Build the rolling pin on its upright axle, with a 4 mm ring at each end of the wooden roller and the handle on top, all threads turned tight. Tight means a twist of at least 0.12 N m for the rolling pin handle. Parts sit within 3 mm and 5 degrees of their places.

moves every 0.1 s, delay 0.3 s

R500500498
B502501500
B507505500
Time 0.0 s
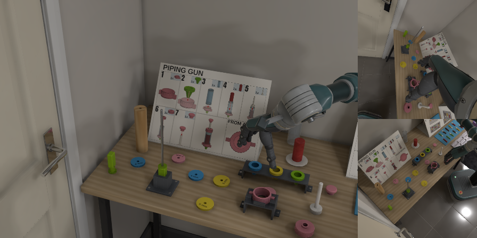C533 R552688503500600499441500581096t515488623i521606624m504606625r487607622l472604602e633655532

R499500499 B513510501
B520515501
B527519501
B533524501
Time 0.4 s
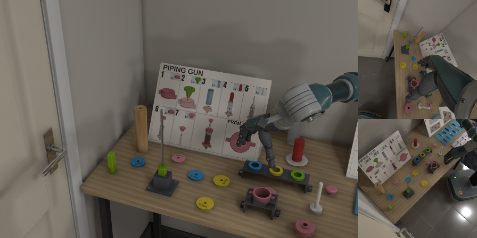C533 R549687504499600499441500581096t515488623i521606624m504606625r487607622l472604602e629655533

B538528502
B542531502
B546533502
B549535502
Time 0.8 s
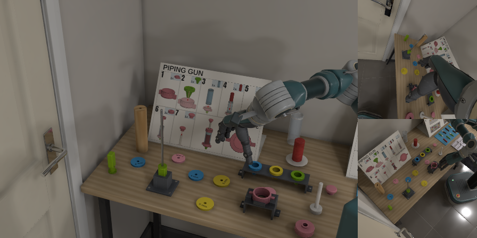C533 R535688508499600499441500581096t515488623i521606624m504606625r487607622l472604602e618655537

B551537502
B552538502
B553539502
B553539503
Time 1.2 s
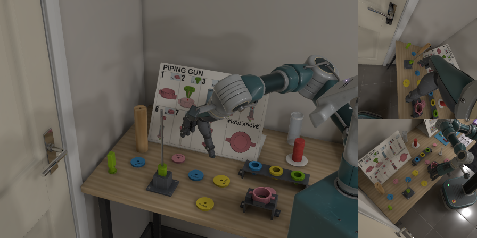C533 R511688516500600499441500581096t515488623i521606624m504606625r487607622l472604602e595655544

B553538503
B551537502
B548535501
B544532502
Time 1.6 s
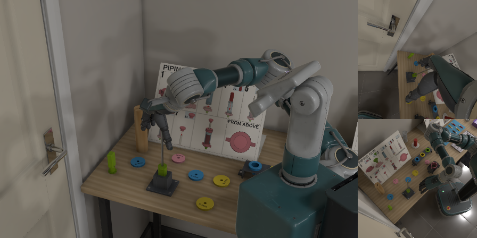C533 R483688523500600499440500580096t515488623i521606624m504606625r487607622l472604602e567655553

B539529502
B535525502
B530521501
B524517501
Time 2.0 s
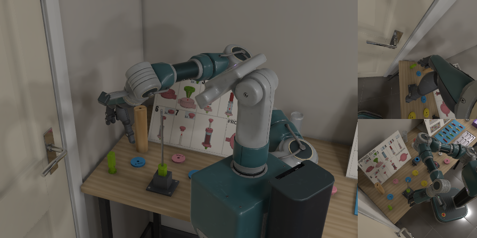C533 R456688531500600499440500580096t515488623i521606624m504606625r487607622l472604602e536655562

B517513500
B510508500
B504503500
hold
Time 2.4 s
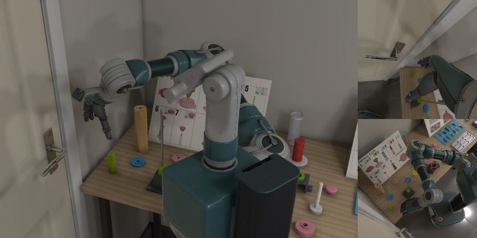C533 R443688535500600499439500580096t515488623i521606624m504606625r487607622l472604602e523655566

hold
hold
hold
hold
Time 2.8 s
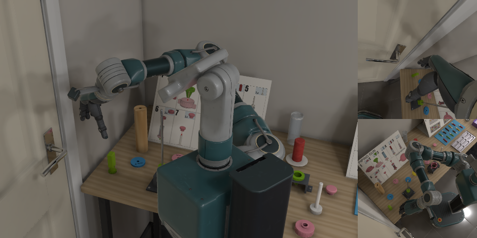C533 R442687535499600499439500579096t515488623i521606624m504606625r487607622l472604602e522655566

hold
hold
hold
Ri499500500m500493500r500499500
Ri497500500m500467494r500480501l501492504
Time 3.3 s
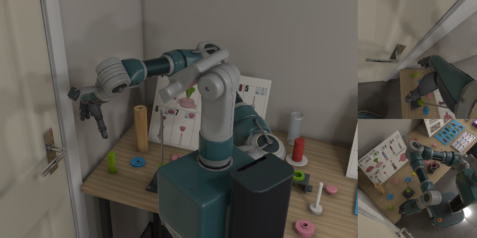C533 R442688535500600499439500579096t515488623i521606624m504606625r487607622l472604602e522655566

Ri495500500m501444473r501448487l503463506
Ri495500500m502449457r502437457l507439486
Rm501471460r502457447l506446460
Rm501491478r502485460l505472455
Rr501499486l501496473
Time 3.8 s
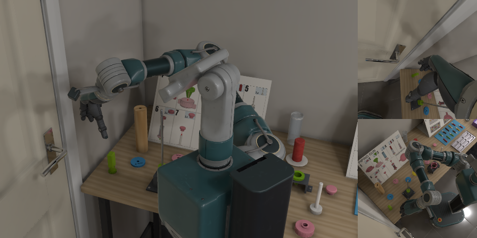C533 R442688535500600499439500580080t515488623i517605624m505560610r488569617l473580609e522655566

Rm500500494r500500498l500500491
Rr500500498
Ri500498501r500500497l500500496
R505503507499500502500t500506502i500488502
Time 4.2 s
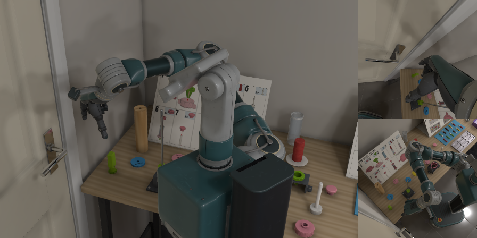C533 R442688535500600499439500580071t515488623i515605624m506543579r490540569l479539564e522655566

R512508521497499505500t500511501i500483499
R518514537495499506500t500511501i500486497
R521517548495499506500t500511500i500490490
R522519552496499505500t500509496
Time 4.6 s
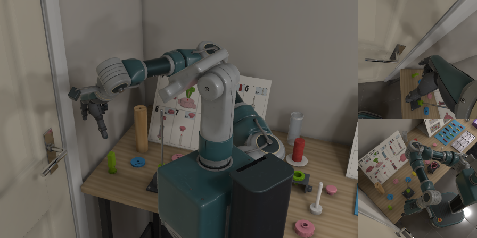C533 R443689537498600498439500579065t515490624i515598626m506544574r490540567l479539560e527658569

R523521552497500505500t500510490
R526523548497500504500t500508498i500496499r500501499
R530524546497500504500t500512503i501488498m501500497r500500497l500501498
R534525542497499504500t500498501i500501500m501500500r500501500l501500500
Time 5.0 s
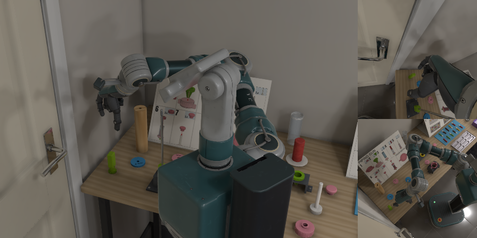C533 R452696559489599491438500579043t515505623i515583616m506544574r490540566l479539560e550670577

R538528538497499504500t500500495i500503500m500500501r500500501
R541530531497500504500t500504495i500499500m500499500r500500499l500500499
R545532523498501503500t500513496i501489498m500500497r500500497l500500497
R547533514498501503500t500511498
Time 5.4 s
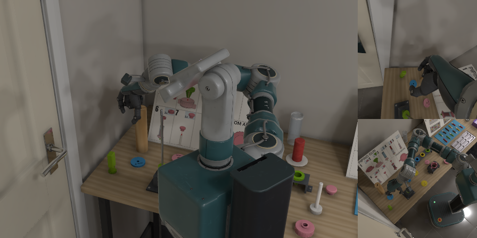C533 R464706577484598487438500578031t516514623i516576615m506544572r490540565l479539558e567678576

R548534506498501503500t500493499i500506500m500500502r500500502l500500502
R548536497499502502500t500488498i499512501r500500502l500500502
R547537490499504501500r500500502
R544539484498506501500r500500501l500500501
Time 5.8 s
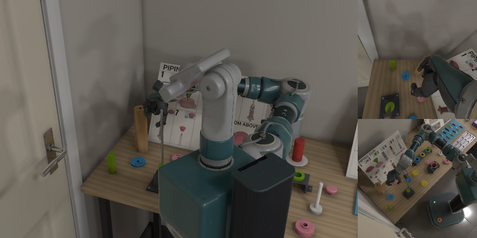C533 R485722588478596483438499579020t515523616i516571614m506544571r490540563l479539557e597687566

R540541481499508502500t499499499
R534544480499510502500
R527544481498512502500
R517540485498513502500
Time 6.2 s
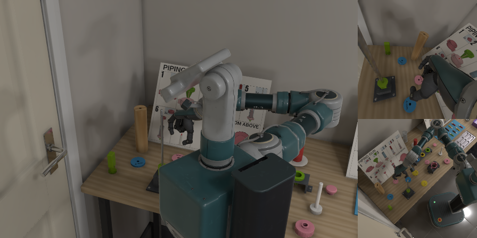C533 R503736585475595483443499582038t516510615i515583615m506543574r490540565l479539559e611687555

R509533491499512501500
R503521495500508501500
R500509498
hold
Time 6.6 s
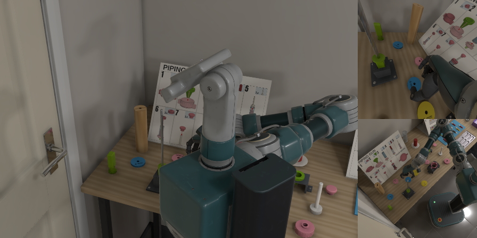C533 R515757577469594487460500591038t515510614i515583615m506543574r490540566l478539560e618686548

R500499499
hold
hold
hold
R500499498
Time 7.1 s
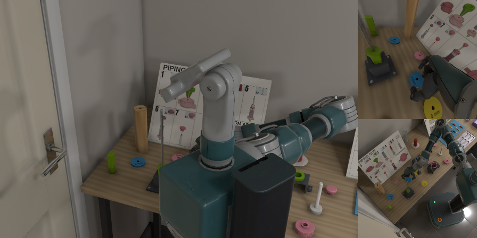C533 R516761577468594488464499593038t515510614i515583615m506543574r490540566l478539560e618687548

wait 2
R500501500
R501509502
R501517503
R500516502
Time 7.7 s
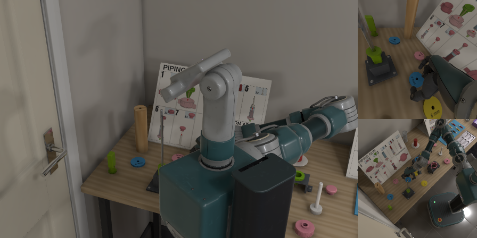C533 R516761577468594488464499593038t515510614i515583615m506543574r490540566l478539560e618687548

R500512500501501499500t501502496i500497496
R500509499t501505493i500495493
R500509498500500500500
R500507499t501505496i501496496
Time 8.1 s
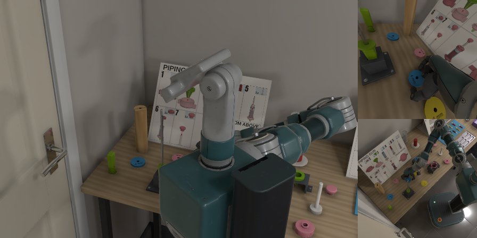C533 R516767579468594488464499593038t515511614i515583615m506543574r490540566l478539560e616689550

Rt499501502i500498501
Rt498502503i500496502m500500497r500500498l501500498
Rt498504503i500494502r500500497
Ri500495500m500500497l501500497
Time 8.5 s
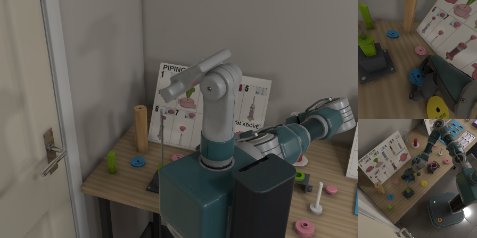C533 R516769578468594489464499593031t517515607i516579608m506543574r490540566l478539560e616690551

Rt499506499i501494497m500500497r500500497l501500497
Ri501494497m500500497r500500497
hold
R499500499501499500500t498505500m500500497r500500497l500500498
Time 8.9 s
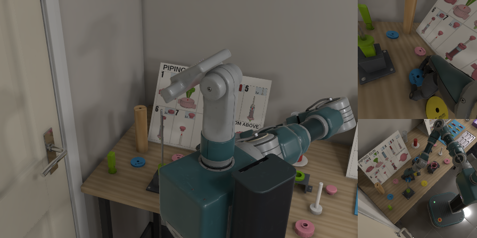C533 R516769579468594489464499593031t517515609i516578610m506543571r490540563l479539557e616690551

R499486499501496500500
R499468499501492500500m500500497r500500497l500500498
R499452500500488500500
R499445500500486500500t500506499m500500497r499501498l500501498
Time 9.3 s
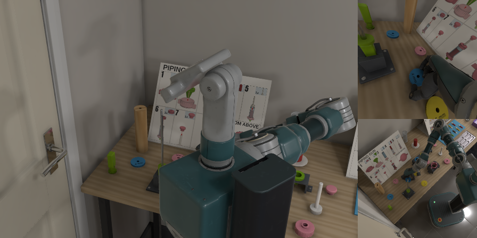C533 R516767578469594488462499593031t516515608i516578608m506543567r491540560l479539554e616689550

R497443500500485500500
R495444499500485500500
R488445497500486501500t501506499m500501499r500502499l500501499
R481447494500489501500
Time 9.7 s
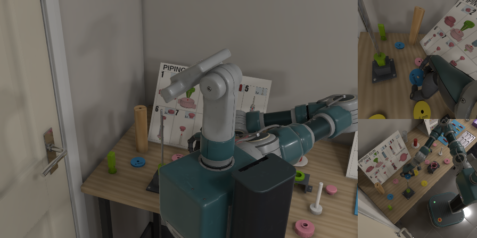C533 R516748579471594483448499585031t515515609i516578608m506543564r490540557l479540552e621684545

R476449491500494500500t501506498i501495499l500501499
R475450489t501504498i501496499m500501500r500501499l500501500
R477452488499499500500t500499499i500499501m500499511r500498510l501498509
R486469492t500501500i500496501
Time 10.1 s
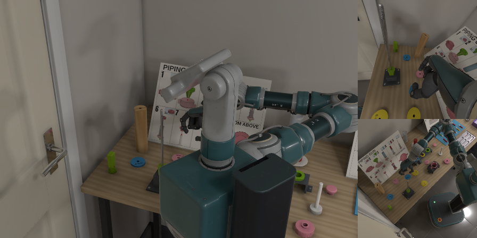C533 R510724577474594479433498574023t516520608i517573607m506544563r490542556l478541551e620683546

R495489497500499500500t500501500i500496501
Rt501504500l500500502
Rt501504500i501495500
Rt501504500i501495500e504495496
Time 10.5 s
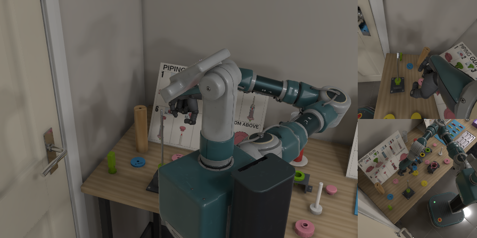C533 R503708574474594478432499573018t516523606i517568608m506543573r490540566l479539559e612684555

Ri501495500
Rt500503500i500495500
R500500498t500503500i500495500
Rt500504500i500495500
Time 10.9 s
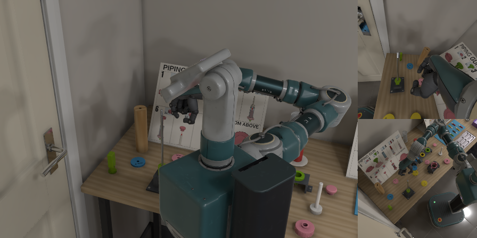C533 R503708574474594478432499573011t517527606i518562608m506543574r490540566l479539560e612684555

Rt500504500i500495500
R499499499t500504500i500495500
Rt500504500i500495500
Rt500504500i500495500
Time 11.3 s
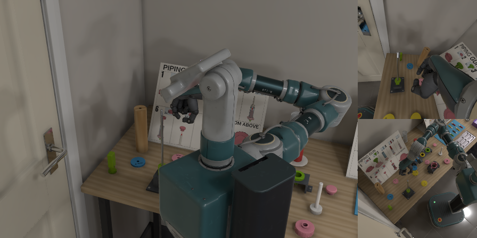C533 R503708574474594478432499573004t517531606i518557608m506543574r490540566l479539560e612684555

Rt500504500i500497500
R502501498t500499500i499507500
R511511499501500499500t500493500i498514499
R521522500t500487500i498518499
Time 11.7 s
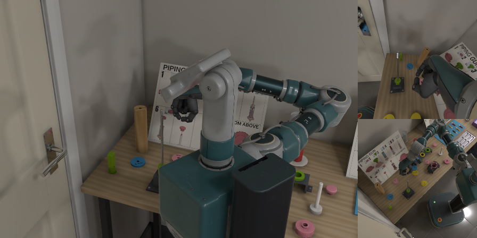C533 R503708574474594478432499573000t517536607i519552608m506543574r490540566l479539560e612684555

R529531502501501499500t499484500i498518500
R533537503t498484504i497517505
R535540503501500499500t497488506i498511506
R535540502502500498500t498491506i499508506
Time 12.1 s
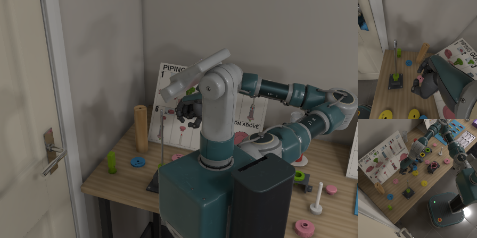C533 R511717575475595479432499573017t517525607i517570608m506543574r490540566l479539560e619683547

R535539502503500497500t498495503
R536538501504500496500t499497502
R536537501506500494500t500499501e510492478
R535536500508501492500t501499501
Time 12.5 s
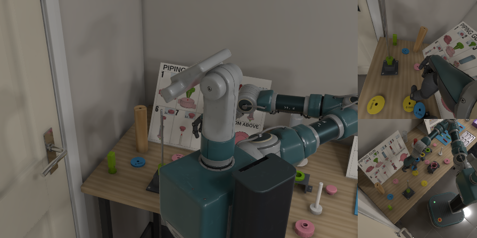C533 R524732576478596481432499573035t514512613i515582614m506543574r490540566l479539560e627679536

R532534499509502491500
R527531498509502490500
R518527498508503490500
R510522498506504492500
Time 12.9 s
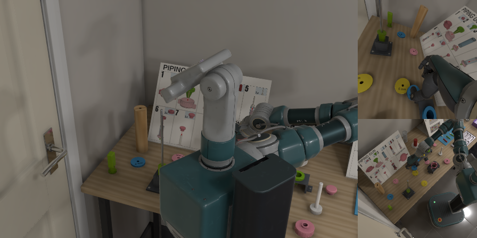C533 R542751578489599492433498574038t515510614i515583615m506543574r490540566l479539560e632674525

R504512499504502495500
R501503499
hold
hold
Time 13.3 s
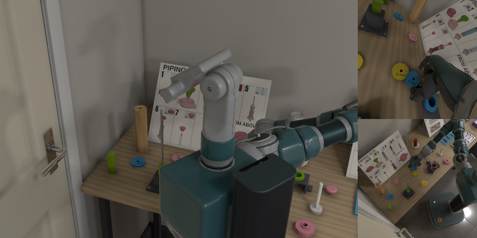C533 R549760578500600501436499577038t515510614i515583615m506543574r490540566l479539560e631676526

R499509499500501500500
R498517500
R498517500
R499512499t500503496i500497496
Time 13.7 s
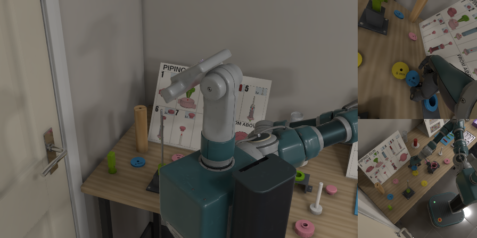C533 R549761577500600501436499577038t515510614i515583615m506543574r490540566l479539560e631676526

R500507498t501506493i501495493
R500503499
Rt501504496i501496497
Rt500500502i500498501
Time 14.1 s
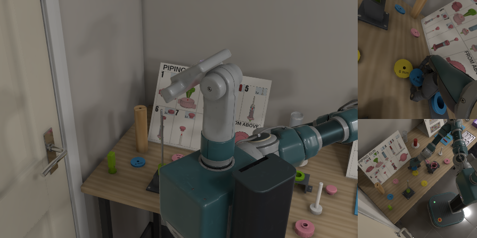C533 R548767578500600501436499577036t515512612i515581613m506543574r490540566l479539560e630678529

Rt499502503i500496501m500500498r500500498l500500498
Rt499504502i500494500m500500497r500500497l501500497
Rt500506500m500500497
Rm500500497r500500497l501501497
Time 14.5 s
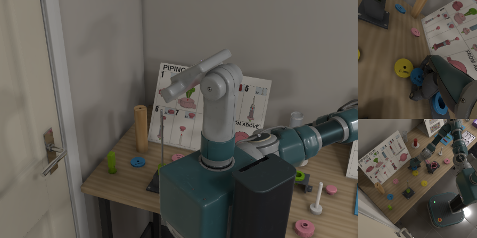C533 R548768578500600501436499577032t515514610i516579610m506543574r490540566l479539559e630678529

Rm500500497r500500497
Rm500500497l500500498
R498499499t500505499m500500497r500500497l500500498
R495494499500501500500m500500497l500500498
R491489500500502500500
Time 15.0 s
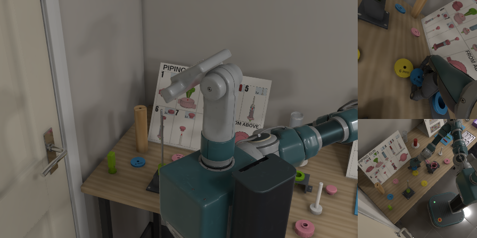C533 R548768578500600501436499577031t515515611i516578610m506543569r490540562l479540556e630678529

R481488501500504500500m500500497r500501498l500501498
R471489501501506499500
R459494502500508499500
R452498502500510500500m500501499r499501498l500501499
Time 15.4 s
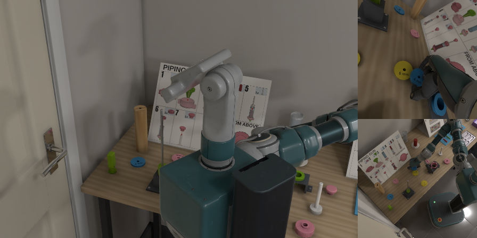C533 R547765578500600501438499578031t515515610i516578610m506544566r490540559l479540553e630678530

R452503503500511500500
R457508502500510500500
R469511500501507500500m500501499r500502499
R482512499501504500500e479507518
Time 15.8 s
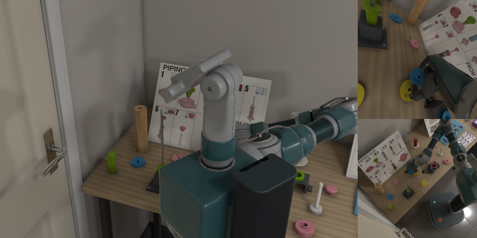C533 R530762579500600501447499585031t515515610i516578610m506544564r490541557l479541552e621685545

R493510498
R498506499t500504499i500496499
Rt500501500i500499500
R500500499t500499501i500500501r500499500
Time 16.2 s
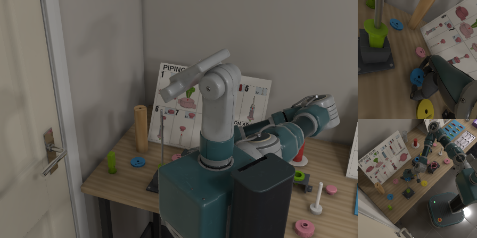C533 R516767580500600501457499590032t515515610i516578610m506545562r490543556l478542551e605692560

R500497499t500499503i500501503
R501494499500500501500t499498505i500501504
R501493499497500506500t499498505i500502505
R501494499495500511500t500499503
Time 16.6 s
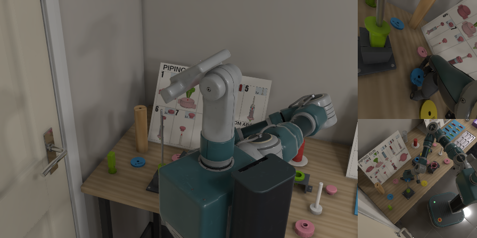C533 R516768580500600501458499591032t515515610i515579610m506545562r490543556l478542551e605692560

R501495500494500513500t501498501i500502502m500499505r500499504l500499501
R501496500493500514500t501498500i500502501m500499506r500499503l501498505
R500496499493500514500m500500506r500499507l500499504
R501496499494500513500m500500506r500499505l500499503
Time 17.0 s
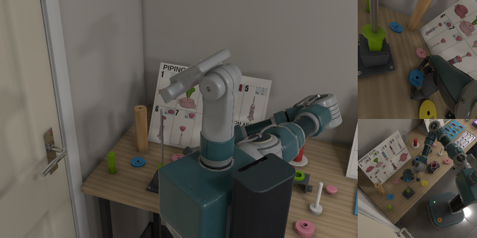C533 R516766580490599496458499591036t514512615i515582616m506545562r490542556l478542551e611690555

R501497499496500509500t500499500i500501500m500500505r500499504l500500502
Rm500499504r500500502
Rm500499503r500500502l500500502
Rr500500502
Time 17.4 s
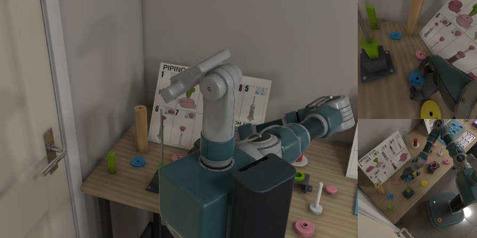C533 R516764580472595488457499591039t515510615i515583617m506544569r490540562l478540555e616688550

Rl500500502
hold
R500500499
R500502499
R501505499501500500500
R500508499l501499501
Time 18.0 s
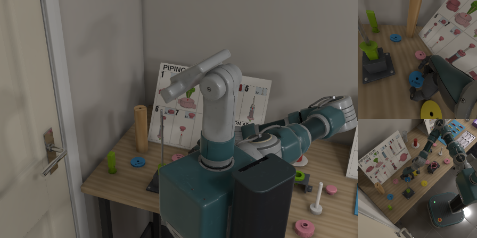C533 R516764580469594486457499590039t515510615i515584617m506543574r490540566l478540559e617688549

R500509499t500505493i500495493
R500510499
R500510499t500505493i501496492
Rt500504496i501496496
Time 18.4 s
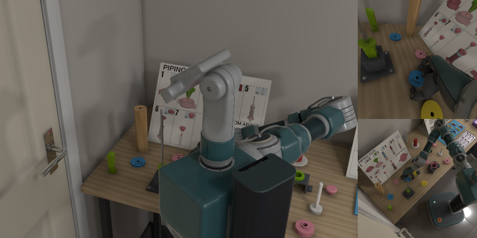C533 R516767580469594487457498590039t516510615i515584617m506543574r490540566l479539559e616688550

Rt499501502i500498501m500500499
Rt499503503i500496502m500500497r500501498l500500498
Rt498504503i500495502r500500497l501500497
Rm500500497
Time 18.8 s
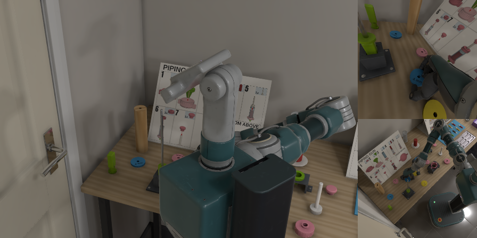C533 R516769580469594487457499590031t517515607i516579608m506543574r490540566l479539560e615689551

Rt499505499i501494498m500500497r500500497l501501497
Rm500500497r500500497
hold
R500494500500499500500m500500497r500500497l500500498
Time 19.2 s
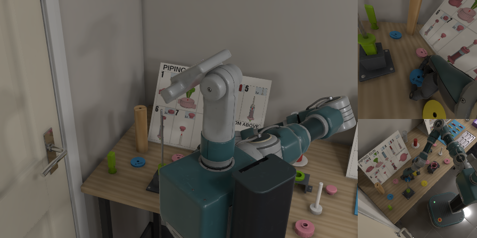C533 R516768580469594487457498590030t517515609i515578610m506543571r490540563l479539557e616689551

R500477500500497500500
R499459500500495500500
R499447499501493500500i500496499m500500497r500501498l500501498
R498443498501492500500
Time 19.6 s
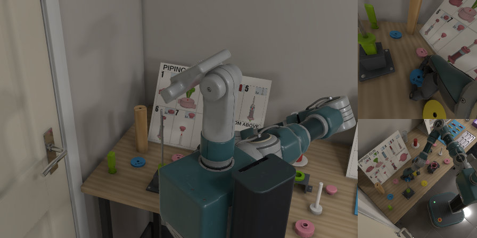C533 R516768580469594486457499590030t516515608i516577609m506543568r490540560l479540555e616689550

R497443498500492500500
R494443498499491500500m500501498r499501498l500501499
R491443497499489500500
R485446494500489500500
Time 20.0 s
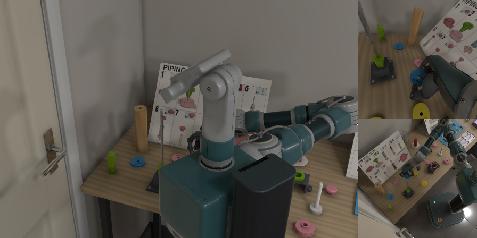C533 R516744580471594484447498585030t516515608i516578609m506543564r491541558l479541552e622684544

R477449490500490500500
R472451487499492500500m500501500r500502499
R472452486499495500500e475494525
R475453486500497500500e475489523
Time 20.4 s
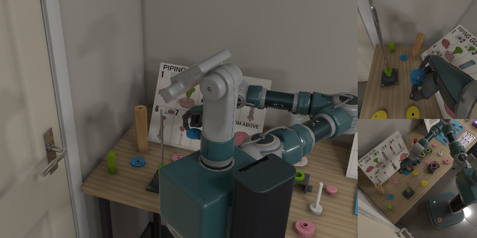C533 R511720578474594480435498576031t516515608i516578609m506544563r490542556l478542551e618683548

R479456487e476486519
R483464488500499500500t501506499e478489516
R486473490500498500500
R491483493
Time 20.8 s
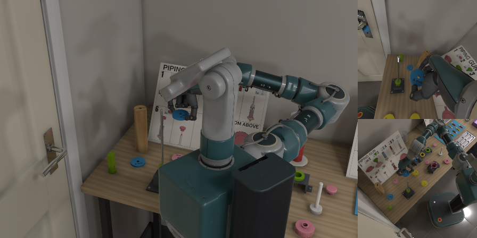C533 R500699572475594477430499571031t516515608i516578609m506545563r490543556l478542551e606679559

R496493496
hold
hold
hold
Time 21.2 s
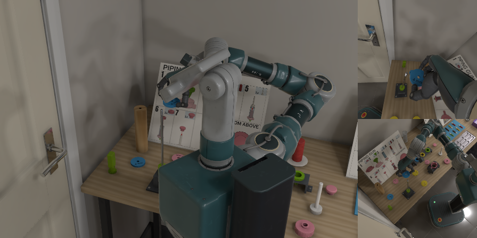C533 R495690569476594476428499570031t516515608i516578609m506545563r490543556l478542551e601677563

hold
R499500498
hold
R499500498
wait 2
R490499488
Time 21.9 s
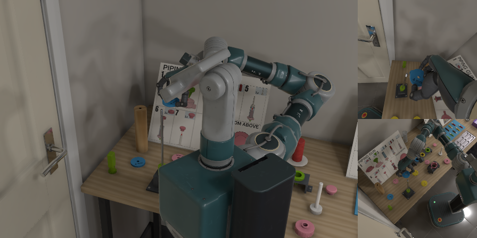C533 R494690569476594476429499570031t516515608i516578609m506545563r490543556l478542551e601677563

R482500480
R483501482
R490502489
R496502494
R498503498
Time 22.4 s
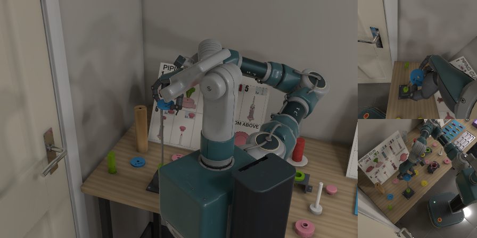C533 R489690564476594476428499570031t516515608i516578609m506545563r490543556l478542551e597676565

R498505500
R499506500
R500505499
R500503498
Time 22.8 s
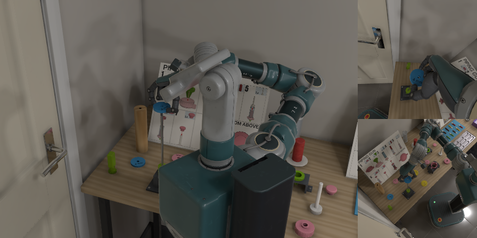C533 R487692563475594476429499570031t516515608i516578609m506545563r490543556l478542551e594676567

hold
hold
hold
R500512498
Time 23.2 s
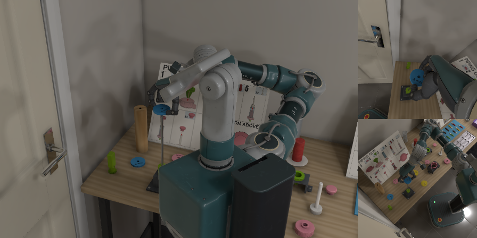C533 R487693563476594476429499570031t516515608i516578609m506545563r490543556l478542551e595676567

R500525498
R500535499
R500540499
R500543498
R500542498t502506499e508510494
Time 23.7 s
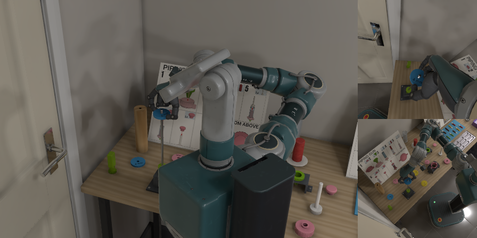C533 R487700563476594476429499570031t516515608i516578609m506545563r490543556l478542551e597680566

R500542498e507508495
R500542499
R500543499
R500542499
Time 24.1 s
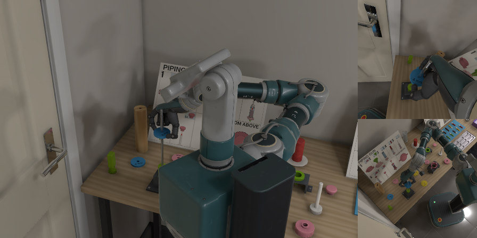C533 R487717563476594476429499570031t516515608i516578609m506545563r490543556l478542551e599684565

R499536498
R499528498
R500520498
R500513499t500504499i500496499
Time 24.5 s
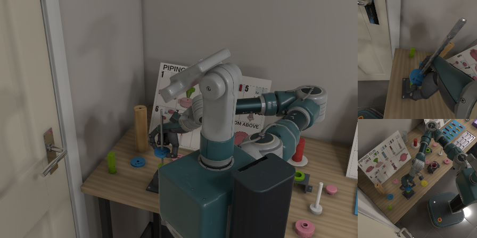C533 R487738564476594477429499570031t518516608i516578609m506545563r490543556l478542551e600690564

R500507499t500501500i500499500
Rt500499501i500500501
R500500499t500499502i500501502
Rt500498503i500502504
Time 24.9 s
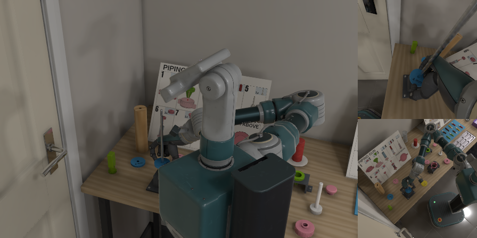C533 R487746564476594477429499570031t518515608i516578609m506545563r490543556l478542551e599692564

Rt500498505i500502505
Rt500495508i500502507m500499502r500499501l500499501
R500498498t499496506i500504506m500499505r500499502l500499504
R500494498t498497503m500500506r500498506l500499503
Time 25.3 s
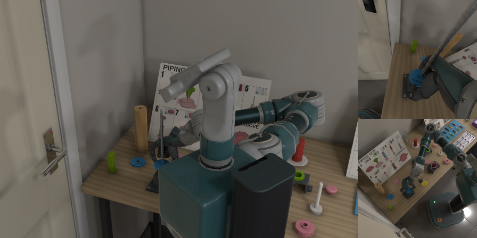C533 R487746564476594477429499570035t517513611i515581612m506545563r490543556l478542551e599692564

R500485499i500503501m500500506r500499504l501499506
R499479499t499499501m500500506r500498506l501499504
R499484498t499499501m500499505r500499505l501499504
R500494498l500500502
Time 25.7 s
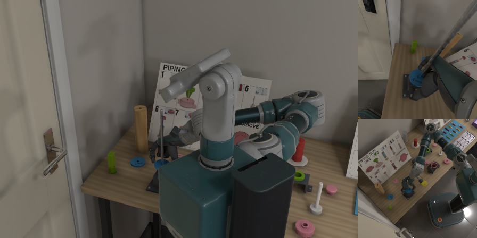C533 R487744564476594477429499570041t516509617i515585619m506545568r490541560l478540554e600691564

Rr500500502l500500501
Rr500500501
hold
Rt500498501i500503502m500500504
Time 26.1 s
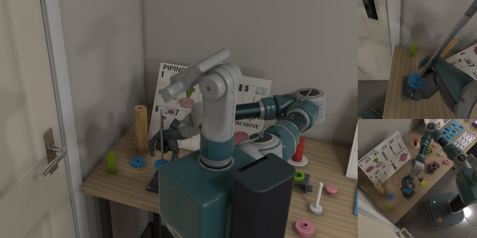C533 R487739563476594477429499570042t515508618i515586619m506544574r490540565l479539559e600690564

Rt502493504i503510505m499502521
Rt501486505i505516505m498522542
Rt499484503i506513503m499555545
Rt499489501i506506501m501554529
Rt501495500m502541509
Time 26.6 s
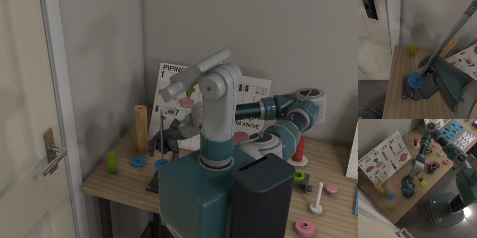C533 R487739564476594477429499570050t516503621i517593623m506543587r490540566l479539559e600690564

Rt500497500i502502500m501518500
Ri501503500
Rm500503500
hold
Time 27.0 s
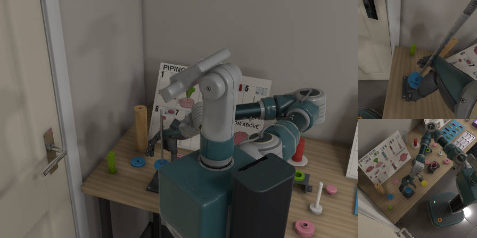C533 R487739564476594477429499570096t516489623i524604625m506603626r490540566l479539559e600690564

hold
R507492511502499498500t500502501i500497501m500497500
R512482523504498496500t500508502i500491501m500492500
R507470530507499494500t500512501i500489500m500488500
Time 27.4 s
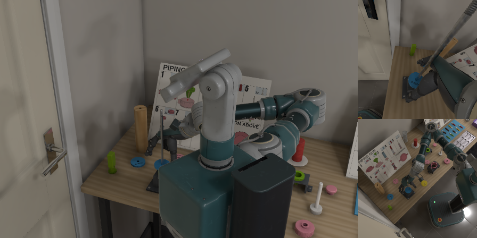C533 R487739564476594477429499570096t515488623i524604625m506606625r490540566l478539559e600690564

R496463533508499492500t500513501i500490500m500488500e487487510
R485462534508499492500i500492499m500489500e474486516
R477465534508500493500i500496500m500495500
R473470536507500494500t500503498i500497500m500496500
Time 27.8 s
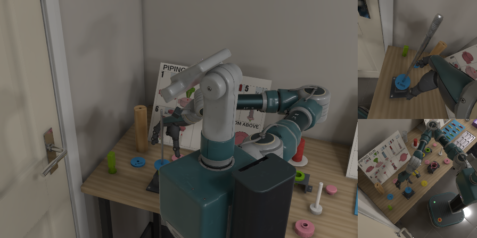C533 R491730574483597483428499569084t515496625i524594626m506597625r490540566l479539559e601687563

R472474538506500495500t500499500i500497500m500496500
R471481541505500496500t500511500i499492500m500491499r500500498l500500498e462490513
R472488543504500497500t500499500i500501500m501500500r500500501l500500501e466492510
R476496541503501498500t500510499i500497500m500497499r500500499l501500500
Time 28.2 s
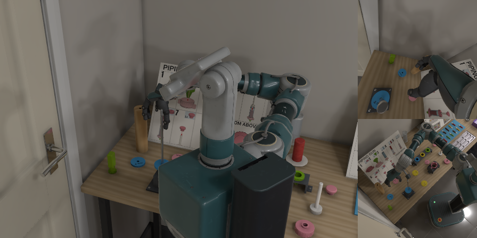C533 R480715593494600493427500568068t515505625i524587626m506588625r490540566l479539559e583681572

R480504537503501499500t500497499i500504500m500504500r500500501l501500501
R486511528503501499500
R491514518504502498500t500495500i500503500
R496510508
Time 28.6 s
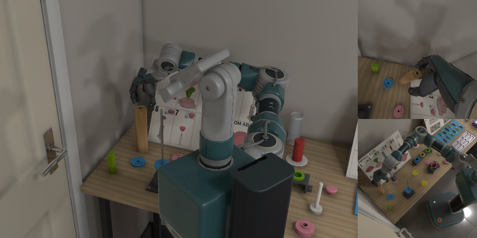C533 R469713611497600497427500569058t515511624i523584626m506584625r490540565l479539559e569679576

hold
hold
hold
R500508498
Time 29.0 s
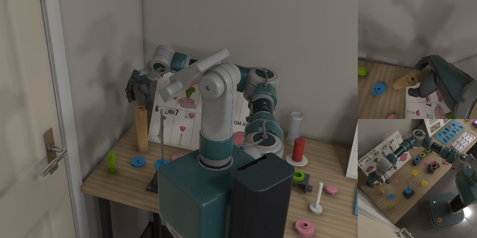C533 R467717616499600500428499570066t515506624i523587626m506587625r490540566l479539559e565680577

R500515498t500503500i500498500m500497500
R500520499t500509500i500492500m500492500
R500520499t500512500i500489500m500488500
R500515498t500512500i500489500m500488500
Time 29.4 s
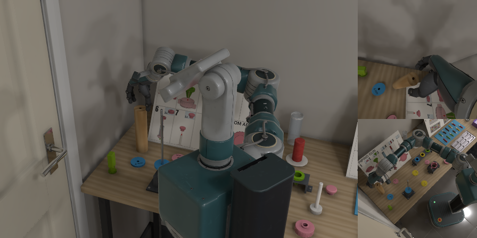C533 R467720616499600500428499570065t515507624i523587626m506587625r490540566l479539559e565681577

R500507498t500510500i500488500m500488500
R500502498t500509500i500488500m500489500
Rt500504499i500498499m500499499
R500501499t502518496i499495498m500495497r500501498l500500498
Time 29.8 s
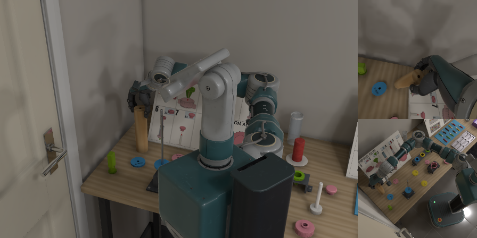C533 R467726616499600500428499570042t515518625i523575626m506574625r490540566l479539559e566684577

Rt503531491i498490496m500490495r500500497
Rt503531490i498486496m500486495l500500497
Rt503532490i498482496m499483495r500500497
Rt502527492i498484497m499484496r500500497l501501498
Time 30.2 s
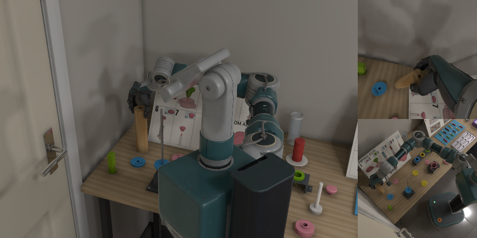C533 R467727616499600500429499570038t515520624i524573625m506573625r490541565l479539558e566684577

Rt501521495i499487498m500488497r500500497l501501498
Rt502525493i499486497m500487496r500500497l500501498
R500497498t502530491i498484496m500485495l500500498
R501485497t502532490i498483496m500484495r500501497l500500498
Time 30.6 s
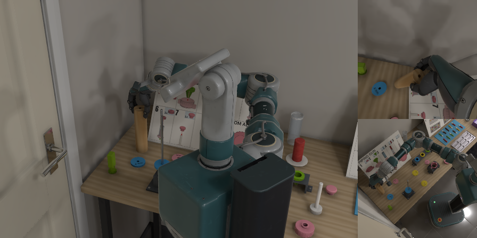C533 R467726616499600500428499570037t515520624i524573625m505572625r490540561l479540555e566684577

R501469496l500501498
R502456492
R504451488500499500500
R505449485m500484494r499501499l500501499
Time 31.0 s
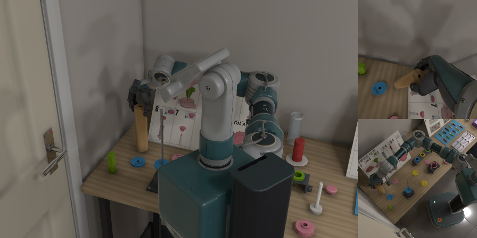C533 R468721616499600500429499570037t515520624i524572626m506572625r491541557l479541553e566682577

R506451483
R507452481e502478497
R508453480
R509453478
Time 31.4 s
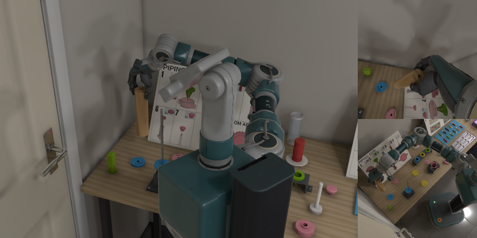C533 R470700610499600500428499569037t515520624i524572626m506572625r490542556l478542551e567674576

R509455477
R509456475
R509457473500501499500
R510458472
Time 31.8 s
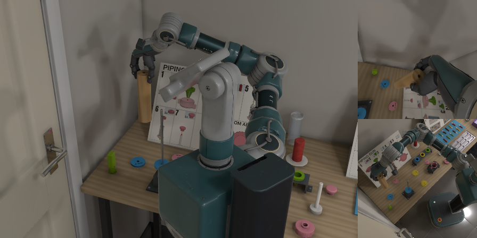C533 R473682603499600500428499569037t515520624i524572626m507572625r490542556l478542551e568667575

R511459470
R512460469
R513462467
R513466463500501500500
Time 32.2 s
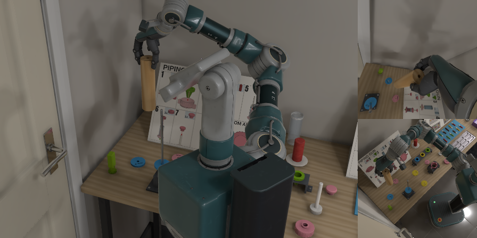C533 R478662590499600500428499570037t515520624i524572626m507572625r490542556l478542551e568657572

R513471461e504482491
R513480461e507486492
R513489464e508491494
R509501474499499500500
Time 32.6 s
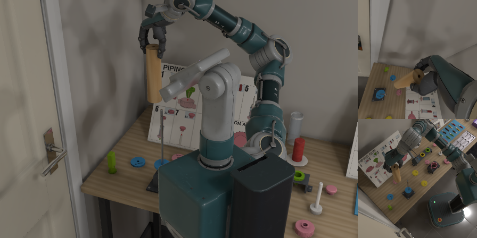C533 R484648575499600500429499570037t515520624i524572626m507572625r490542556l478542551e568649569

R505508484
R502508492
hold
hold
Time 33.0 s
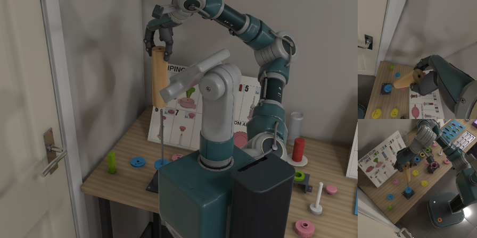C533 R488647563499600500428499570037t515520624i524572626m507572625r490542556l478542551e571647567

hold
hold
hold
R500498498
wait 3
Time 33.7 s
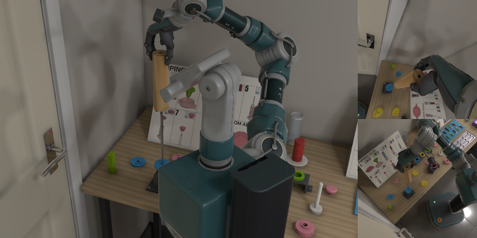C533 R489648563499600500428499570037t515520624i524572626m507572625r490542556l478542551e571647567

R500500499t504532490r500501499
R501501500
R501501500
R500501499
hold
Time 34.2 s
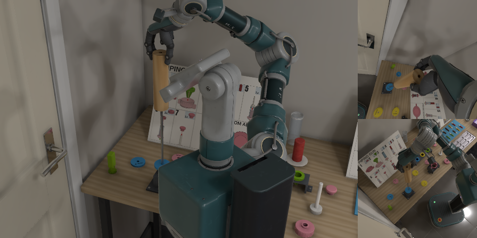C533 R489648563499600500428499570037t516520624i524572626m507572625r490542556l478542551e572647567

R499500499
hold
hold
R500499498
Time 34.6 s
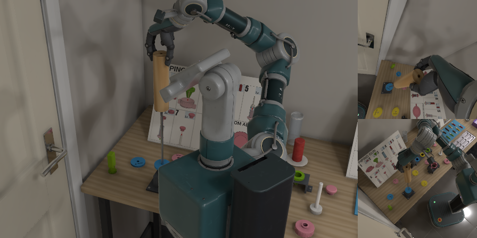C533 R489649563499600500428500570037t517520624i524572626m507572625r490543556l478542551e572648568

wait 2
R500499497
R501500497t501532489
R501501498
R500502499
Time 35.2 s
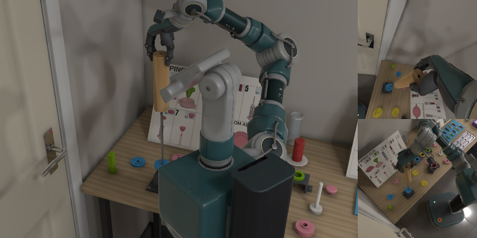C533 R489649564499600500428499570037t517520624i524572626m507572625r490543556l478542551e572648568

R499504499
R499505498
hold
hold
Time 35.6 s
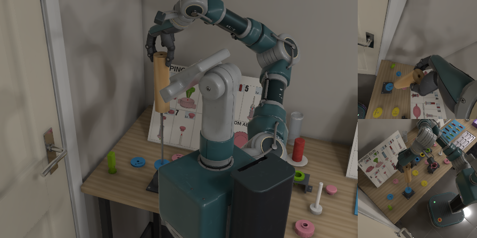C533 R489650564499600500428499570037t516520624i524572626m507572625r490543556l478542551e572648568

hold
R500495498
R500489497
R499490496
hold
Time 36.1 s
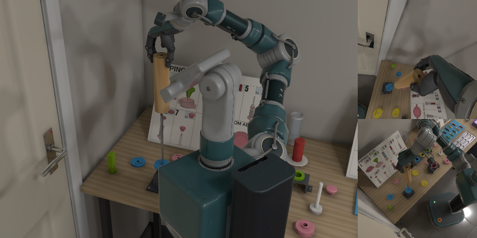C533 R489650563499600500428499570037t515520624i524572626m507572625r490543556l478542551e572648568

hold
hold
R500500500
hold
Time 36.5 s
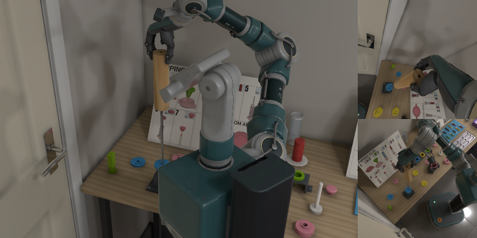C533 R489648563499600500428500570037t515520624i524572626m507572625r490543556l478542551e571647567

R499501500
hold
R500501499
Rt503532490
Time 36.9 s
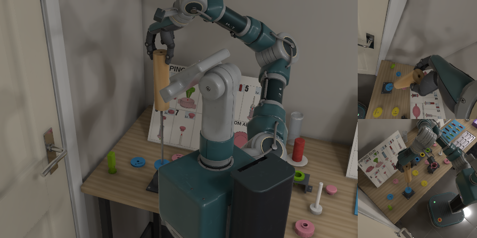C533 R489648563499600500428500570037t515520624i524572626m507572625r490543556l478542551e571648568

hold
hold
R499500498
R498502498
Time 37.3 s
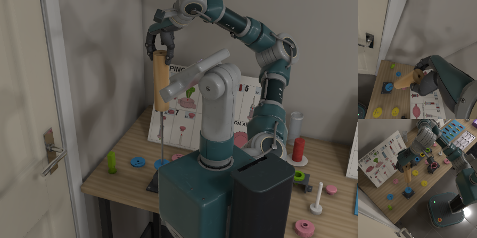C533 R489649564499600500428499570037t516520624i524572626m507572625r490543556l478542551e572648568

R498503498
R499503499
R500504499
R500504498
hold
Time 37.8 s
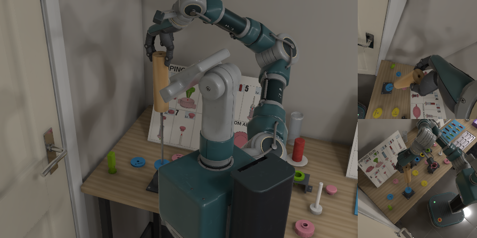C533 R488650564499600500428499570037t516520624i524572626m507572625r490543556l478542551e572648568

hold
hold
R500511498
R500524498
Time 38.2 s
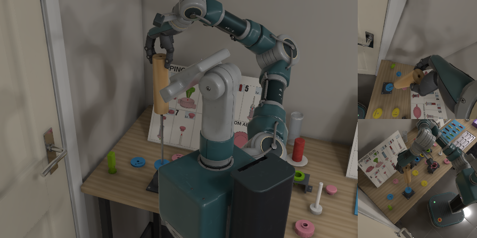C533 R488652564499600500428499570037t516520624i524572626m507572625r490543556l478542551e572649568

R500534498501500500500
R500540498
R500540497
R500539497e513518502
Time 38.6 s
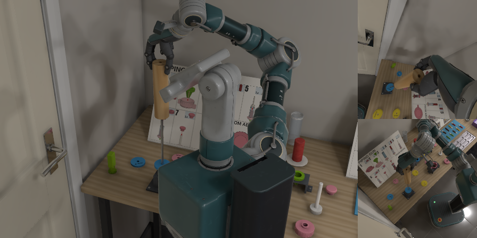C533 R488658564499600500428499570037t516520624i524572626m507572625r490543556l478542551e574652569

R500540497501500500500e513517501
R500540497e512517501
R500540497
R500538497501500500500
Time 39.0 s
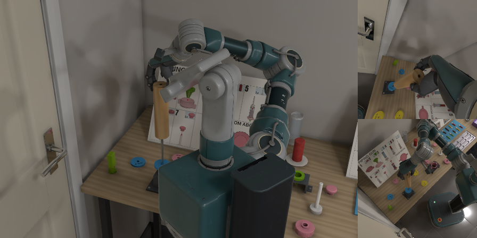C533 R488678564499600501428498570037t516520624i524572626m507572625r490543556l478542551e579662571

R500534497
R500528498t502525494i498487497m500488496
R500520499t501508499i499496499m500496499
R500513499t500499500i500501500m500501500
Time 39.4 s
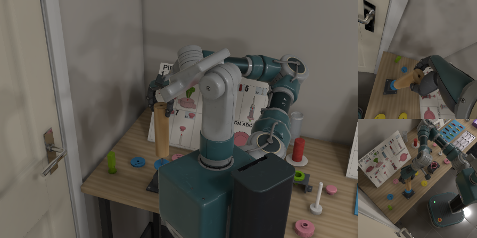C533 R488694563499600503428497570037t516520624i524572626m507572625r490543556l478542551e582667571

R500506498i500502500
R500502498t500499500i500502500m500502500
Rt500499500i500502500m500502500
Rt500495500i500505500m500506500r500499502l500499501
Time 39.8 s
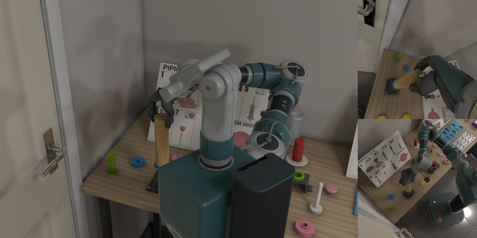C533 R488702564499600503429497570040t516518624i524573626m507573625r490543556l478542551e584671571

Rt499491500i500509500m500510500r500497503l500500503
Rt499493500r500498506l500499504
R499497498i499505500m500504500r500499504l501498505
R499493498i499501500r500500503
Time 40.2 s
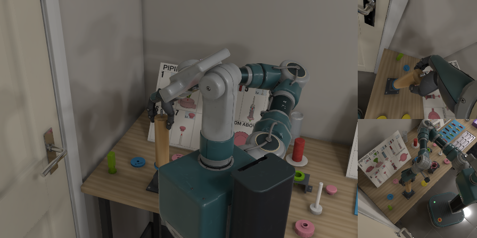C533 R488702564499600503429497570047t516515624i524577626m507577625r490542556l478542552e584672571

R500482498t500501500r500501504l500499502
R500471499t500501500r500500504l500500502
R500465499r500501503e497483497
R500467498r500500502
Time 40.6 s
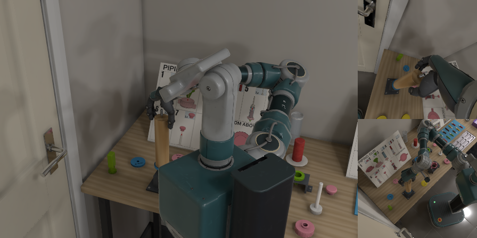C533 R488700563499600503428498570059t515509624i524584626m507583625r490540562l479540557e583671571

R500479498l501500501
hold
Rl500499501
R499500498l500499501
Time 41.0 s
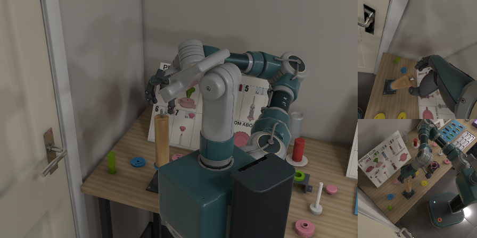C533 R488686563499600503428497570058t515510624i524583626m507583625r490541566l478540559e581664571

hold
Rt500497500i499503500m499495499
Rt500491501i497511501m498482489
Rt500483500i494518499m499464468
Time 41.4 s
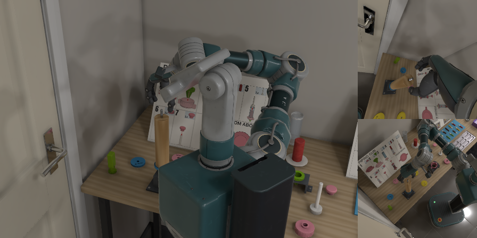C533 R488686563499600503428498570058t515510624i524583626m507583625r490540566l478539560e581664571

Rt500481498i494517498m500467460
Ri494511497m502481463
hold
hold
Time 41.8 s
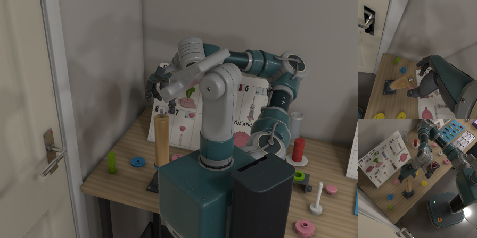C533 R488686563499600503428497570063t515498625i519598626m505554604r490540566l479539560e581664571

Ri500501500m500500497
hold
Rt500502501i500498501
R503502508498499501500t500512502i500488502
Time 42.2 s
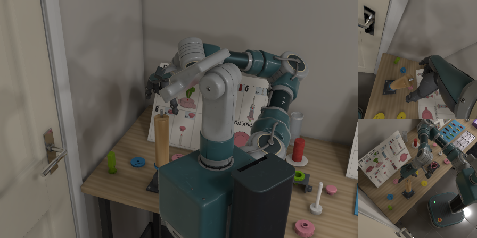C533 R488686563499600503428497570071t515488623i515605623m507544576r490540566l479539560e581664571

R509506523496497504500t500516501
R509515536495497505500t500514498i500489501
R502526541494499506500t500510492i500489492
R492535540494502505500t501508495i500491496m500500499
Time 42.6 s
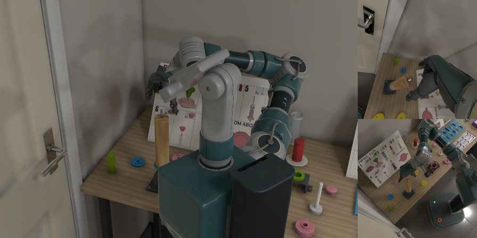C533 R490687568497600500427498568056t515498625i515596626m506544575r490540566l479539560e586668570

R486539536495504505500t501513501i501487501m500500497r500500498l500501498
R483542532496504505500t500499500i500499495m500500499r500499500l501500500
R481543528496504505500t500500495i500499494m500500501r500500501
R479545524497505504500t500506495i500495498m500499500r500500499l501500500
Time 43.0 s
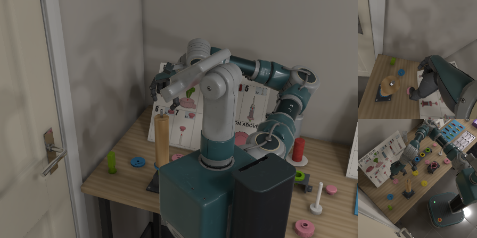C533 R488701586489599491428499570038t516511620i515584622m506544574r490540566l478539559e591677569

R477546520498504504500t499498496i499503497m500500501r500501500l500500501e485514508
R475548515498503503500t500502500i501497499m500500499l500500499e482513507
R475548510498502503500t500507499i501491496m500500497r500500498l500500498
R475550504498501503500t500500499i500501500m500500501r500499500l500500499
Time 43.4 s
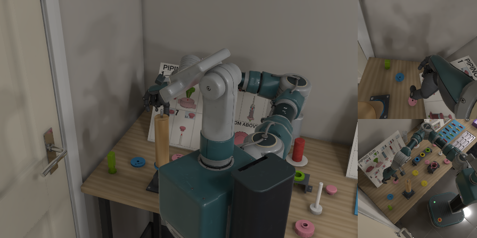C533 R480718596483598486432499573031t515515616i515580619m506543574r490540565l479539559e587682571

R477551497498500503500t500495498i499506499r500500501l500500501
R481548490498501503500
R486544486498503503500
R492537487498506503500
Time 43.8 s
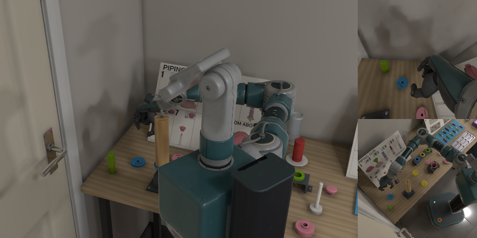C533 R468742600479596482434499575032t515515615i515580616m506543574r490540565l479539559e577691574

R497531491498508503500
R499519494499507502500
R499508497
hold
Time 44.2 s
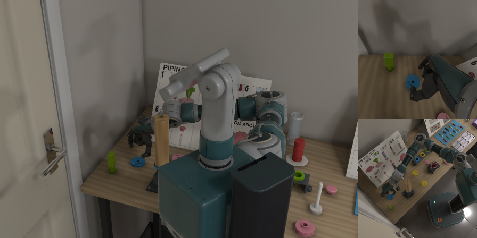C533 R464758597474595481438499579038t515510614i515584615m506543575r490541566l479539560e574698574

hold
R500500498
R501506499500500501500
R501512499499500501500
R501513499
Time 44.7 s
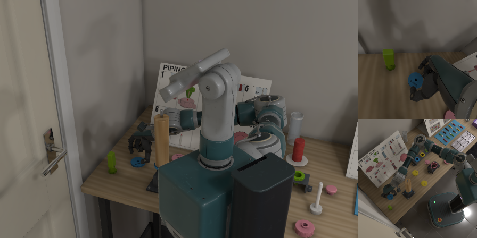C533 R464761596472594481442499582038t515510614i515584615m506543575r490541566l479539560e574701574

R500511499t500503496i500497496
R500510499t501505493i501495493
R500510498t501505493i501495493
Rt500504496i501496496
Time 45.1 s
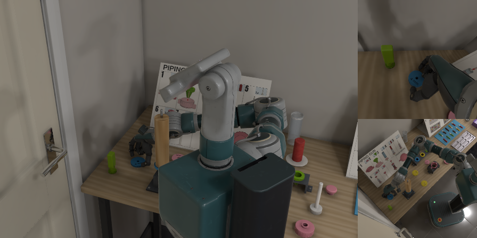C533 R465766596472594481442499582038t515510614i515584615m506543575r490541566l479539560e574703573

R500504499t499501500i500499501
Rt499503501i500497502m500500498r500500498l500500499
Rt499505501i500494501m500500497r500500497l501500497
Rt499506500m500500497
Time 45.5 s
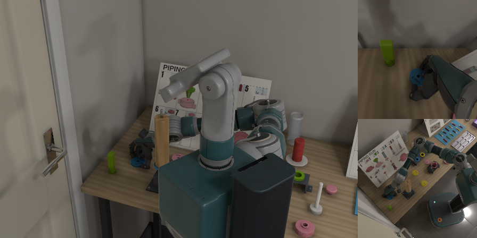C533 R464769596471594481442499582031t517515607i516579608m506543575r490541566l479539560e573705573

Rt499506499i500495499m500500497r500500497l501501497
Ri501495499m500500497r500500497l501500497
hold
R501500499500499499500m500500497r500500497l500500498
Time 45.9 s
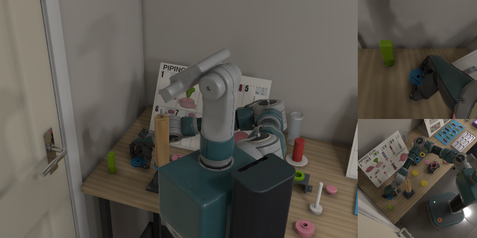C533 R464768596471594481442499582031t517515608i516578609m506544572r490540564l479539557e573705573

R502486501500496499500
R504468505500492500500m500500497r500501497l500500498
R509453509500492501500e513473502
R513447512500495500500t501506499m500500497r499501498l500501498e514471501
R516444510500497500500
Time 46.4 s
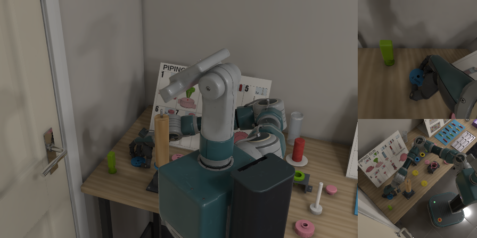C533 R465767597473594480440500580030t516516608i516578609m506544568r491540560l479540554e573703573

R518445505
R520446499500498500500m500501498r500501499l500501499
R520446493
R520447487500498499500
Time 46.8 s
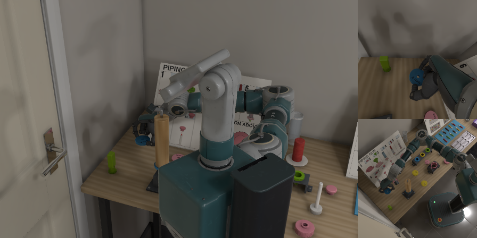C533 R471742601474594478433499575030t516516608i516578609m506544564r490541557l479541552e582690573

R520449482
R520451476499498500500
R519453471499497500500
R518456467500496500500
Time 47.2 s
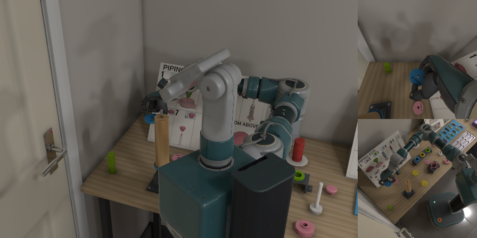C533 R479722599474594478432499573030t516516608i516578609m506545563r490542556l478541551e589685570

R517459464500496500500e514489491
R516464462e513489491
R514471463499498499500e510492493
R510484468499500499500e509496494
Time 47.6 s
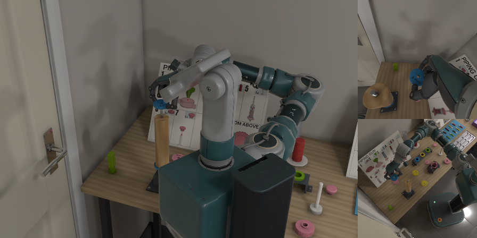C533 R489700585475594476428498570030t516516608i516578609m506545563r490542556l478541551e598679565

R506495476500502500500
R503499486500502500500
hold
hold
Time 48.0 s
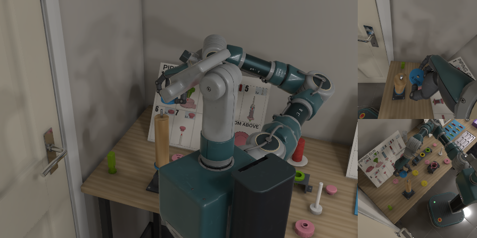C533 R494690571475594476428499569030t516516608i516578609m506545563r490542556l478541551e602676562

hold
R490500488
R482501479
R482502482
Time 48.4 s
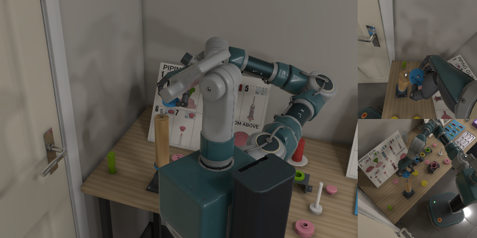C533 R495690569475594476428499570030t516516608i516578609m506545563r490542556l478541551e602676562

R489502489
R495503495t502505500r500501499
R498504498
R499505499
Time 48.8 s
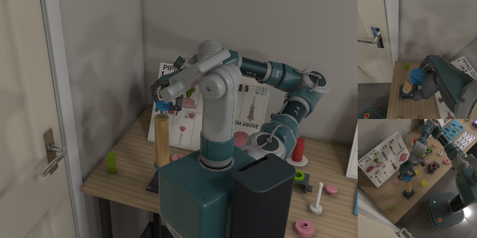C533 R489690563475594476428499570030t516516608i516578609m506545563r490542556l478541551e596674566

R499505500
R499504499
R500503498
R500502498
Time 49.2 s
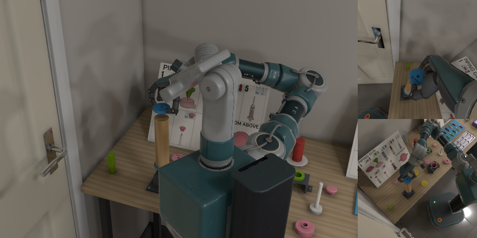C533 R488692563475594476428499570031t518516608i516578609m506545563r490543556l478541551e596675566

hold
hold
hold
R500505498
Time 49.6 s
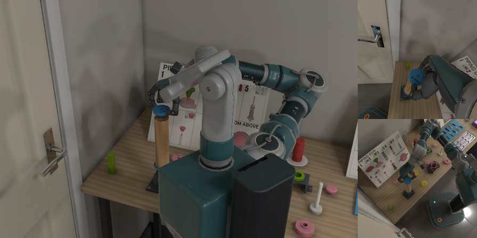C533 R488694563475594476428499570031t518516608i516578609m506545563r490543556l478541551e596676566

R500510498
R500511499
R500510499t500504499i500496499
R499507498t500501500i500499500
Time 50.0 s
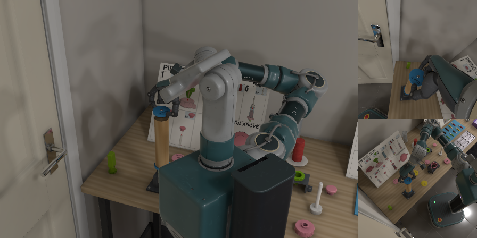C533 R488695563475594476428499570031t518516608i516578609m506545563r490543556l478541551e596676566

R499503498t500499501i500500501
Rt500499502i500501502
Rt500498503i500502504
Rt500498505i500503505
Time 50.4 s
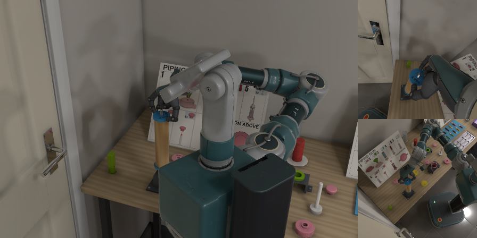C533 R488699563475594476428499570032t518515609i516579610m506545563r490543556l478541551e597677565

Rt499495508i500503507m500500502r500499501l500499501
Ri500504506m500499506r500499502l501498503
Rt498497504r500498506l500498505
Rm500500506r500499504
Rt499499500m500500506l500500502
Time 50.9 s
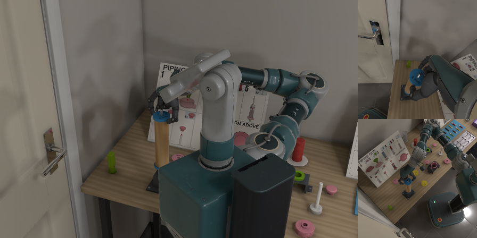C533 R488699563475594476428499570039t517510617i516584618m506544565r490542557l478540552e597677565

Ri499501500r500498503l500501503
Rm500500503r500498503
Rr500499503
Rm500500501r500500502l501500501
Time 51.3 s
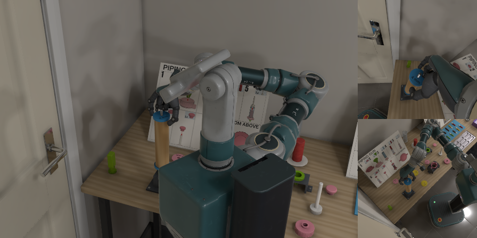C533 R488699563475594476428499570041t515508618i515586619m506544573r490540561l478539556e597677565

R500497498r500501502l501499502
R500494498l501499501
R500486498
R500479498
R500484498
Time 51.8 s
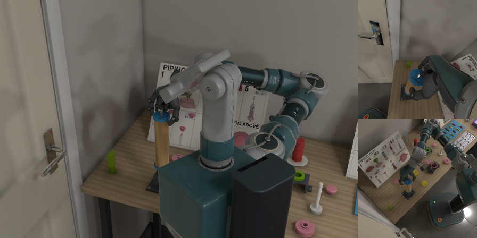C533 R488698563475594476428499570042t515508618i515586619m506544574r490540565l479539559e597677565

hold
hold
hold
hold
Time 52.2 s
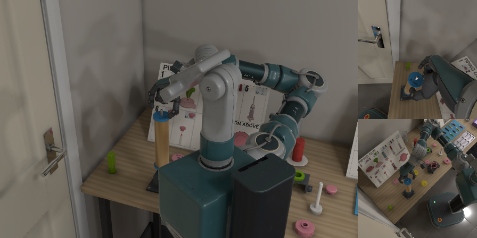C533 R488692563475594476428499570042t515508618i515586619m506544574r490540566l479539559e596675566

hold
Rt500497502i501503502m500500504
Rt502492505i503509505m499502521
Rt500485506i505515505m498522542
Rt499484503i506513503m500555544
Rt499489500i506506501m501554528
Rt499494499i504503500m502541509
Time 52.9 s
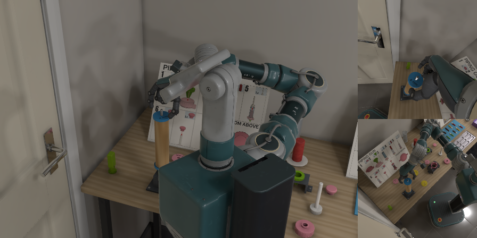C533 R488692563475594476428499570051t516502621i516593623m506543588r490540566l479539559e596675566

Ri502503500m501518501
Rt500499500m500508500
hold
R497499497t500503501i500497501m500498500
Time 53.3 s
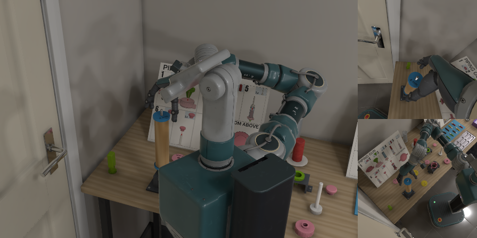C533 R488692563475594476428499570096t515488623i523604625m506602626r490540566l479539559e596675566

R483494490501500498500t500508502i501493501m500492500e481490509
R467492484503500497500t500511501i501489500m500488500e462482516
R454503490503498497500t500511501m500489500
R451518502502497498500t500510500m500489500
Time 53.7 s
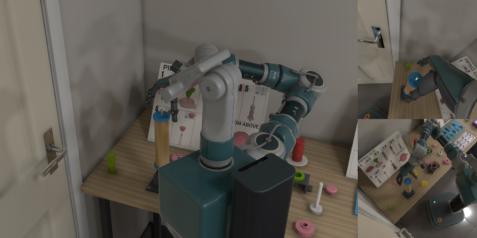C533 R488692563475594476428499570096t515488623i523604625m506606625r490540566l479539559e595675566

R456531515501494499500t500510500i500494499m500488500
R463538523501491500500t500510500i500489500m500488500
R468543528501489500500t500510500i500487500m500488500
R470544529501487500500t500509500i500488500m500493500
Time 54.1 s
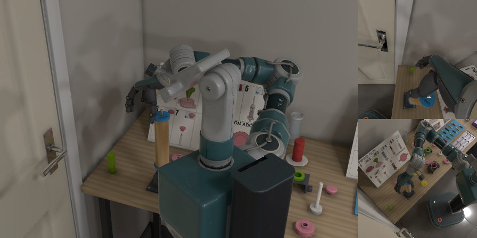C533 R470694560480596478427500568076t515501625i524592625m506592626r490540566l479539559e576671574

R471546529501485500500t500509500i500495500m500494500
R472547527502485500500t500502500i500495500m500496500
R476548523503487500500t500503500e479523501
R482545517503489501500t500501499i500498500m500498499e481521500
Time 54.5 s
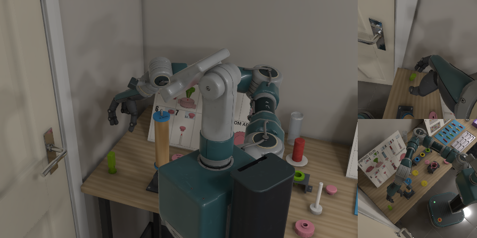C533 R455712572485596476417501555050t515513625i524579625m506578626r490540566l479539559e565679577

R489538510502493501500t500510498i499496499m500495498r500501499l500500499e489518499
R495531506502497500500t500501500i500499500m500499500r500500501l500500501
R498517502t500506500i500497500m500498500r500500499l500500499
Rt500497501i500502501m500503501r500500501l500500501
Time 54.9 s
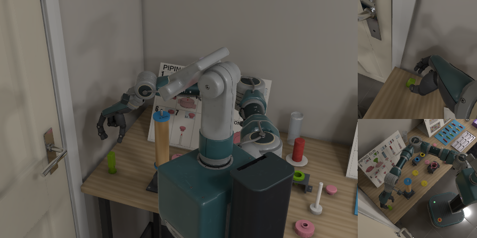C533 R445732582491597476407500537041t515518625i524574625m506574625r490540566l479539559e555689578

hold
Ri500502500
R500501499
R500509499500497500500
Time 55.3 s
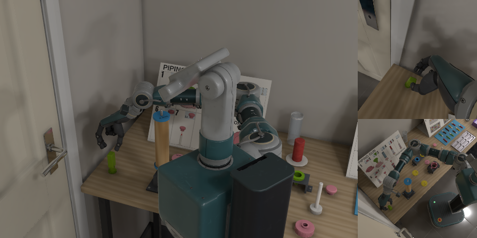C533 R443740584491597477406500535034t515523624i524572625m506572625r490540565l479539559e553692577

R500519499500494500500
R500523498500495501500
R500521498t500504500i500497500m500497500
R500514498501500500500t500506500i500492500m500492500
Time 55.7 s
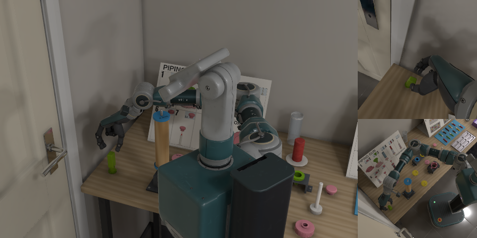C533 R443742584492597477406500533039t515520625i524574625m506574625r490540566l479539560e553693577

R500507499t500506500i500489500m500489500
R500503498t500505500i500495500m500495500
Rt500505500i500496500m500496500
Rt500505500i500498500
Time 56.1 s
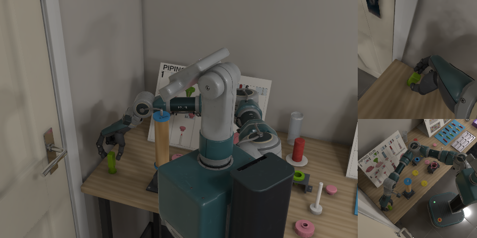C533 R443751584492597477404499529030t515524625i524569625m506569625r490540566l479539560e552698577

Rt500505498i500496499m500496499r500500499l500500499
Rt500502500i500498500m500498500r499500500l501500500
Rt500506498i499497499m500497499
Rt501516495i499493498m500493497r500500498l500500498
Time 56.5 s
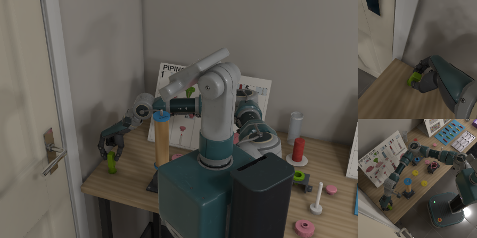C533 R443752584492597477404499529019t515530625i524563625m506563625r490540566l479539560e552698577

Rt502526491i498488496m500489495r500500497l500500497
Rt503525491
Rt503523492m499489495r500500497l501501497
Rt502521492r500500497
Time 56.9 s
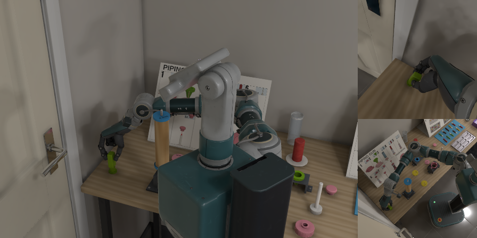C533 R443752584492597477404499529015t515532624i524562625m506562625r490540565l479539559e552698577

Rt502519493i498489496m499490495l501501498
R500496499t502517494i499490497m500491496r500500497l500500498
R501481499500501500500i499491497m500492497l500500498
R503463500500502500500t502517495r500501497l500500498
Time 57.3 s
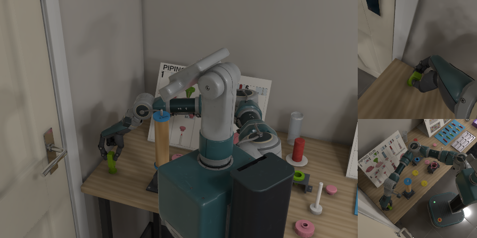C533 R443752584492597477404499529014t515533624i524562625m506562625r490540561l479540555e552698577

R507448501500503500500t502516495l500501498
R513443502500503500500r500501498
R518442502500504500500
R522443503500504500500t502515495i499492498r500501499l500501499
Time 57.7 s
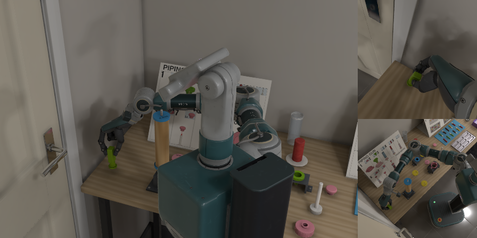C533 R444741584492597477405499531015t515532624i524562625m507562625r490540558l479540553e555692577

R527446503500504500500m499493497e522475498
R531448502500504499500r499502499
R535450500500504499500
R537452498500504500500t501514496i498493497
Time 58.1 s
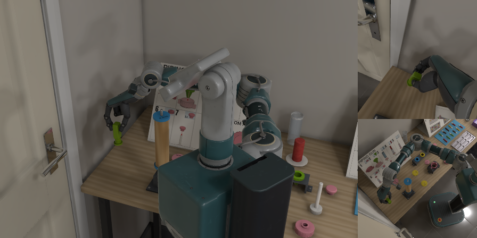C533 R453716586490597478407498537015t515532624i524562625m507562625r490541557l478542551e563682577

R540455495500504500500
R541457491499503499500
R542459485499504499500t502515495i499492498
R541462479500504500500t502517495i499491498m500492497
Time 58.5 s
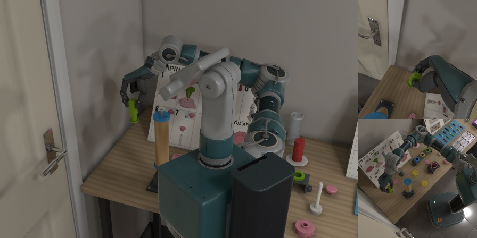C533 R467697586488597479409498542015t515532624i524562625m506562625r490543556l478542551e573676575

R536467472500504500500t502518494i499491497
R529474468500505499500t502517494e522491488
R519485469500506499500t502516495
R511495473499507499500
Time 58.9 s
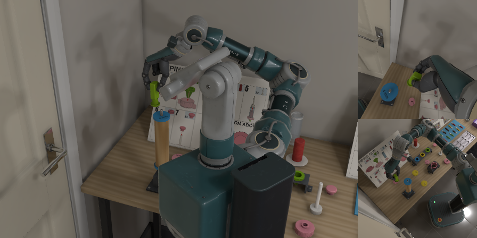C533 R487678579487597480412498548015t515532624i523562625m506562625r490543556l478542551e589671569

R504500484499505499500
hold
R500500499500500500500
hold
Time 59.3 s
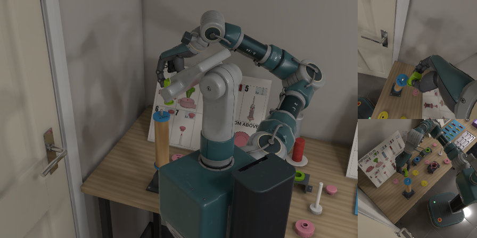C533 R494673568486597480417499555015t516532624i523562625m506562625r490543556l478542551e593669566

R499499497
R491498492
R484498488
R485500490
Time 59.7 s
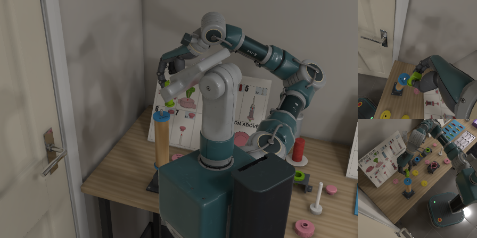C533 R495673567485597480418499557015t516532624i523562625m506562625r490543556l478542551e593668566

R491502493
R496503497
R498503498
R498504499
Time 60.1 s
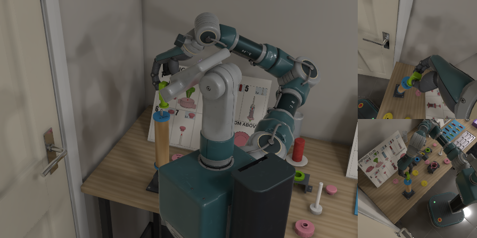C533 R489673564486597480417499556015t516532624i523562625m506562625r490543556l478542551e589667568

R499505499t501515495i499492498
R500505499
R500504499
R500502498
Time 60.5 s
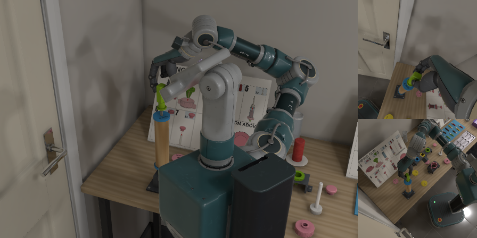C533 R488674564486597480417499556015t516532624i523562625m506562625r490543556l478542551e588667568

hold
hold
Rt501514496i499493498m499493497
R500500499
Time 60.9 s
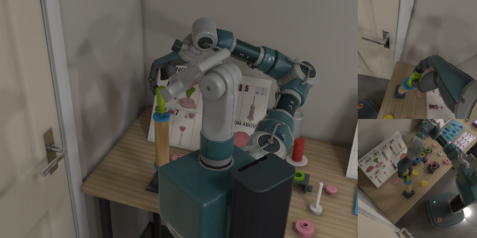C533 R488676564485597480417499557015t515532624i524562625m506562625r490543556l478542551e589668568

R500503498501500501500t501513496
R501507497502500501500
R501507497502500501500
R500504498501502501500
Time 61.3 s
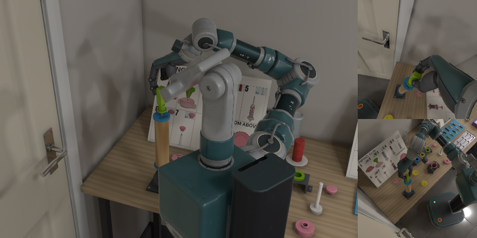C533 R488677564485597481418498557015t515532624i524562625m506562625r490543556l478542551e590668568

R500502498500512500500
R500500497500525500500
R500500496500538499500e487482502
R500500496500547499500e474473504
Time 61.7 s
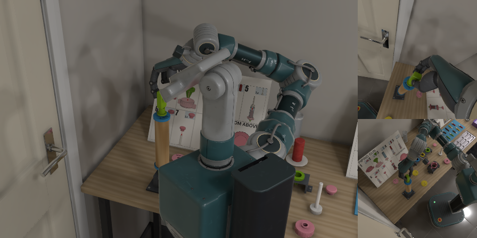C533 R489679564483597483420496559015t515532624i524562625m506562625r490543556l478542551e591669568

R499500496500552499500e462467505
R498500496500553499500e457456499
R498500496501553499500e458442486
R499500496501553499500e460434473
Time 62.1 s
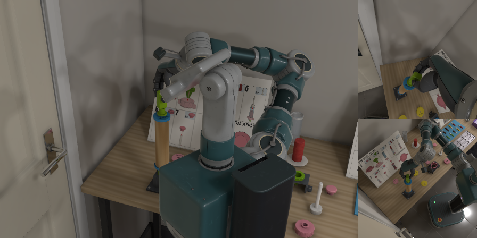C533 R489679563476597496476498597015t515532624i524562625m506562625r490543556l478542551e580658569

R499500496500553499500e460434464
R499500497500553499500e458439456
R499500499500554499500e456453457
R498500499500554499500e457475472
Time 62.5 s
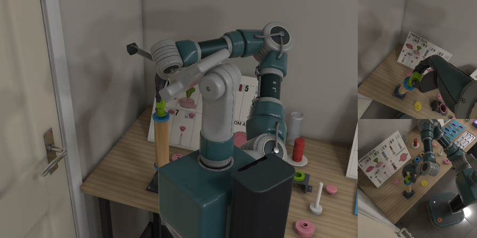C533 R488679563480597513551499586015t515532624i524562625m506562625r490543556l478542551e562632559

R498500499500553500500
R498500499500552500500e465499492
R498500499500552500500e469496486
R498500498500551500500e472495485
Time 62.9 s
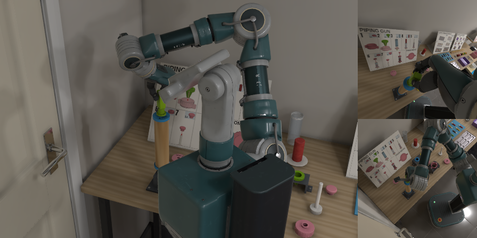C533 R488680563494597522595498532015t515532624i524562625m506562625r490543556l478542551e548619547

R498500499500547500500e479498490
R499500500500539500500t501510497i499495498m500495498e486501496
R500500500500523500500t500504499i500498499m500498499
R500500499500509500500t500499500i500501500m500501500
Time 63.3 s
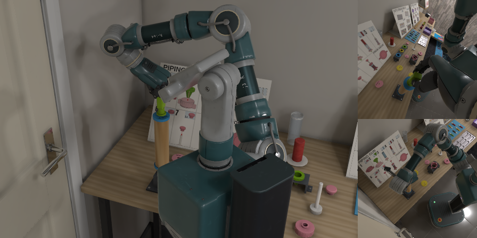C533 R487680563513597518587498450015t515532624i524562625m506562625r490543556l478542551e532617541

Ri500502500m500501500
R500500498500498500500t501498500i500502500m500502500
R500500497500487502500t501498500i500503500m500502500e506502505
R501500497500474504500t501494500i500506500m500506500r500499501l500499501e514503510
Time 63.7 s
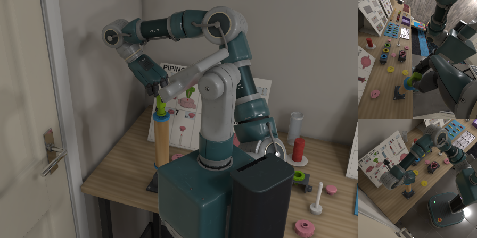C533 R487680563517597515574498432018t514530624i524563625m506564625r490543556l478542551e531618541

R502499497499461505500t500492500i500508500m500508500r500499502l500500503
R502499498498453506500t500493500i500507500r500498506l500499504
R502499498498449506500r500499504l501498506
R503499499497448505500e535500507
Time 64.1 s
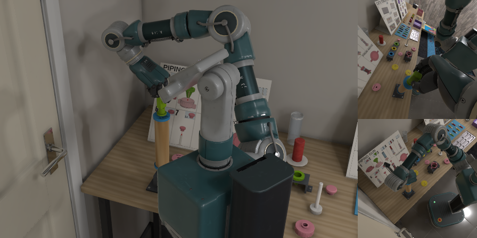C533 R487680563508598518589501454026t515526624i524568625m506568625r490542556l478542551e534618543

R502499500495448504500r501498503l501499502
R501499500494449504500r501498503l500500502e540511513
R500500501494449503500r500499503
R500500501494448501500e540520517
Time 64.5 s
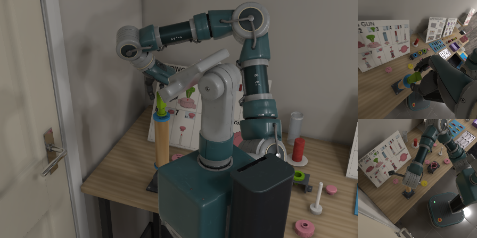C533 R488679563485598510592510538037t515521624i524573625m506573625r490540562l478539557e552618547

R499500501494448500500r500501501l501500501
R498500500494448499500r500501501e533526516
R498500500494447497500r500501501
R498500499495447496500
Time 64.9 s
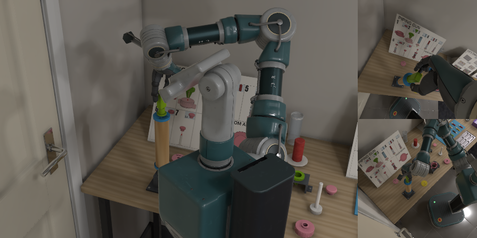C533 R488679563483598488540518590037t515521624i524573625m506573625r490539565l478540559e568627554

R497500499496448495500r500500501e515523513
R497500499497449495500
R497499498497452495500
R498500498498460496500t500502500i500498500m501497500e500512507
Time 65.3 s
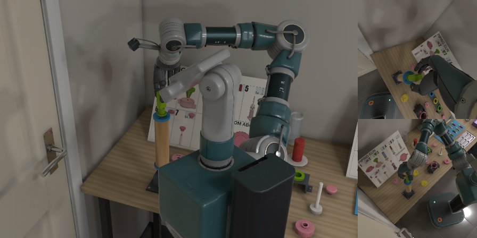C533 R488679564505597475466525591037t515521624i524573625m506573625r490540566l479540560e577637560

R499500498500477498500t500508500i500492500m501492500
Rt500512500i500489500m500488500
Rt500503500i500497500m500499500
R500499498500503500500t501508498i499496499m500496498r500500499l500500499
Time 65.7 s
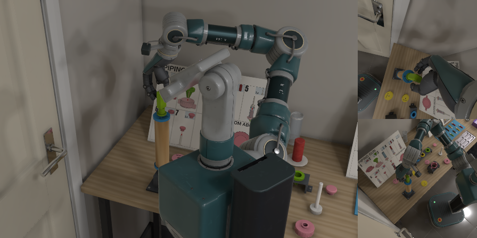C533 R488680564523595481425530559032t515523624i524571625m507570625r490540566l479540560e577642563

R500500499500512500500t502519494i499492498m499491496r500500497l500500497
R501500499500523500500t503530488i498485495m499484494
R502499499500537499500t503529488i498486495m499485494r500500497
R502499499500547499500i498486495m499485494r500500497l501500498e492482491
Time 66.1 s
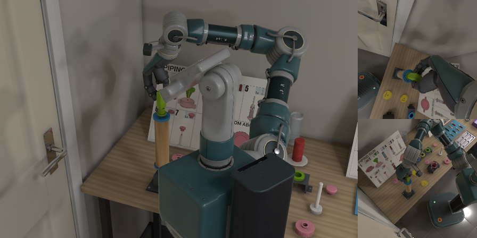C533 R488679564522595480429530564018t515531623i523564625m506564624r490540565l479540559e577642563

R501499499500551500500r500500497l501501498
R502499498500552500500t504529488r500500497l501501498e486480489
R502499498500553499500t504528488r500500497l500500498
R502499498499553499500t504527489i499488496m500486494l500500498e482482489
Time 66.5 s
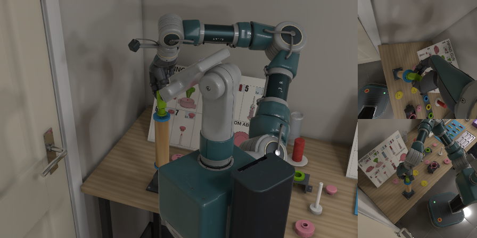C533 R488679563505595470481530593016t515532624i523563625m505563625r490540561l479540555e574635559

R502500498499553500500t503526489m500487494r500501498l500500498
R502499497500552500500t503525490i499489496l500501498e483485490
R501499496500552500500t503524491i498489497m500488495r499501498
R500499496500552500500r499501499e484488490
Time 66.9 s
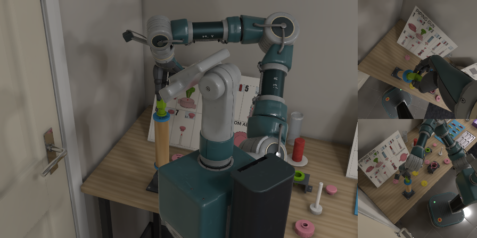C533 R488680563485595473545531584016t515532624i523563625m505563625r491540559l479540553e568629556

R500499496500552500500e486490490
R500499496500553500500t502523491i499490496r500502499l500501499e488492492
R500499496499553500500t502522492i499490497e492500501
R499499496500551501500t502521492m500489496e497505506
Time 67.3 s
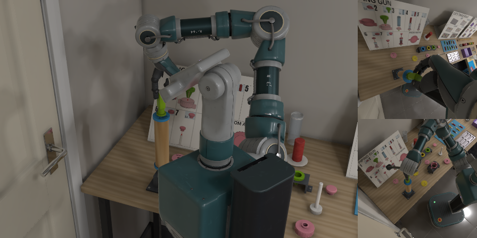C533 R488680563469595494593531519016t515532624i523563625m506563625r490541557l479541552e559621550

R499499497500546501500e501508509
R499499497500540500500t502516495i499493498m499491497
R499499498500524500500t500506499i500498499m499497499
R500499498500509501500t500499500i500501500m499500500
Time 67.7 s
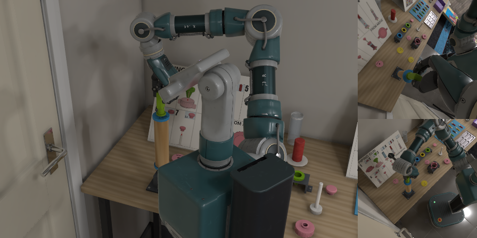C533 R488680563473595516581531450016t515532624i523563625m507563625r490543556l478542551e557622551

R500499498500502501500t500499500i500502500m500501500e503504504
R500500498501501500500t500499500i500502500m500502500e502506505
Rt500498500i500502500m500502500
R500500498500500500500t500494500i500506500m500506500r500499501l500499501
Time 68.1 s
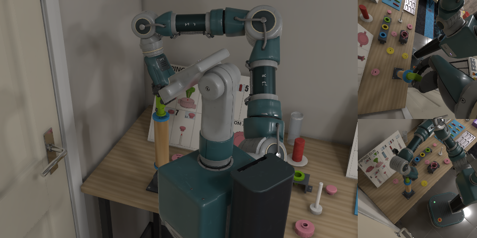C533 R488679563477595521568531433020t514529624i524564625m506565625r490543556l478542551e557622552

Rt501492500i500507500m500509500r500499502
Rm500507500r500498506l501498505
Rm500503500r500499504l500499503
R500500499500497500500i500501500l501498506
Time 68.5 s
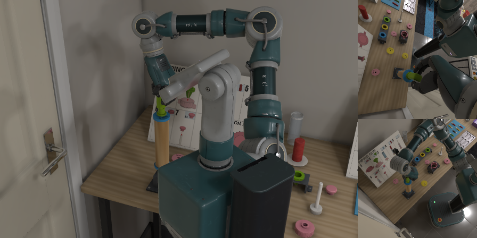C533 R488680563477595522567531433028t514526624i524568625m506569625r490542557l478542551e557623552

R501500499500485500500m500499500r500500502
R501500500500471500500l501499504
R501500501501457500500r500500502e501506506
R500500501501447500500r500500502
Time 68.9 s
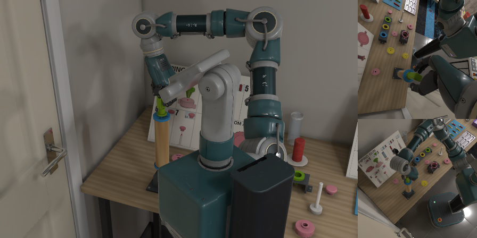C533 R488680563476595520570531436037t515521624i524572625m506574625r490541561l479539557e558624552

R500500500500442500500r500500502e507509508
R500499501500441500500r500500502
R499499501500441500500e513505503
R498500501500442500500r500500501e516503501
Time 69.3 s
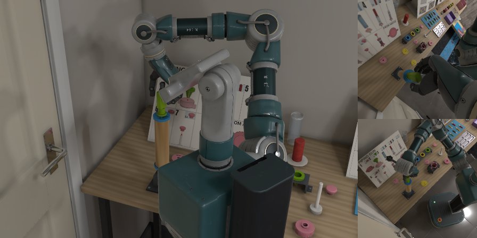C533 R488680563468595498595532505037t515521624i524573625m506573625r490541564l479539559e559627556

R498499500501442500500
R497500499501441500500e519516509
R497500499500441500500
R497499498500441500500e519520510
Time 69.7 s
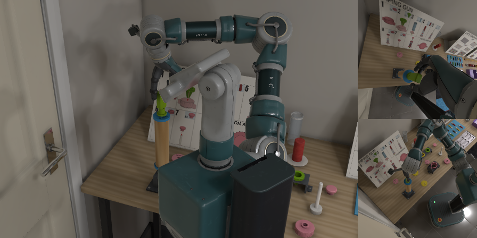C533 R488680563481595475556532576037t515521624i524573625m506573625r490540566l479539559e566631558

R497500498500441500500
R497500497500442500500
R498500497500447500500
R499499498501456501500t500502500i500498500m500497500
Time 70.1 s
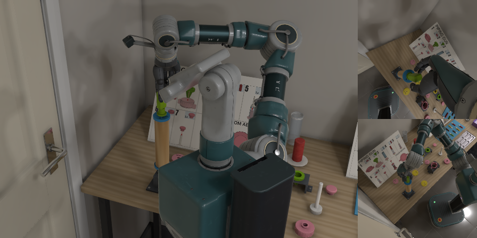C533 R488680563507595470477531592037t515521624i524573625m506573625r490540566l479539559e573639562

R499499498501474501500t500508500i500493500m500492500
Rt500511500i500489500m500488500
Rt500503500i500499500m500499500
R500500498499504500500t501512497i499495499m500494498r500500499l500501499
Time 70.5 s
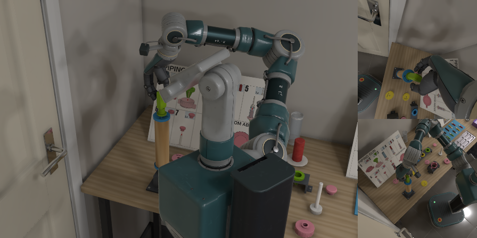C533 R488680564522595480428530563035t515522624i524572625m506571625r490540566l479539559e575645565

R501500499499514500500t500505499m500496499r499500500l500501500
R501499499500526500500t501516495i499490498m500490497r500500498l500500498
R502499499501541500500t503526490i499486496m499485494r500500497l500500497e495485493
R502499499500553499500t504530487i498486495m499484493
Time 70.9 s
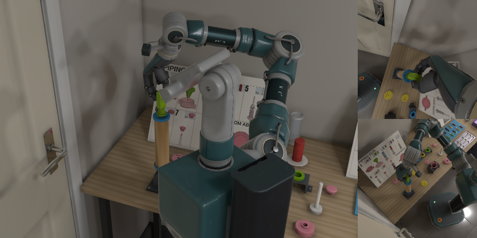C533 R488680564522595479429530564019t516531624i523565625m506565625r490541565l479539559e575646566

R502499498500558499500i498486495r500500497l501501498e487479491
R502499498500559500500r500500497l501501498
R502499498500559500500t503528488l501501498e483480490
R502499498500559500500t503527489i498488496r500500497l500500498
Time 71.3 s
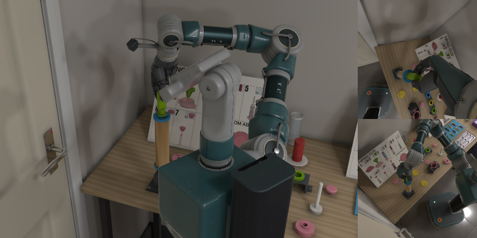C533 R488680564505595469483531593016t515531624i523562625m506563625r490540562l478540556e573641563

R502499497499559499500t503525490m499486494l500500498e482484491
R502499496499559500500t503523491i499489496r500501497l500500498
R501499496500559500500t503522492i499490497m500487495l500501498e485488491
R501499496500559500500m500488495e487489491
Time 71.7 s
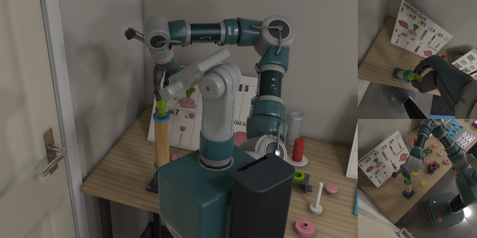C533 R488680563477595479569531566016t515531624i523562625m506563625r490540559l479540553e564630558

R500499496500559500500t502521492r499501499l500501499e490491493
R499499496500558500500t502520493i499491497e494493494
R499499496500553501500r499501499e497494494
R499499497500545501500t502515495i499493498m500491497e501495495
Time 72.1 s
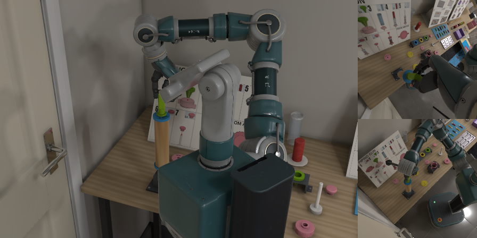C533 R488680563469595504594531489016t515531624i523563625m506563625r490541557l478541551e558625554

R499499498500527501500t501505499i500498500m500497499
R500499498500510501500t500499500i500501500m500501500r500499500
R500499498500502500500i500501500m500501500
R500499498500499500500t500499500i500502500m500502500
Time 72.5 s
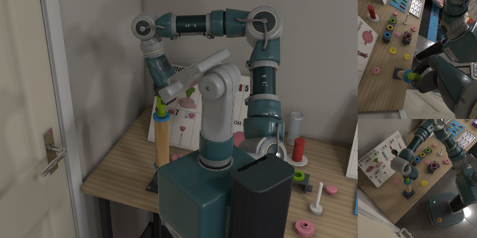C533 R488680563477595521570531436017t515531624i523563625m506563625r489542556l478542551e557623552

R500500499500486500500t500498500i500503500m500502500
R501500500500470500500t500494500i500506500m500506500r500500502l500499501
R501500501500456500500t500492500i500508500m500508500r501498503e502507506
R501500501500446500500m500506500r500499506l501498505
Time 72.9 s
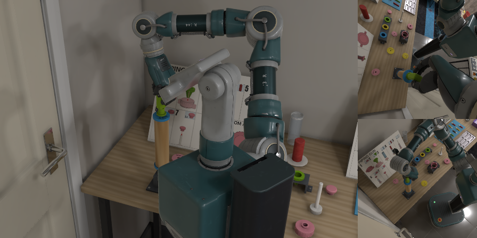C533 R488680563476595520573531439022t515528624i523565625m506566626r490541556l478542551e558623552

R500500501500442500500i500504500r500500504l501499504e507509508
R499500501500442500500i500501500r500500503
R499499500501441500500r500500502l500500502e513511509
R498500500501441500500r500500502
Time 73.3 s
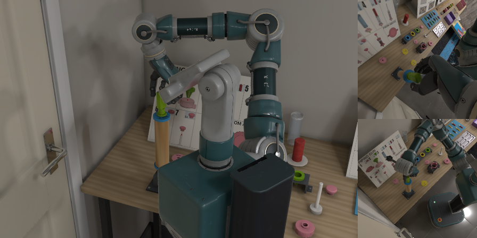C533 R488680563468595498595532505037t515521624i523573625m506573626r490540561l479540555e559627555

R498500500500441500500r500500502l500500502e517515509
R497500500500441500500r500500502l500500502
R497499499500441500500r500500502e519518509
R497499499500442500500
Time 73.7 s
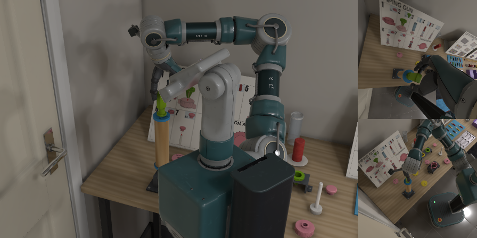C533 R488680563481595475556532577038t515521624i523574625m506573626r490540564l478540557e565632559

R497500498500442501500l501500501
R497500497500442501500e516521509
R498500497501447500500
R498499496501455500500t500502500i500498500m500497500
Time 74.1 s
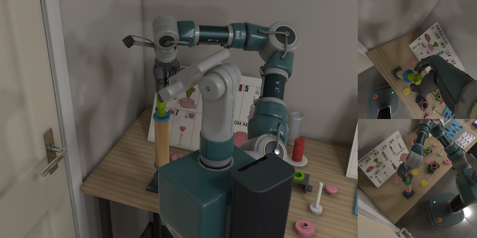C533 R488680564504595469487531594038t515521624i523573625m506573626r490540566l478540559e571638562

R499500497500474500500t500508500i500492500m500491500
Rt500511500i500489500m500488500
Rt500510500i500490500m500494499
R500499498500503500500t500503500i500495500m500495499
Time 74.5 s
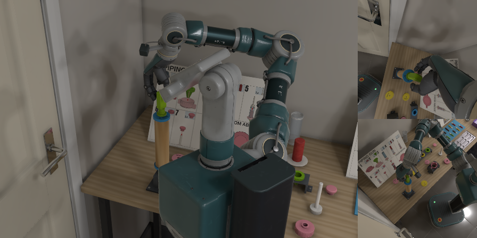C533 R488680564523595480427530561032t515523624i523571625m506570626r490540566l479540559e575647566

R501499499500514500500t501504499i500498499m500496498
R501500499500527500500t502516494i499493497m499490496r500501498l500500498e500491495
R501500499500541500500t503527489i498488495m499486494r500500497
R502499499500553500500t503528489i498488496m499486494l500500497e491481492
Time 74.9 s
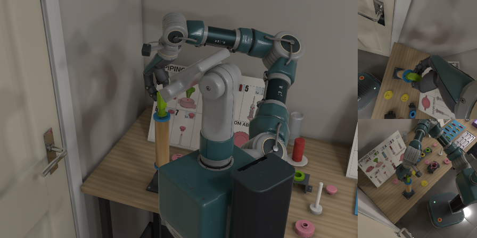C533 R488680564521595478432530567019t515528625i524563626m507563625r490540566l479540559e575646566

R502499499500558500500t504529488i498486495m499484493r500500497
R503499498500559499500r500500497l501501498e484479490
R502499498500559499500t504528489i498487496l501501498
R502499497500559499500t503526489i498488496m500485494r500500497l500501498e482480488
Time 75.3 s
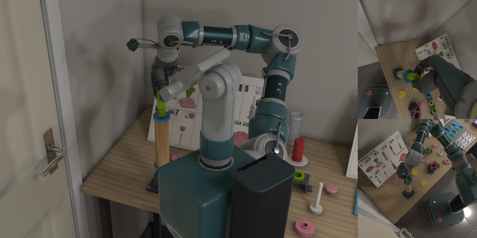C533 R488680564501595469493531595016t515531624i523562625m506562625r490540563l479540556e572639563

R502499497500559500500t503525490i499489496m500486494l500500498e483475483
R502499496500559500500t503523492i499490497m500487495r500501497l500500498e484477484
R501499496499559500500t503522492i499491497m499488495l500501498e485485489
R500499497499559500500t503520493r500501498l500501498
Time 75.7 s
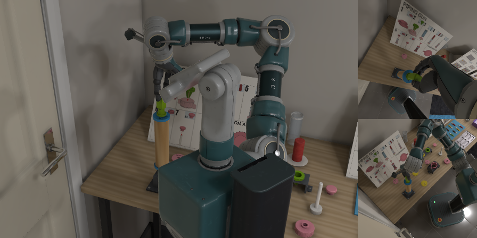C533 R488680563477595479569531566016t515531624i523562625m506562625r490540559l479541554e564629557

R500499497500559500500t502519493i499492497m499489495
R499499496500558500500t502518494m499489496r499501499
R499499496500553501500i499492498
R499499496500545501500t502514496i499494498m500492497
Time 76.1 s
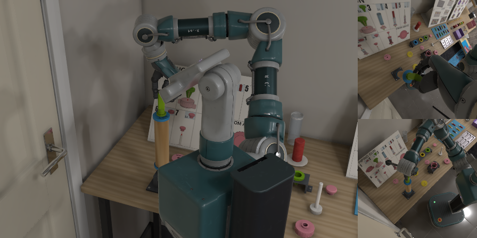C533 R488680563469595504594531488016t515531624i524562625m506562625r490541557l478542552e558624553

R500499497500527500500t501505499i500498500m500497499r501500500
R500499498500510500500t500500499i500501500m500501500e502503503
Rt500499500i500502500m500502500
R500499499501501501500t500499500i500502500m500502500
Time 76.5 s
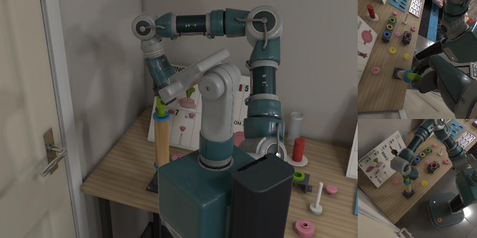C533 R488680563477595521569531434017t515530624i524562625m506562625r490542557l478542551e557622551

Rt500498500i500503500m500502500
R500499498500500500500t500495500i500506500m500506500r500499502l500499501
Rt500493500i500507500m500508500r500498503l500500503
Ri500506500r499499506l500499503
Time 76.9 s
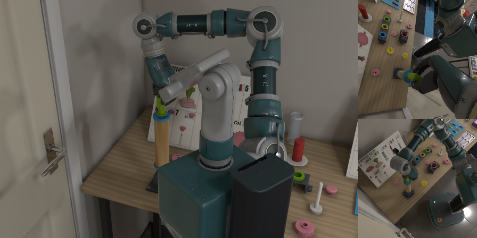C533 R488680563477595522567532433022t514528624i524565625m506565626r491542557l478542551e558623552

Rt501497500l501497504
R500500498500498500500r499500503l501498505
R500500499500485500500i500501500r500500502
R500501500501470500500r500500502
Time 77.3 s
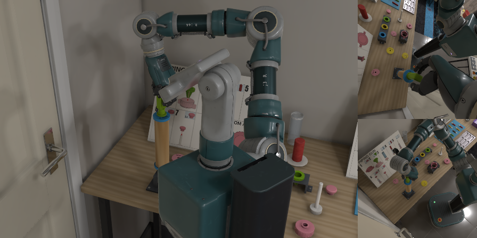C533 R488680563477595521567531433036t514521624i524572625m506573626r490540562l478540555e558623552

R500501500501456500500r500500502l500500502e500506506
R500499500500446500500r500500502l500500501
R500499501500442500500e507509508
R500500502500442500500
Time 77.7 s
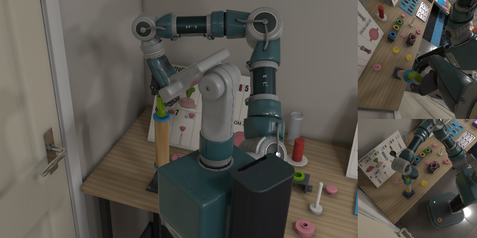C533 R488680563471595514584532456037t515521624i524573625m506573626r490540564l479539559e558624553

R499500501501442500500
R498500500501441500500e515513509
R498499500500441500500
R497499499500441500500e518516509
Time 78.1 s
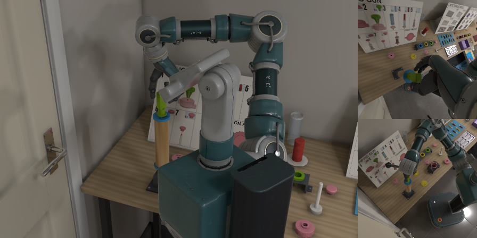C533 R488680563470595488588532535037t515521624i524573625m506573626r490540566l479539560e561628557

R497500499501441500500
R497500498501441500500
R497500498500442500500e517520508
R497499498500443500500
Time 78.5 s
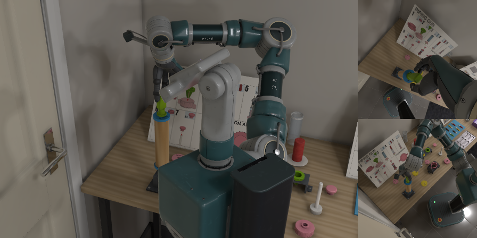C533 R488680564493595470518531593037t515521624i524573625m506573626r490540566l479539560e569636562

R498499497500447500500
R499500497500455501500t500502500i500498500m500497499
R499500497500474501500t500507500i500492500m500491499e506508503
Rt500511500i500489500m500488500
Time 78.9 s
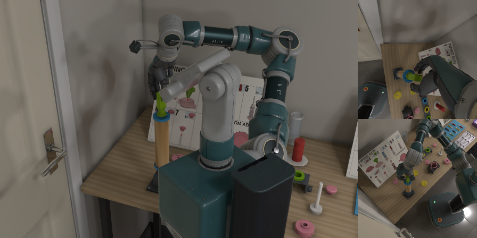C533 R488680564518595475443531576037t515521624i524573625m506573626r490540566l479539560e574645565

Rt500508500i500492500m500493500
R500500498500503500500t500507499i499497499m500498499r500500499l500500499
R501500499500514500500t501516495i499494498m500495497r500500497l500500498
R501499500500527500500t503527489i498488495m499489494l501500497
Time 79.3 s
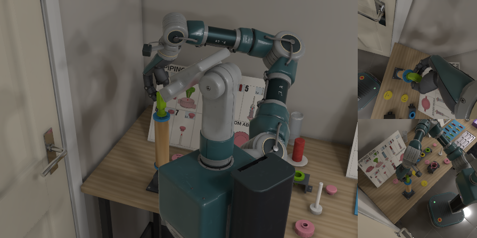C533 R488680564523595480426530561021t515528624i524565625m506564625r490540566l479539560e576646566

R502499499500541499500t504527489i498487496m499487494r500500497
R502499499500553499500t504527489i498485495m499484494r500500497l501501497e491481491
R502499499500558499500
R502499498500559500500r500500497l500500498
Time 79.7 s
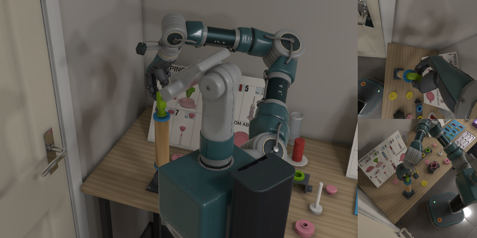C533 R488680564514595472454531583016t515532623i523563625m506564624r490540563l479539557e574644565

R502499498500559500500i498487496m500486494r500501497l500500498e483480491
R503499498500559499500e483472483
R502499497500559499500t504525490i498489496m499487494r500501498l500501498e483473482
R501499496500559500500t504523491m499488495r500501498l500501498
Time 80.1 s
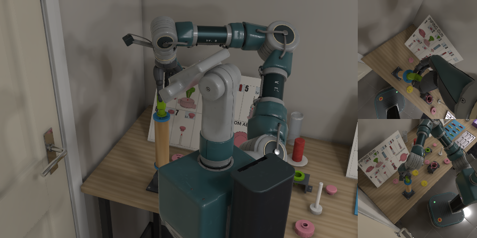C533 R488680563490595470524531592016t514531624i524562625m506563625r490540560l479540554e570637562

R501499496499559500500t504522492i498490497e485488491
R501499496499559500500t503521492m499489495r499501499l500501499
R500499496500559500500i499491497r499501499l500501499
R499499496500558500500
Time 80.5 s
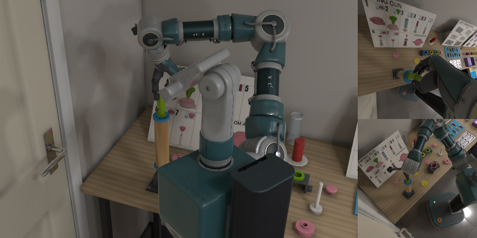C533 R488680563471595487586531540016t515531624i523563625m506563625r490541557l479541552e562627555

R499499496500553501500
R499499497500545501500t502516495i499493498m500492497r500501500
R500499497500527500500t501505498i499497499m500497499r500501500
R500499498500510500500t500499500i500501500m500501500r500499500
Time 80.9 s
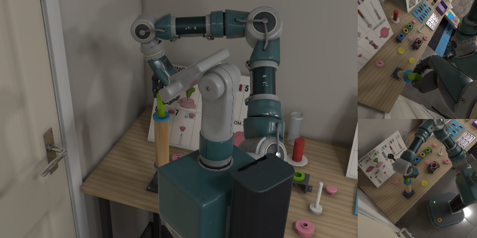C533 R488680563472595513586531459016t515531624i524563625m506563625r490542556l478542551e557623552

Rt500499500i500501500m500501500r500499500
R500499499500498501500t500499500i500502500m500502500
R500499499500486500500t500498500i500502500m500502500
R501500499500471500500t500494500i500506500m500506500r500500502l500499501
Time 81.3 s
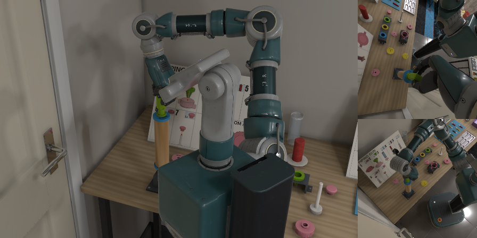C533 R488680563477595521567531433020t514529624i524564625m506564625r490542556l478542551e558623551

R501501500501456500500t500492500i500508500m500507500r500499504l500499503
R501500501501446500500
R500500502500442500500r500499506l501499505e506510509
R499500502500441500500i500501500
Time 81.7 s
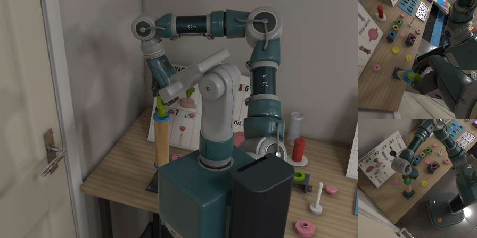C533 R488680563470595511588532465031t514524624i524570625m506570625r490541558l478541552e558625554

R498500500500441500500r500500504l500500503e512511508
R498500500501442500500i500499500r500500502l500500502e515507503
R498499500501442500500r500500502l500500502e518505501
R498499499500441500500
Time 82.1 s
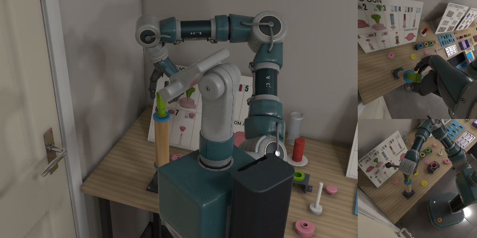C533 R488681563472595485583532545037t514521624i523574625m506572625r490540564l478540557e562630558

R497499499500441500500e520517509
R497500499500441500500
R497500498501441500500l501499501
R497500497501442501500
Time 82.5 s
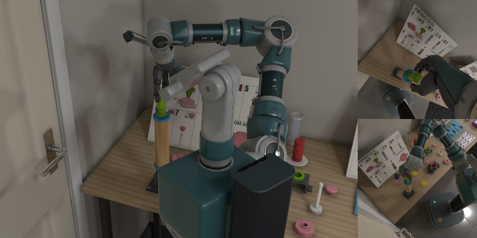C533 R488680564493595469518532593037t514521624i523573625m506572625r490540566l478540559e570634560

R498500497500447500500
R499500497500456500500t501502500i500498500m501498500
R499499497500474500500t501507500i500493500m501492500
Rt501511500i500489500m500488500
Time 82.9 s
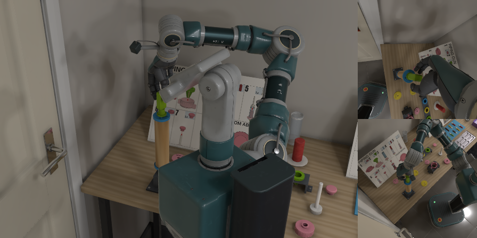C533 R488680564518595475442530576037t514521624i523573625m506572625r490540566l479539560e575644565

Rt500510500i500490500m500495500
R500500499500504501500t500502500i500495500m500495500
R501500499500514500500t500503499i500498499m500497499
R501500499500526500500t502515495i499493497m499491496r500500498l500500498e499490495
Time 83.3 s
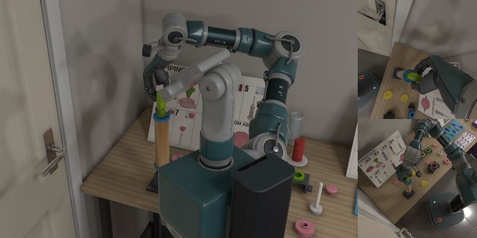C533 R488680564523595480426530560021t515528624i524565625m506564625r490540566l479539560e575646566

R501500499500541500500t503528490i498488496m499487494r500500497
R502499499500553500500t504530488i498487495m499486493l501500497
R502499499500558499500t504530488i498486495m499485493r500500497l501501497e486479491
R502499498500559499500m499484493r500500497
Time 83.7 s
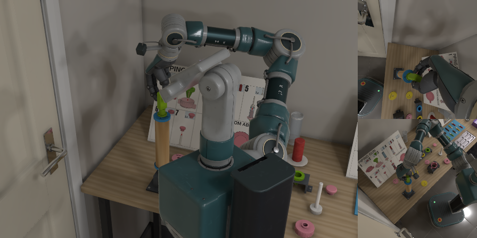C533 R488680564513595473454530583017t515530624i524562625m506562625r490540564l479539558e575643564

R502499498500559499500t504528489m499485494l500500498e482480490
R503499498500559500500t504527489i498488496r500500497l500500498
R502499497500559500500t504525490m500487494l500500498e482484490
R501499496499559500500t504524492i498489497m500488495r500501497l500501498
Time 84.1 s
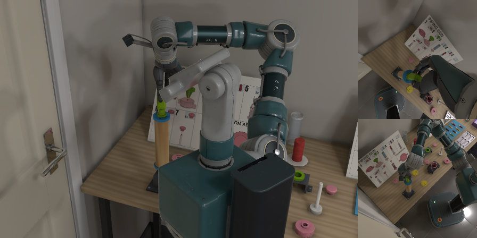C533 R488680563491595470524531592016t515531624i524561625m506562625r490540561l479540555e570636561

R501499496499559500500t503522492i499490497l500501498e484487491
R501499496500559500500t503521493m500489495r500501498e487488492
R500499496500559500500t503520493i499491497m500490496r500501498l500501499e490491493
R499499496500558500500t502518494i498492497l500501499e493493493
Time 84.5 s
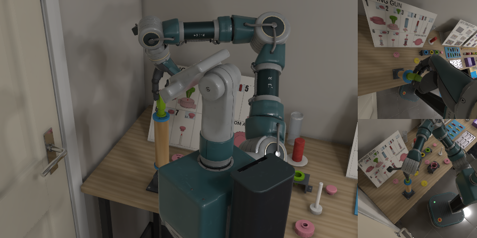C533 R488680563470595490590532530016t515530624i523562625m506562625r490541558l479540553e561627556

R499499496500553500500r499501499e497494494
R499499497500545500500t502513496i499494498m500493497e501499499
R499499498500527501500t501505499i500498500m500498499r500500501
R500499498500510501500t500499500i501500500m500501500r501500500
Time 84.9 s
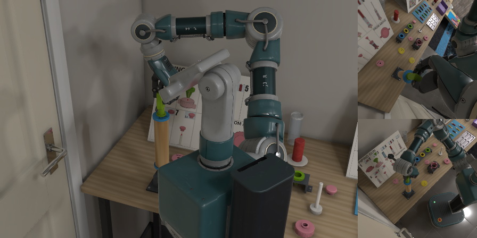C533 R488681563472595513586531460017t515530624i523562625m506562625r490542556l478541551e558624553

R500499498500502501500t500499500i500501500m500501500
R500499498500501500500t500499500i500502500m500502500
Rt500498500i500503500m500502500
Rt500495500i500506500m500506500r500499502l500499501
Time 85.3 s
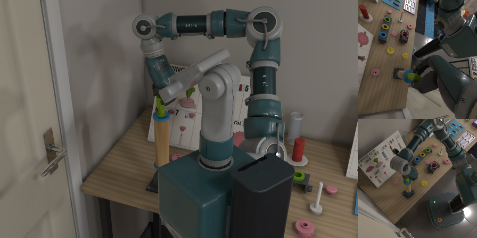C533 R488680563477595521567531433020t515528624i524563625m507563625r490542556l478542551e558623552

Rt500492500i500508500m500508500r500497503l501498503
Rt500494500r499499506l501498506
Ri500504500l500500504
R500500498500498500500r500500503l500500502
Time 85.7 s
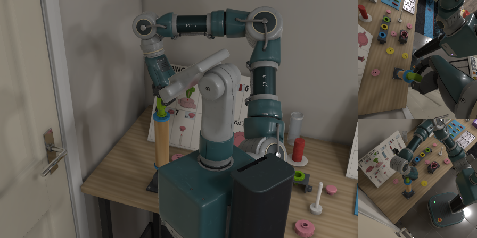C533 R488680563477595521567531433028t515525624i524567625m507568626r491541557l478541552e558624552

R500500499500485500500r500500502l500500502
R500501500500470500500r500500502
R500501500500456500500r500500502
R501500501501447500500r500500502l500500502e504507507
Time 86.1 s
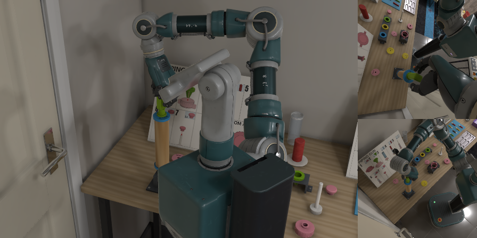C533 R488680563477595520570531435037t514520624i524573625m507573626r490540562l478540556e558624552

R501499501501443501500r500500502
R500499500500441500500e510510508
R498500501500441500500e512507504
R497500501501441500500e515503500
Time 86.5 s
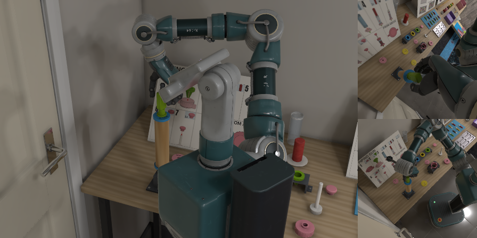C533 R488681563468595502595532494038t514520624i524573625m507573626r490540565l478539559e558627555

R498499500501441500500
R498499499500441500500e519515508
R497500500500441500500
R497500499501441500500
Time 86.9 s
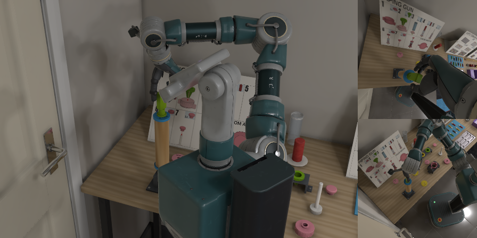C533 R488681563478595477564532570038t514520624i524573625m507573626r490540566l478540559e564629557

R497500497501442500500e517521510
R497499497500443500500
R498499497500447500500
R499500497500455500500t501502500i500498500m500497500
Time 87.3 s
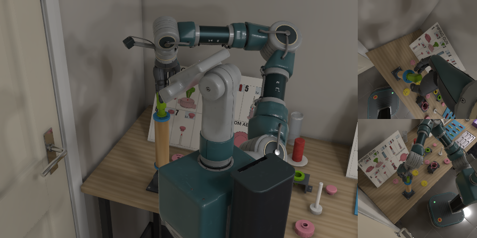C533 R488681564507595470477531592038t514520624i524573625m507573626r490540566l478540559e573639562

R499500497500474501500t501508500i500492500m500491500
Rt500512500i500488500m500488500
Rt500511500i500493500m500494499
R500499498500503500500t500503500i500495500m500495499
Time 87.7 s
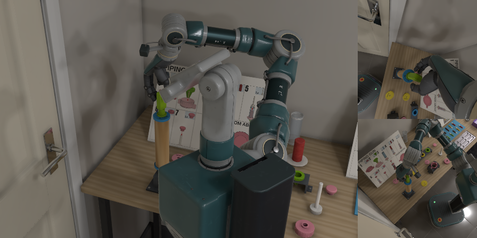C533 R488681564523595480427530561033t515522624i524570625m507570626r490540566l478540559e576646566

R501500499500514500500t501504499i499497499m499496499
R501500500500527499500t502515495i498491497m499490497r500501498l501500498
R502500499500541499500t503527489i498487495m499486494r500500497
R502499499501552500500l501500497e491481492
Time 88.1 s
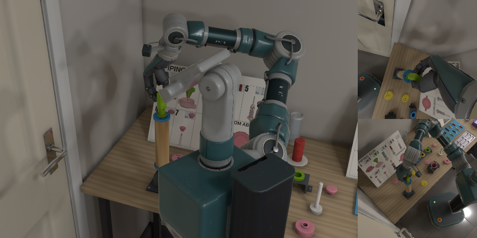C533 R488680564521595479429530564020t515529625i524564626m507563625r490540566l478540559e576646566

R502499499500558500500t503526490i498487496m499486494r500500497
R502499498500559500500t503525491i498488496r500500497l500500498e484478490
R502499498500559499500t503524491m499487494r500500497l500500498
R502499497499559499500t503522492i499490497m500488495r500500497l500500498e481482490
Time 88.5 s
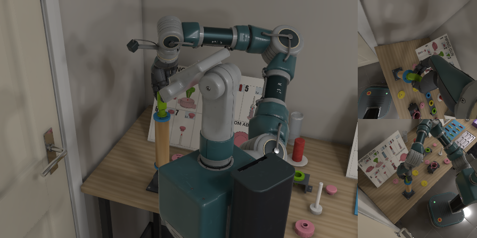C533 R488681564501595469493531595016t515530624i524561625m506562625r490540563l479540557e572639563

R502499497499559500500t503520493i499491497m500489495l500501498
R502499496500559500500t503519494m499490496r500501497l500501498e483486491
R501499496500559500500t502518494i498492497l500501498e485487491
R500499496500559500500t502517495i498493498l500501498e487489492
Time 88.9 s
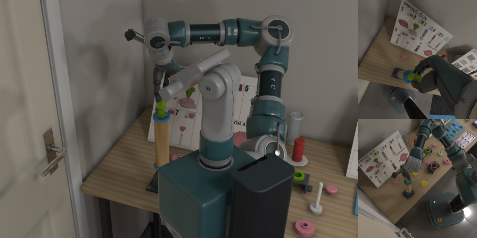C533 R488681563479595476561532573016t515530624i524561625m507562625r490540560l479540554e566632559

R500499496499559500500m500491497r499501499e490492493
R500499496500558500500i499492498r499501499l500501499e494493494
R499499496500553500500e498494495
R499499497500545501500t502513496i499494498m499493497r500501499e500495496
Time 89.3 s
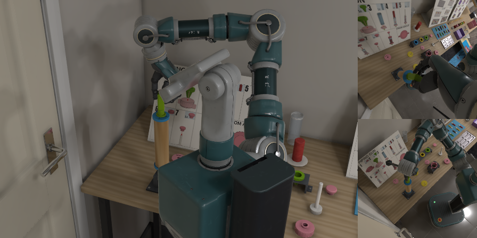C533 R488681563469595504594531488017t515530624i523562625m506562625r490541557l478541552e558625554

R499499498500527501500t501505499i499498499m499498499r501500500
R500499498500510501500t500499500i500501500m500501500r500500501
R500499498500503500500t500499500i500501500m500501500
R500499498500499500500t500498500i500502500m500502500
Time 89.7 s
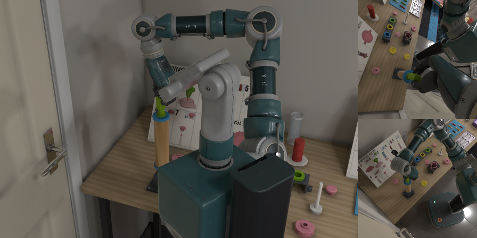C533 R488681563477595521569531435018t515529624i523562625m506562626r490542556l478542551e558623552

R500500499500485500500t500498500i500503500m500502500
R501500500500470500500t500495500i500506500m500507500r500499501l500499501
R501500501501456500500t501493500i500508500m500509500r500500503l501498505e501506506
R501500501501446500500r500499504l500499503
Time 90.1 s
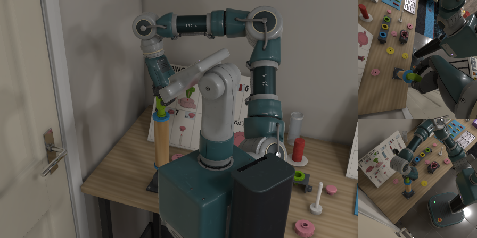C533 R488681563476595521569531435022t514527624i523564625m506564626r490542557l478542551e558623552

R500500501500442500500i500504500l501498505e507509508
R499500501500442500500t500499500r500500502l500499504
R499499500500441500500r500500502e513512508
R498500500500441500500r500500502
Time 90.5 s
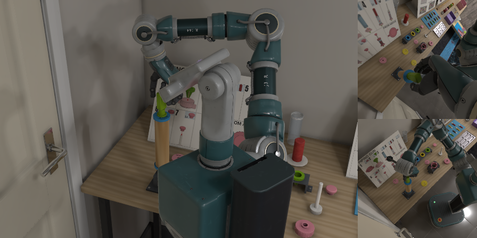C533 R488681563468595498595532505037t515521624i523572625m506573626r490541561l478540555e559627556

R498500500501441500500r500500502l501500501e517515509
R497500500501441500500r500500502l501500501
R497499499500441500500r500500502e519518509
R497499498500442500500
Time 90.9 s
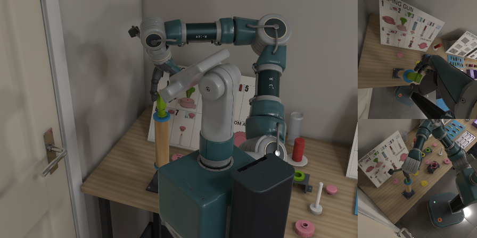C533 R488681564481595475556532576038t515520624i523573625m506574626r490541563l478539559e566633559

R497499497500442500500r500500501
R497500497500442500500e515521509
R498500498500447501500
R499500497501455501500t500503500i500497500m500496499
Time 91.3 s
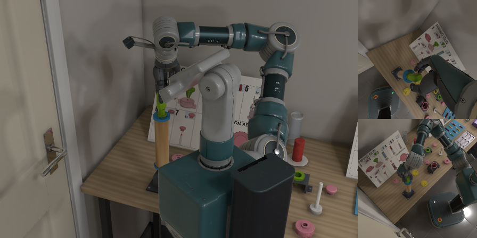C533 R488680563507595470477531592038t515520624i523573625m506574626r490541565l479539559e572641564

R499500497501474500500t500509500i500492500m500491499
R499500498500492500500t500512500i500488500m500487500
Rt500511500i500489500m500489500
R501499499500503500500t500507498i500496499m500497499
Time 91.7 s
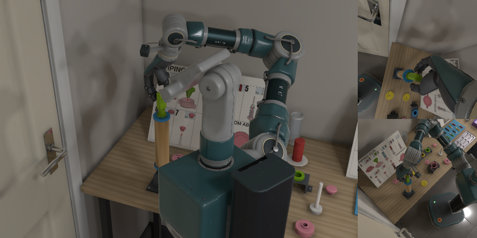C533 R488681564522595480428530563035t515522624i523571625m506572625r490541565l479539559e575647566

R501499499500513500500t502518494i499492497m500494496r500500498l500500498e502494497
R501500499500525500500t503529488i498487495m499489494r500500497
R501499499500539500500t504528488i498486495m499487494l501500497
R502499499500551500500t504528488m499486493r500500497e491483492
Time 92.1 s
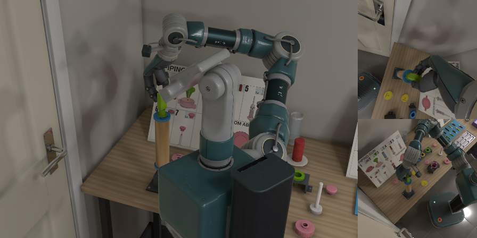C533 R488681564521595478432530566018t515530624i524563625m507563625r490541565l479539559e576646566

R502499499500556499500t505529488i497484494m499484493r500500497l501501497
R502499498500556499500e485480491
R502499498500556500500r500500497l500500498
R503499497500556500500l500500498e483483492
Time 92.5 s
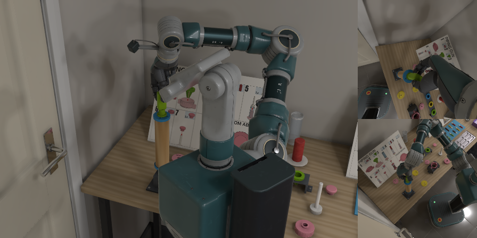C533 R488681564502595469490531595016t514532624i524563625m506563625r490541561l479539556e572639563

R502499497499556500500
R501499497499556500500r500501498l500501498e483486492
R501499496499556500500
R501499496500556500500e487490492
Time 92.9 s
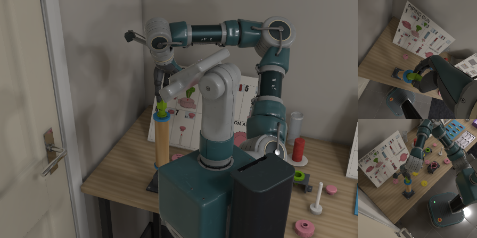C533 R488681563478595477563531571016t514532624i523563625m506563625r490540559l479540553e565632559

R500498496500556500500r499501499l500501499e490491492
R499498496500556500500e492492493
R499499496500556501500e496493494
R499499496500555501500r500501499e500493494
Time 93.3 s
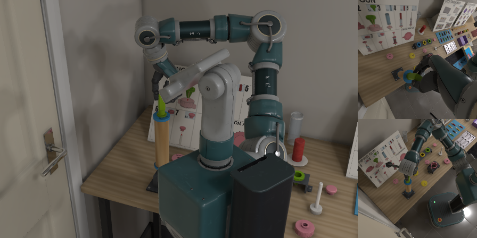C533 R488681563469595500595531500016t514532624i523563625m506563625r490541557l478541552e559627555

R499498496500550501500e503498498
R498498497500543501500e506505504
R499499498500526501500t508529488i499487495
Rt511529488i499490496m499484493
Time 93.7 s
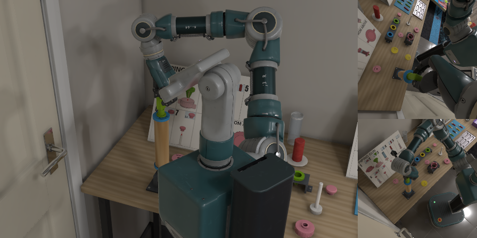C533 R488681563476595520572531438016t512531624i523561625m506564625r490542556l478542551e557624553

R499499498501502501500t514529489i499491497m498484494
hold
Rt511521493i499494498m498486495
R499499499501500502500t503507498i499498499m500495498
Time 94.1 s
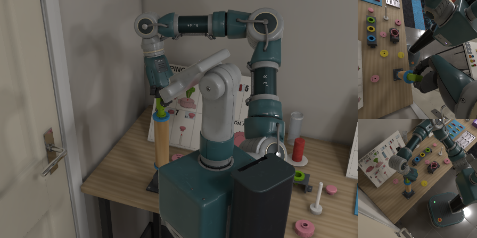C533 R488681563484595525550530419016t509531624i523559624m508566625r490543556l478542551e558625554

R499499499501499502500t500499500i500500499m501500500
R499499498501500501500t499499500i500501500m500501500
R500499498t500498500i500501500m500502500
R500498498t500498500i500502500m500503500
R500495499t502493500i500506500m500506500r500499501l500499501
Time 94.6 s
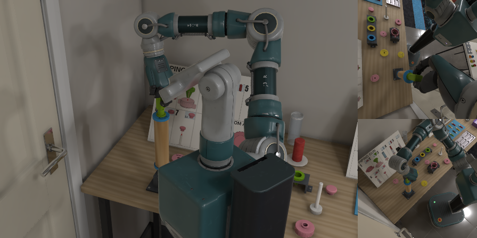C533 R488681563483595525550531419018t509530624i524560624m508566625r490543556l478542551e559625554

R500482498t504489500i500512501m499511500r500497503l500499504
R500469498t505488500i500514501m499510500r500498506l500499503
R500462498m499506500r500499504l501499505
R500462498t503497500m499500500r500500503l501499504
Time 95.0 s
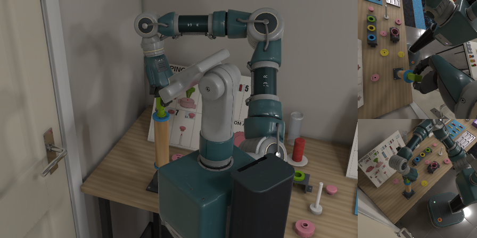C533 R488679563483595526550531419028t509525624i524565624m508571625r490542556l478541552e559624553

R500463498i500502500r500500502l501499504
R500466499r500500502e493491490
R500479499r500500502e495493493
R500492498r500500502l500500501
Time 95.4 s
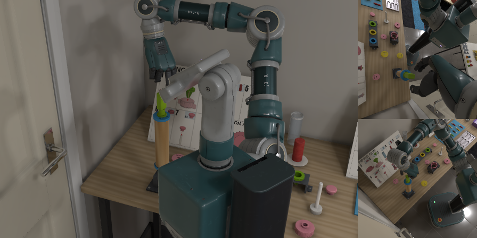C533 R488663563483595526550531419047t514516624i524577625m507578625r490540562l479540557e557621550

Rr500500502
Rr500500502
R499500498
hold
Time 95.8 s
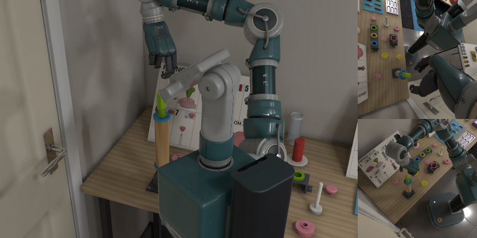C533 R488656563483595526550531419046t515516624i524577625m507578625r490540564l479539559e556619548

hold
hold
hold
hold
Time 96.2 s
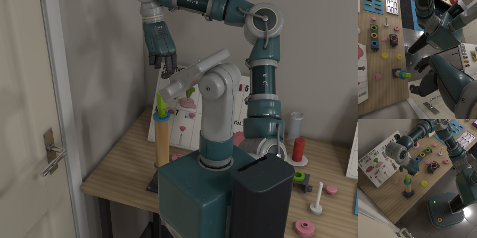C533 R488656563483595526550531419046t515516624i524577625m507578625r490540566l479539559e556619548

hold
hold
hold
hold
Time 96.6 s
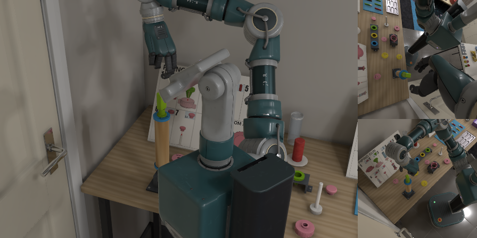C533 R488656563483595526550531419046t515516624i524577625m507578625r490540566l479539559e556619548

hold
hold
hold
hold
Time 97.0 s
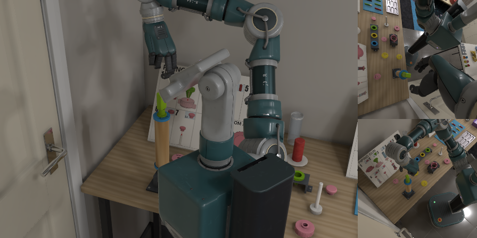C533 R488656563483595526550531419046t515516624i524577625m507578625r490540566l479539559e556619548

done
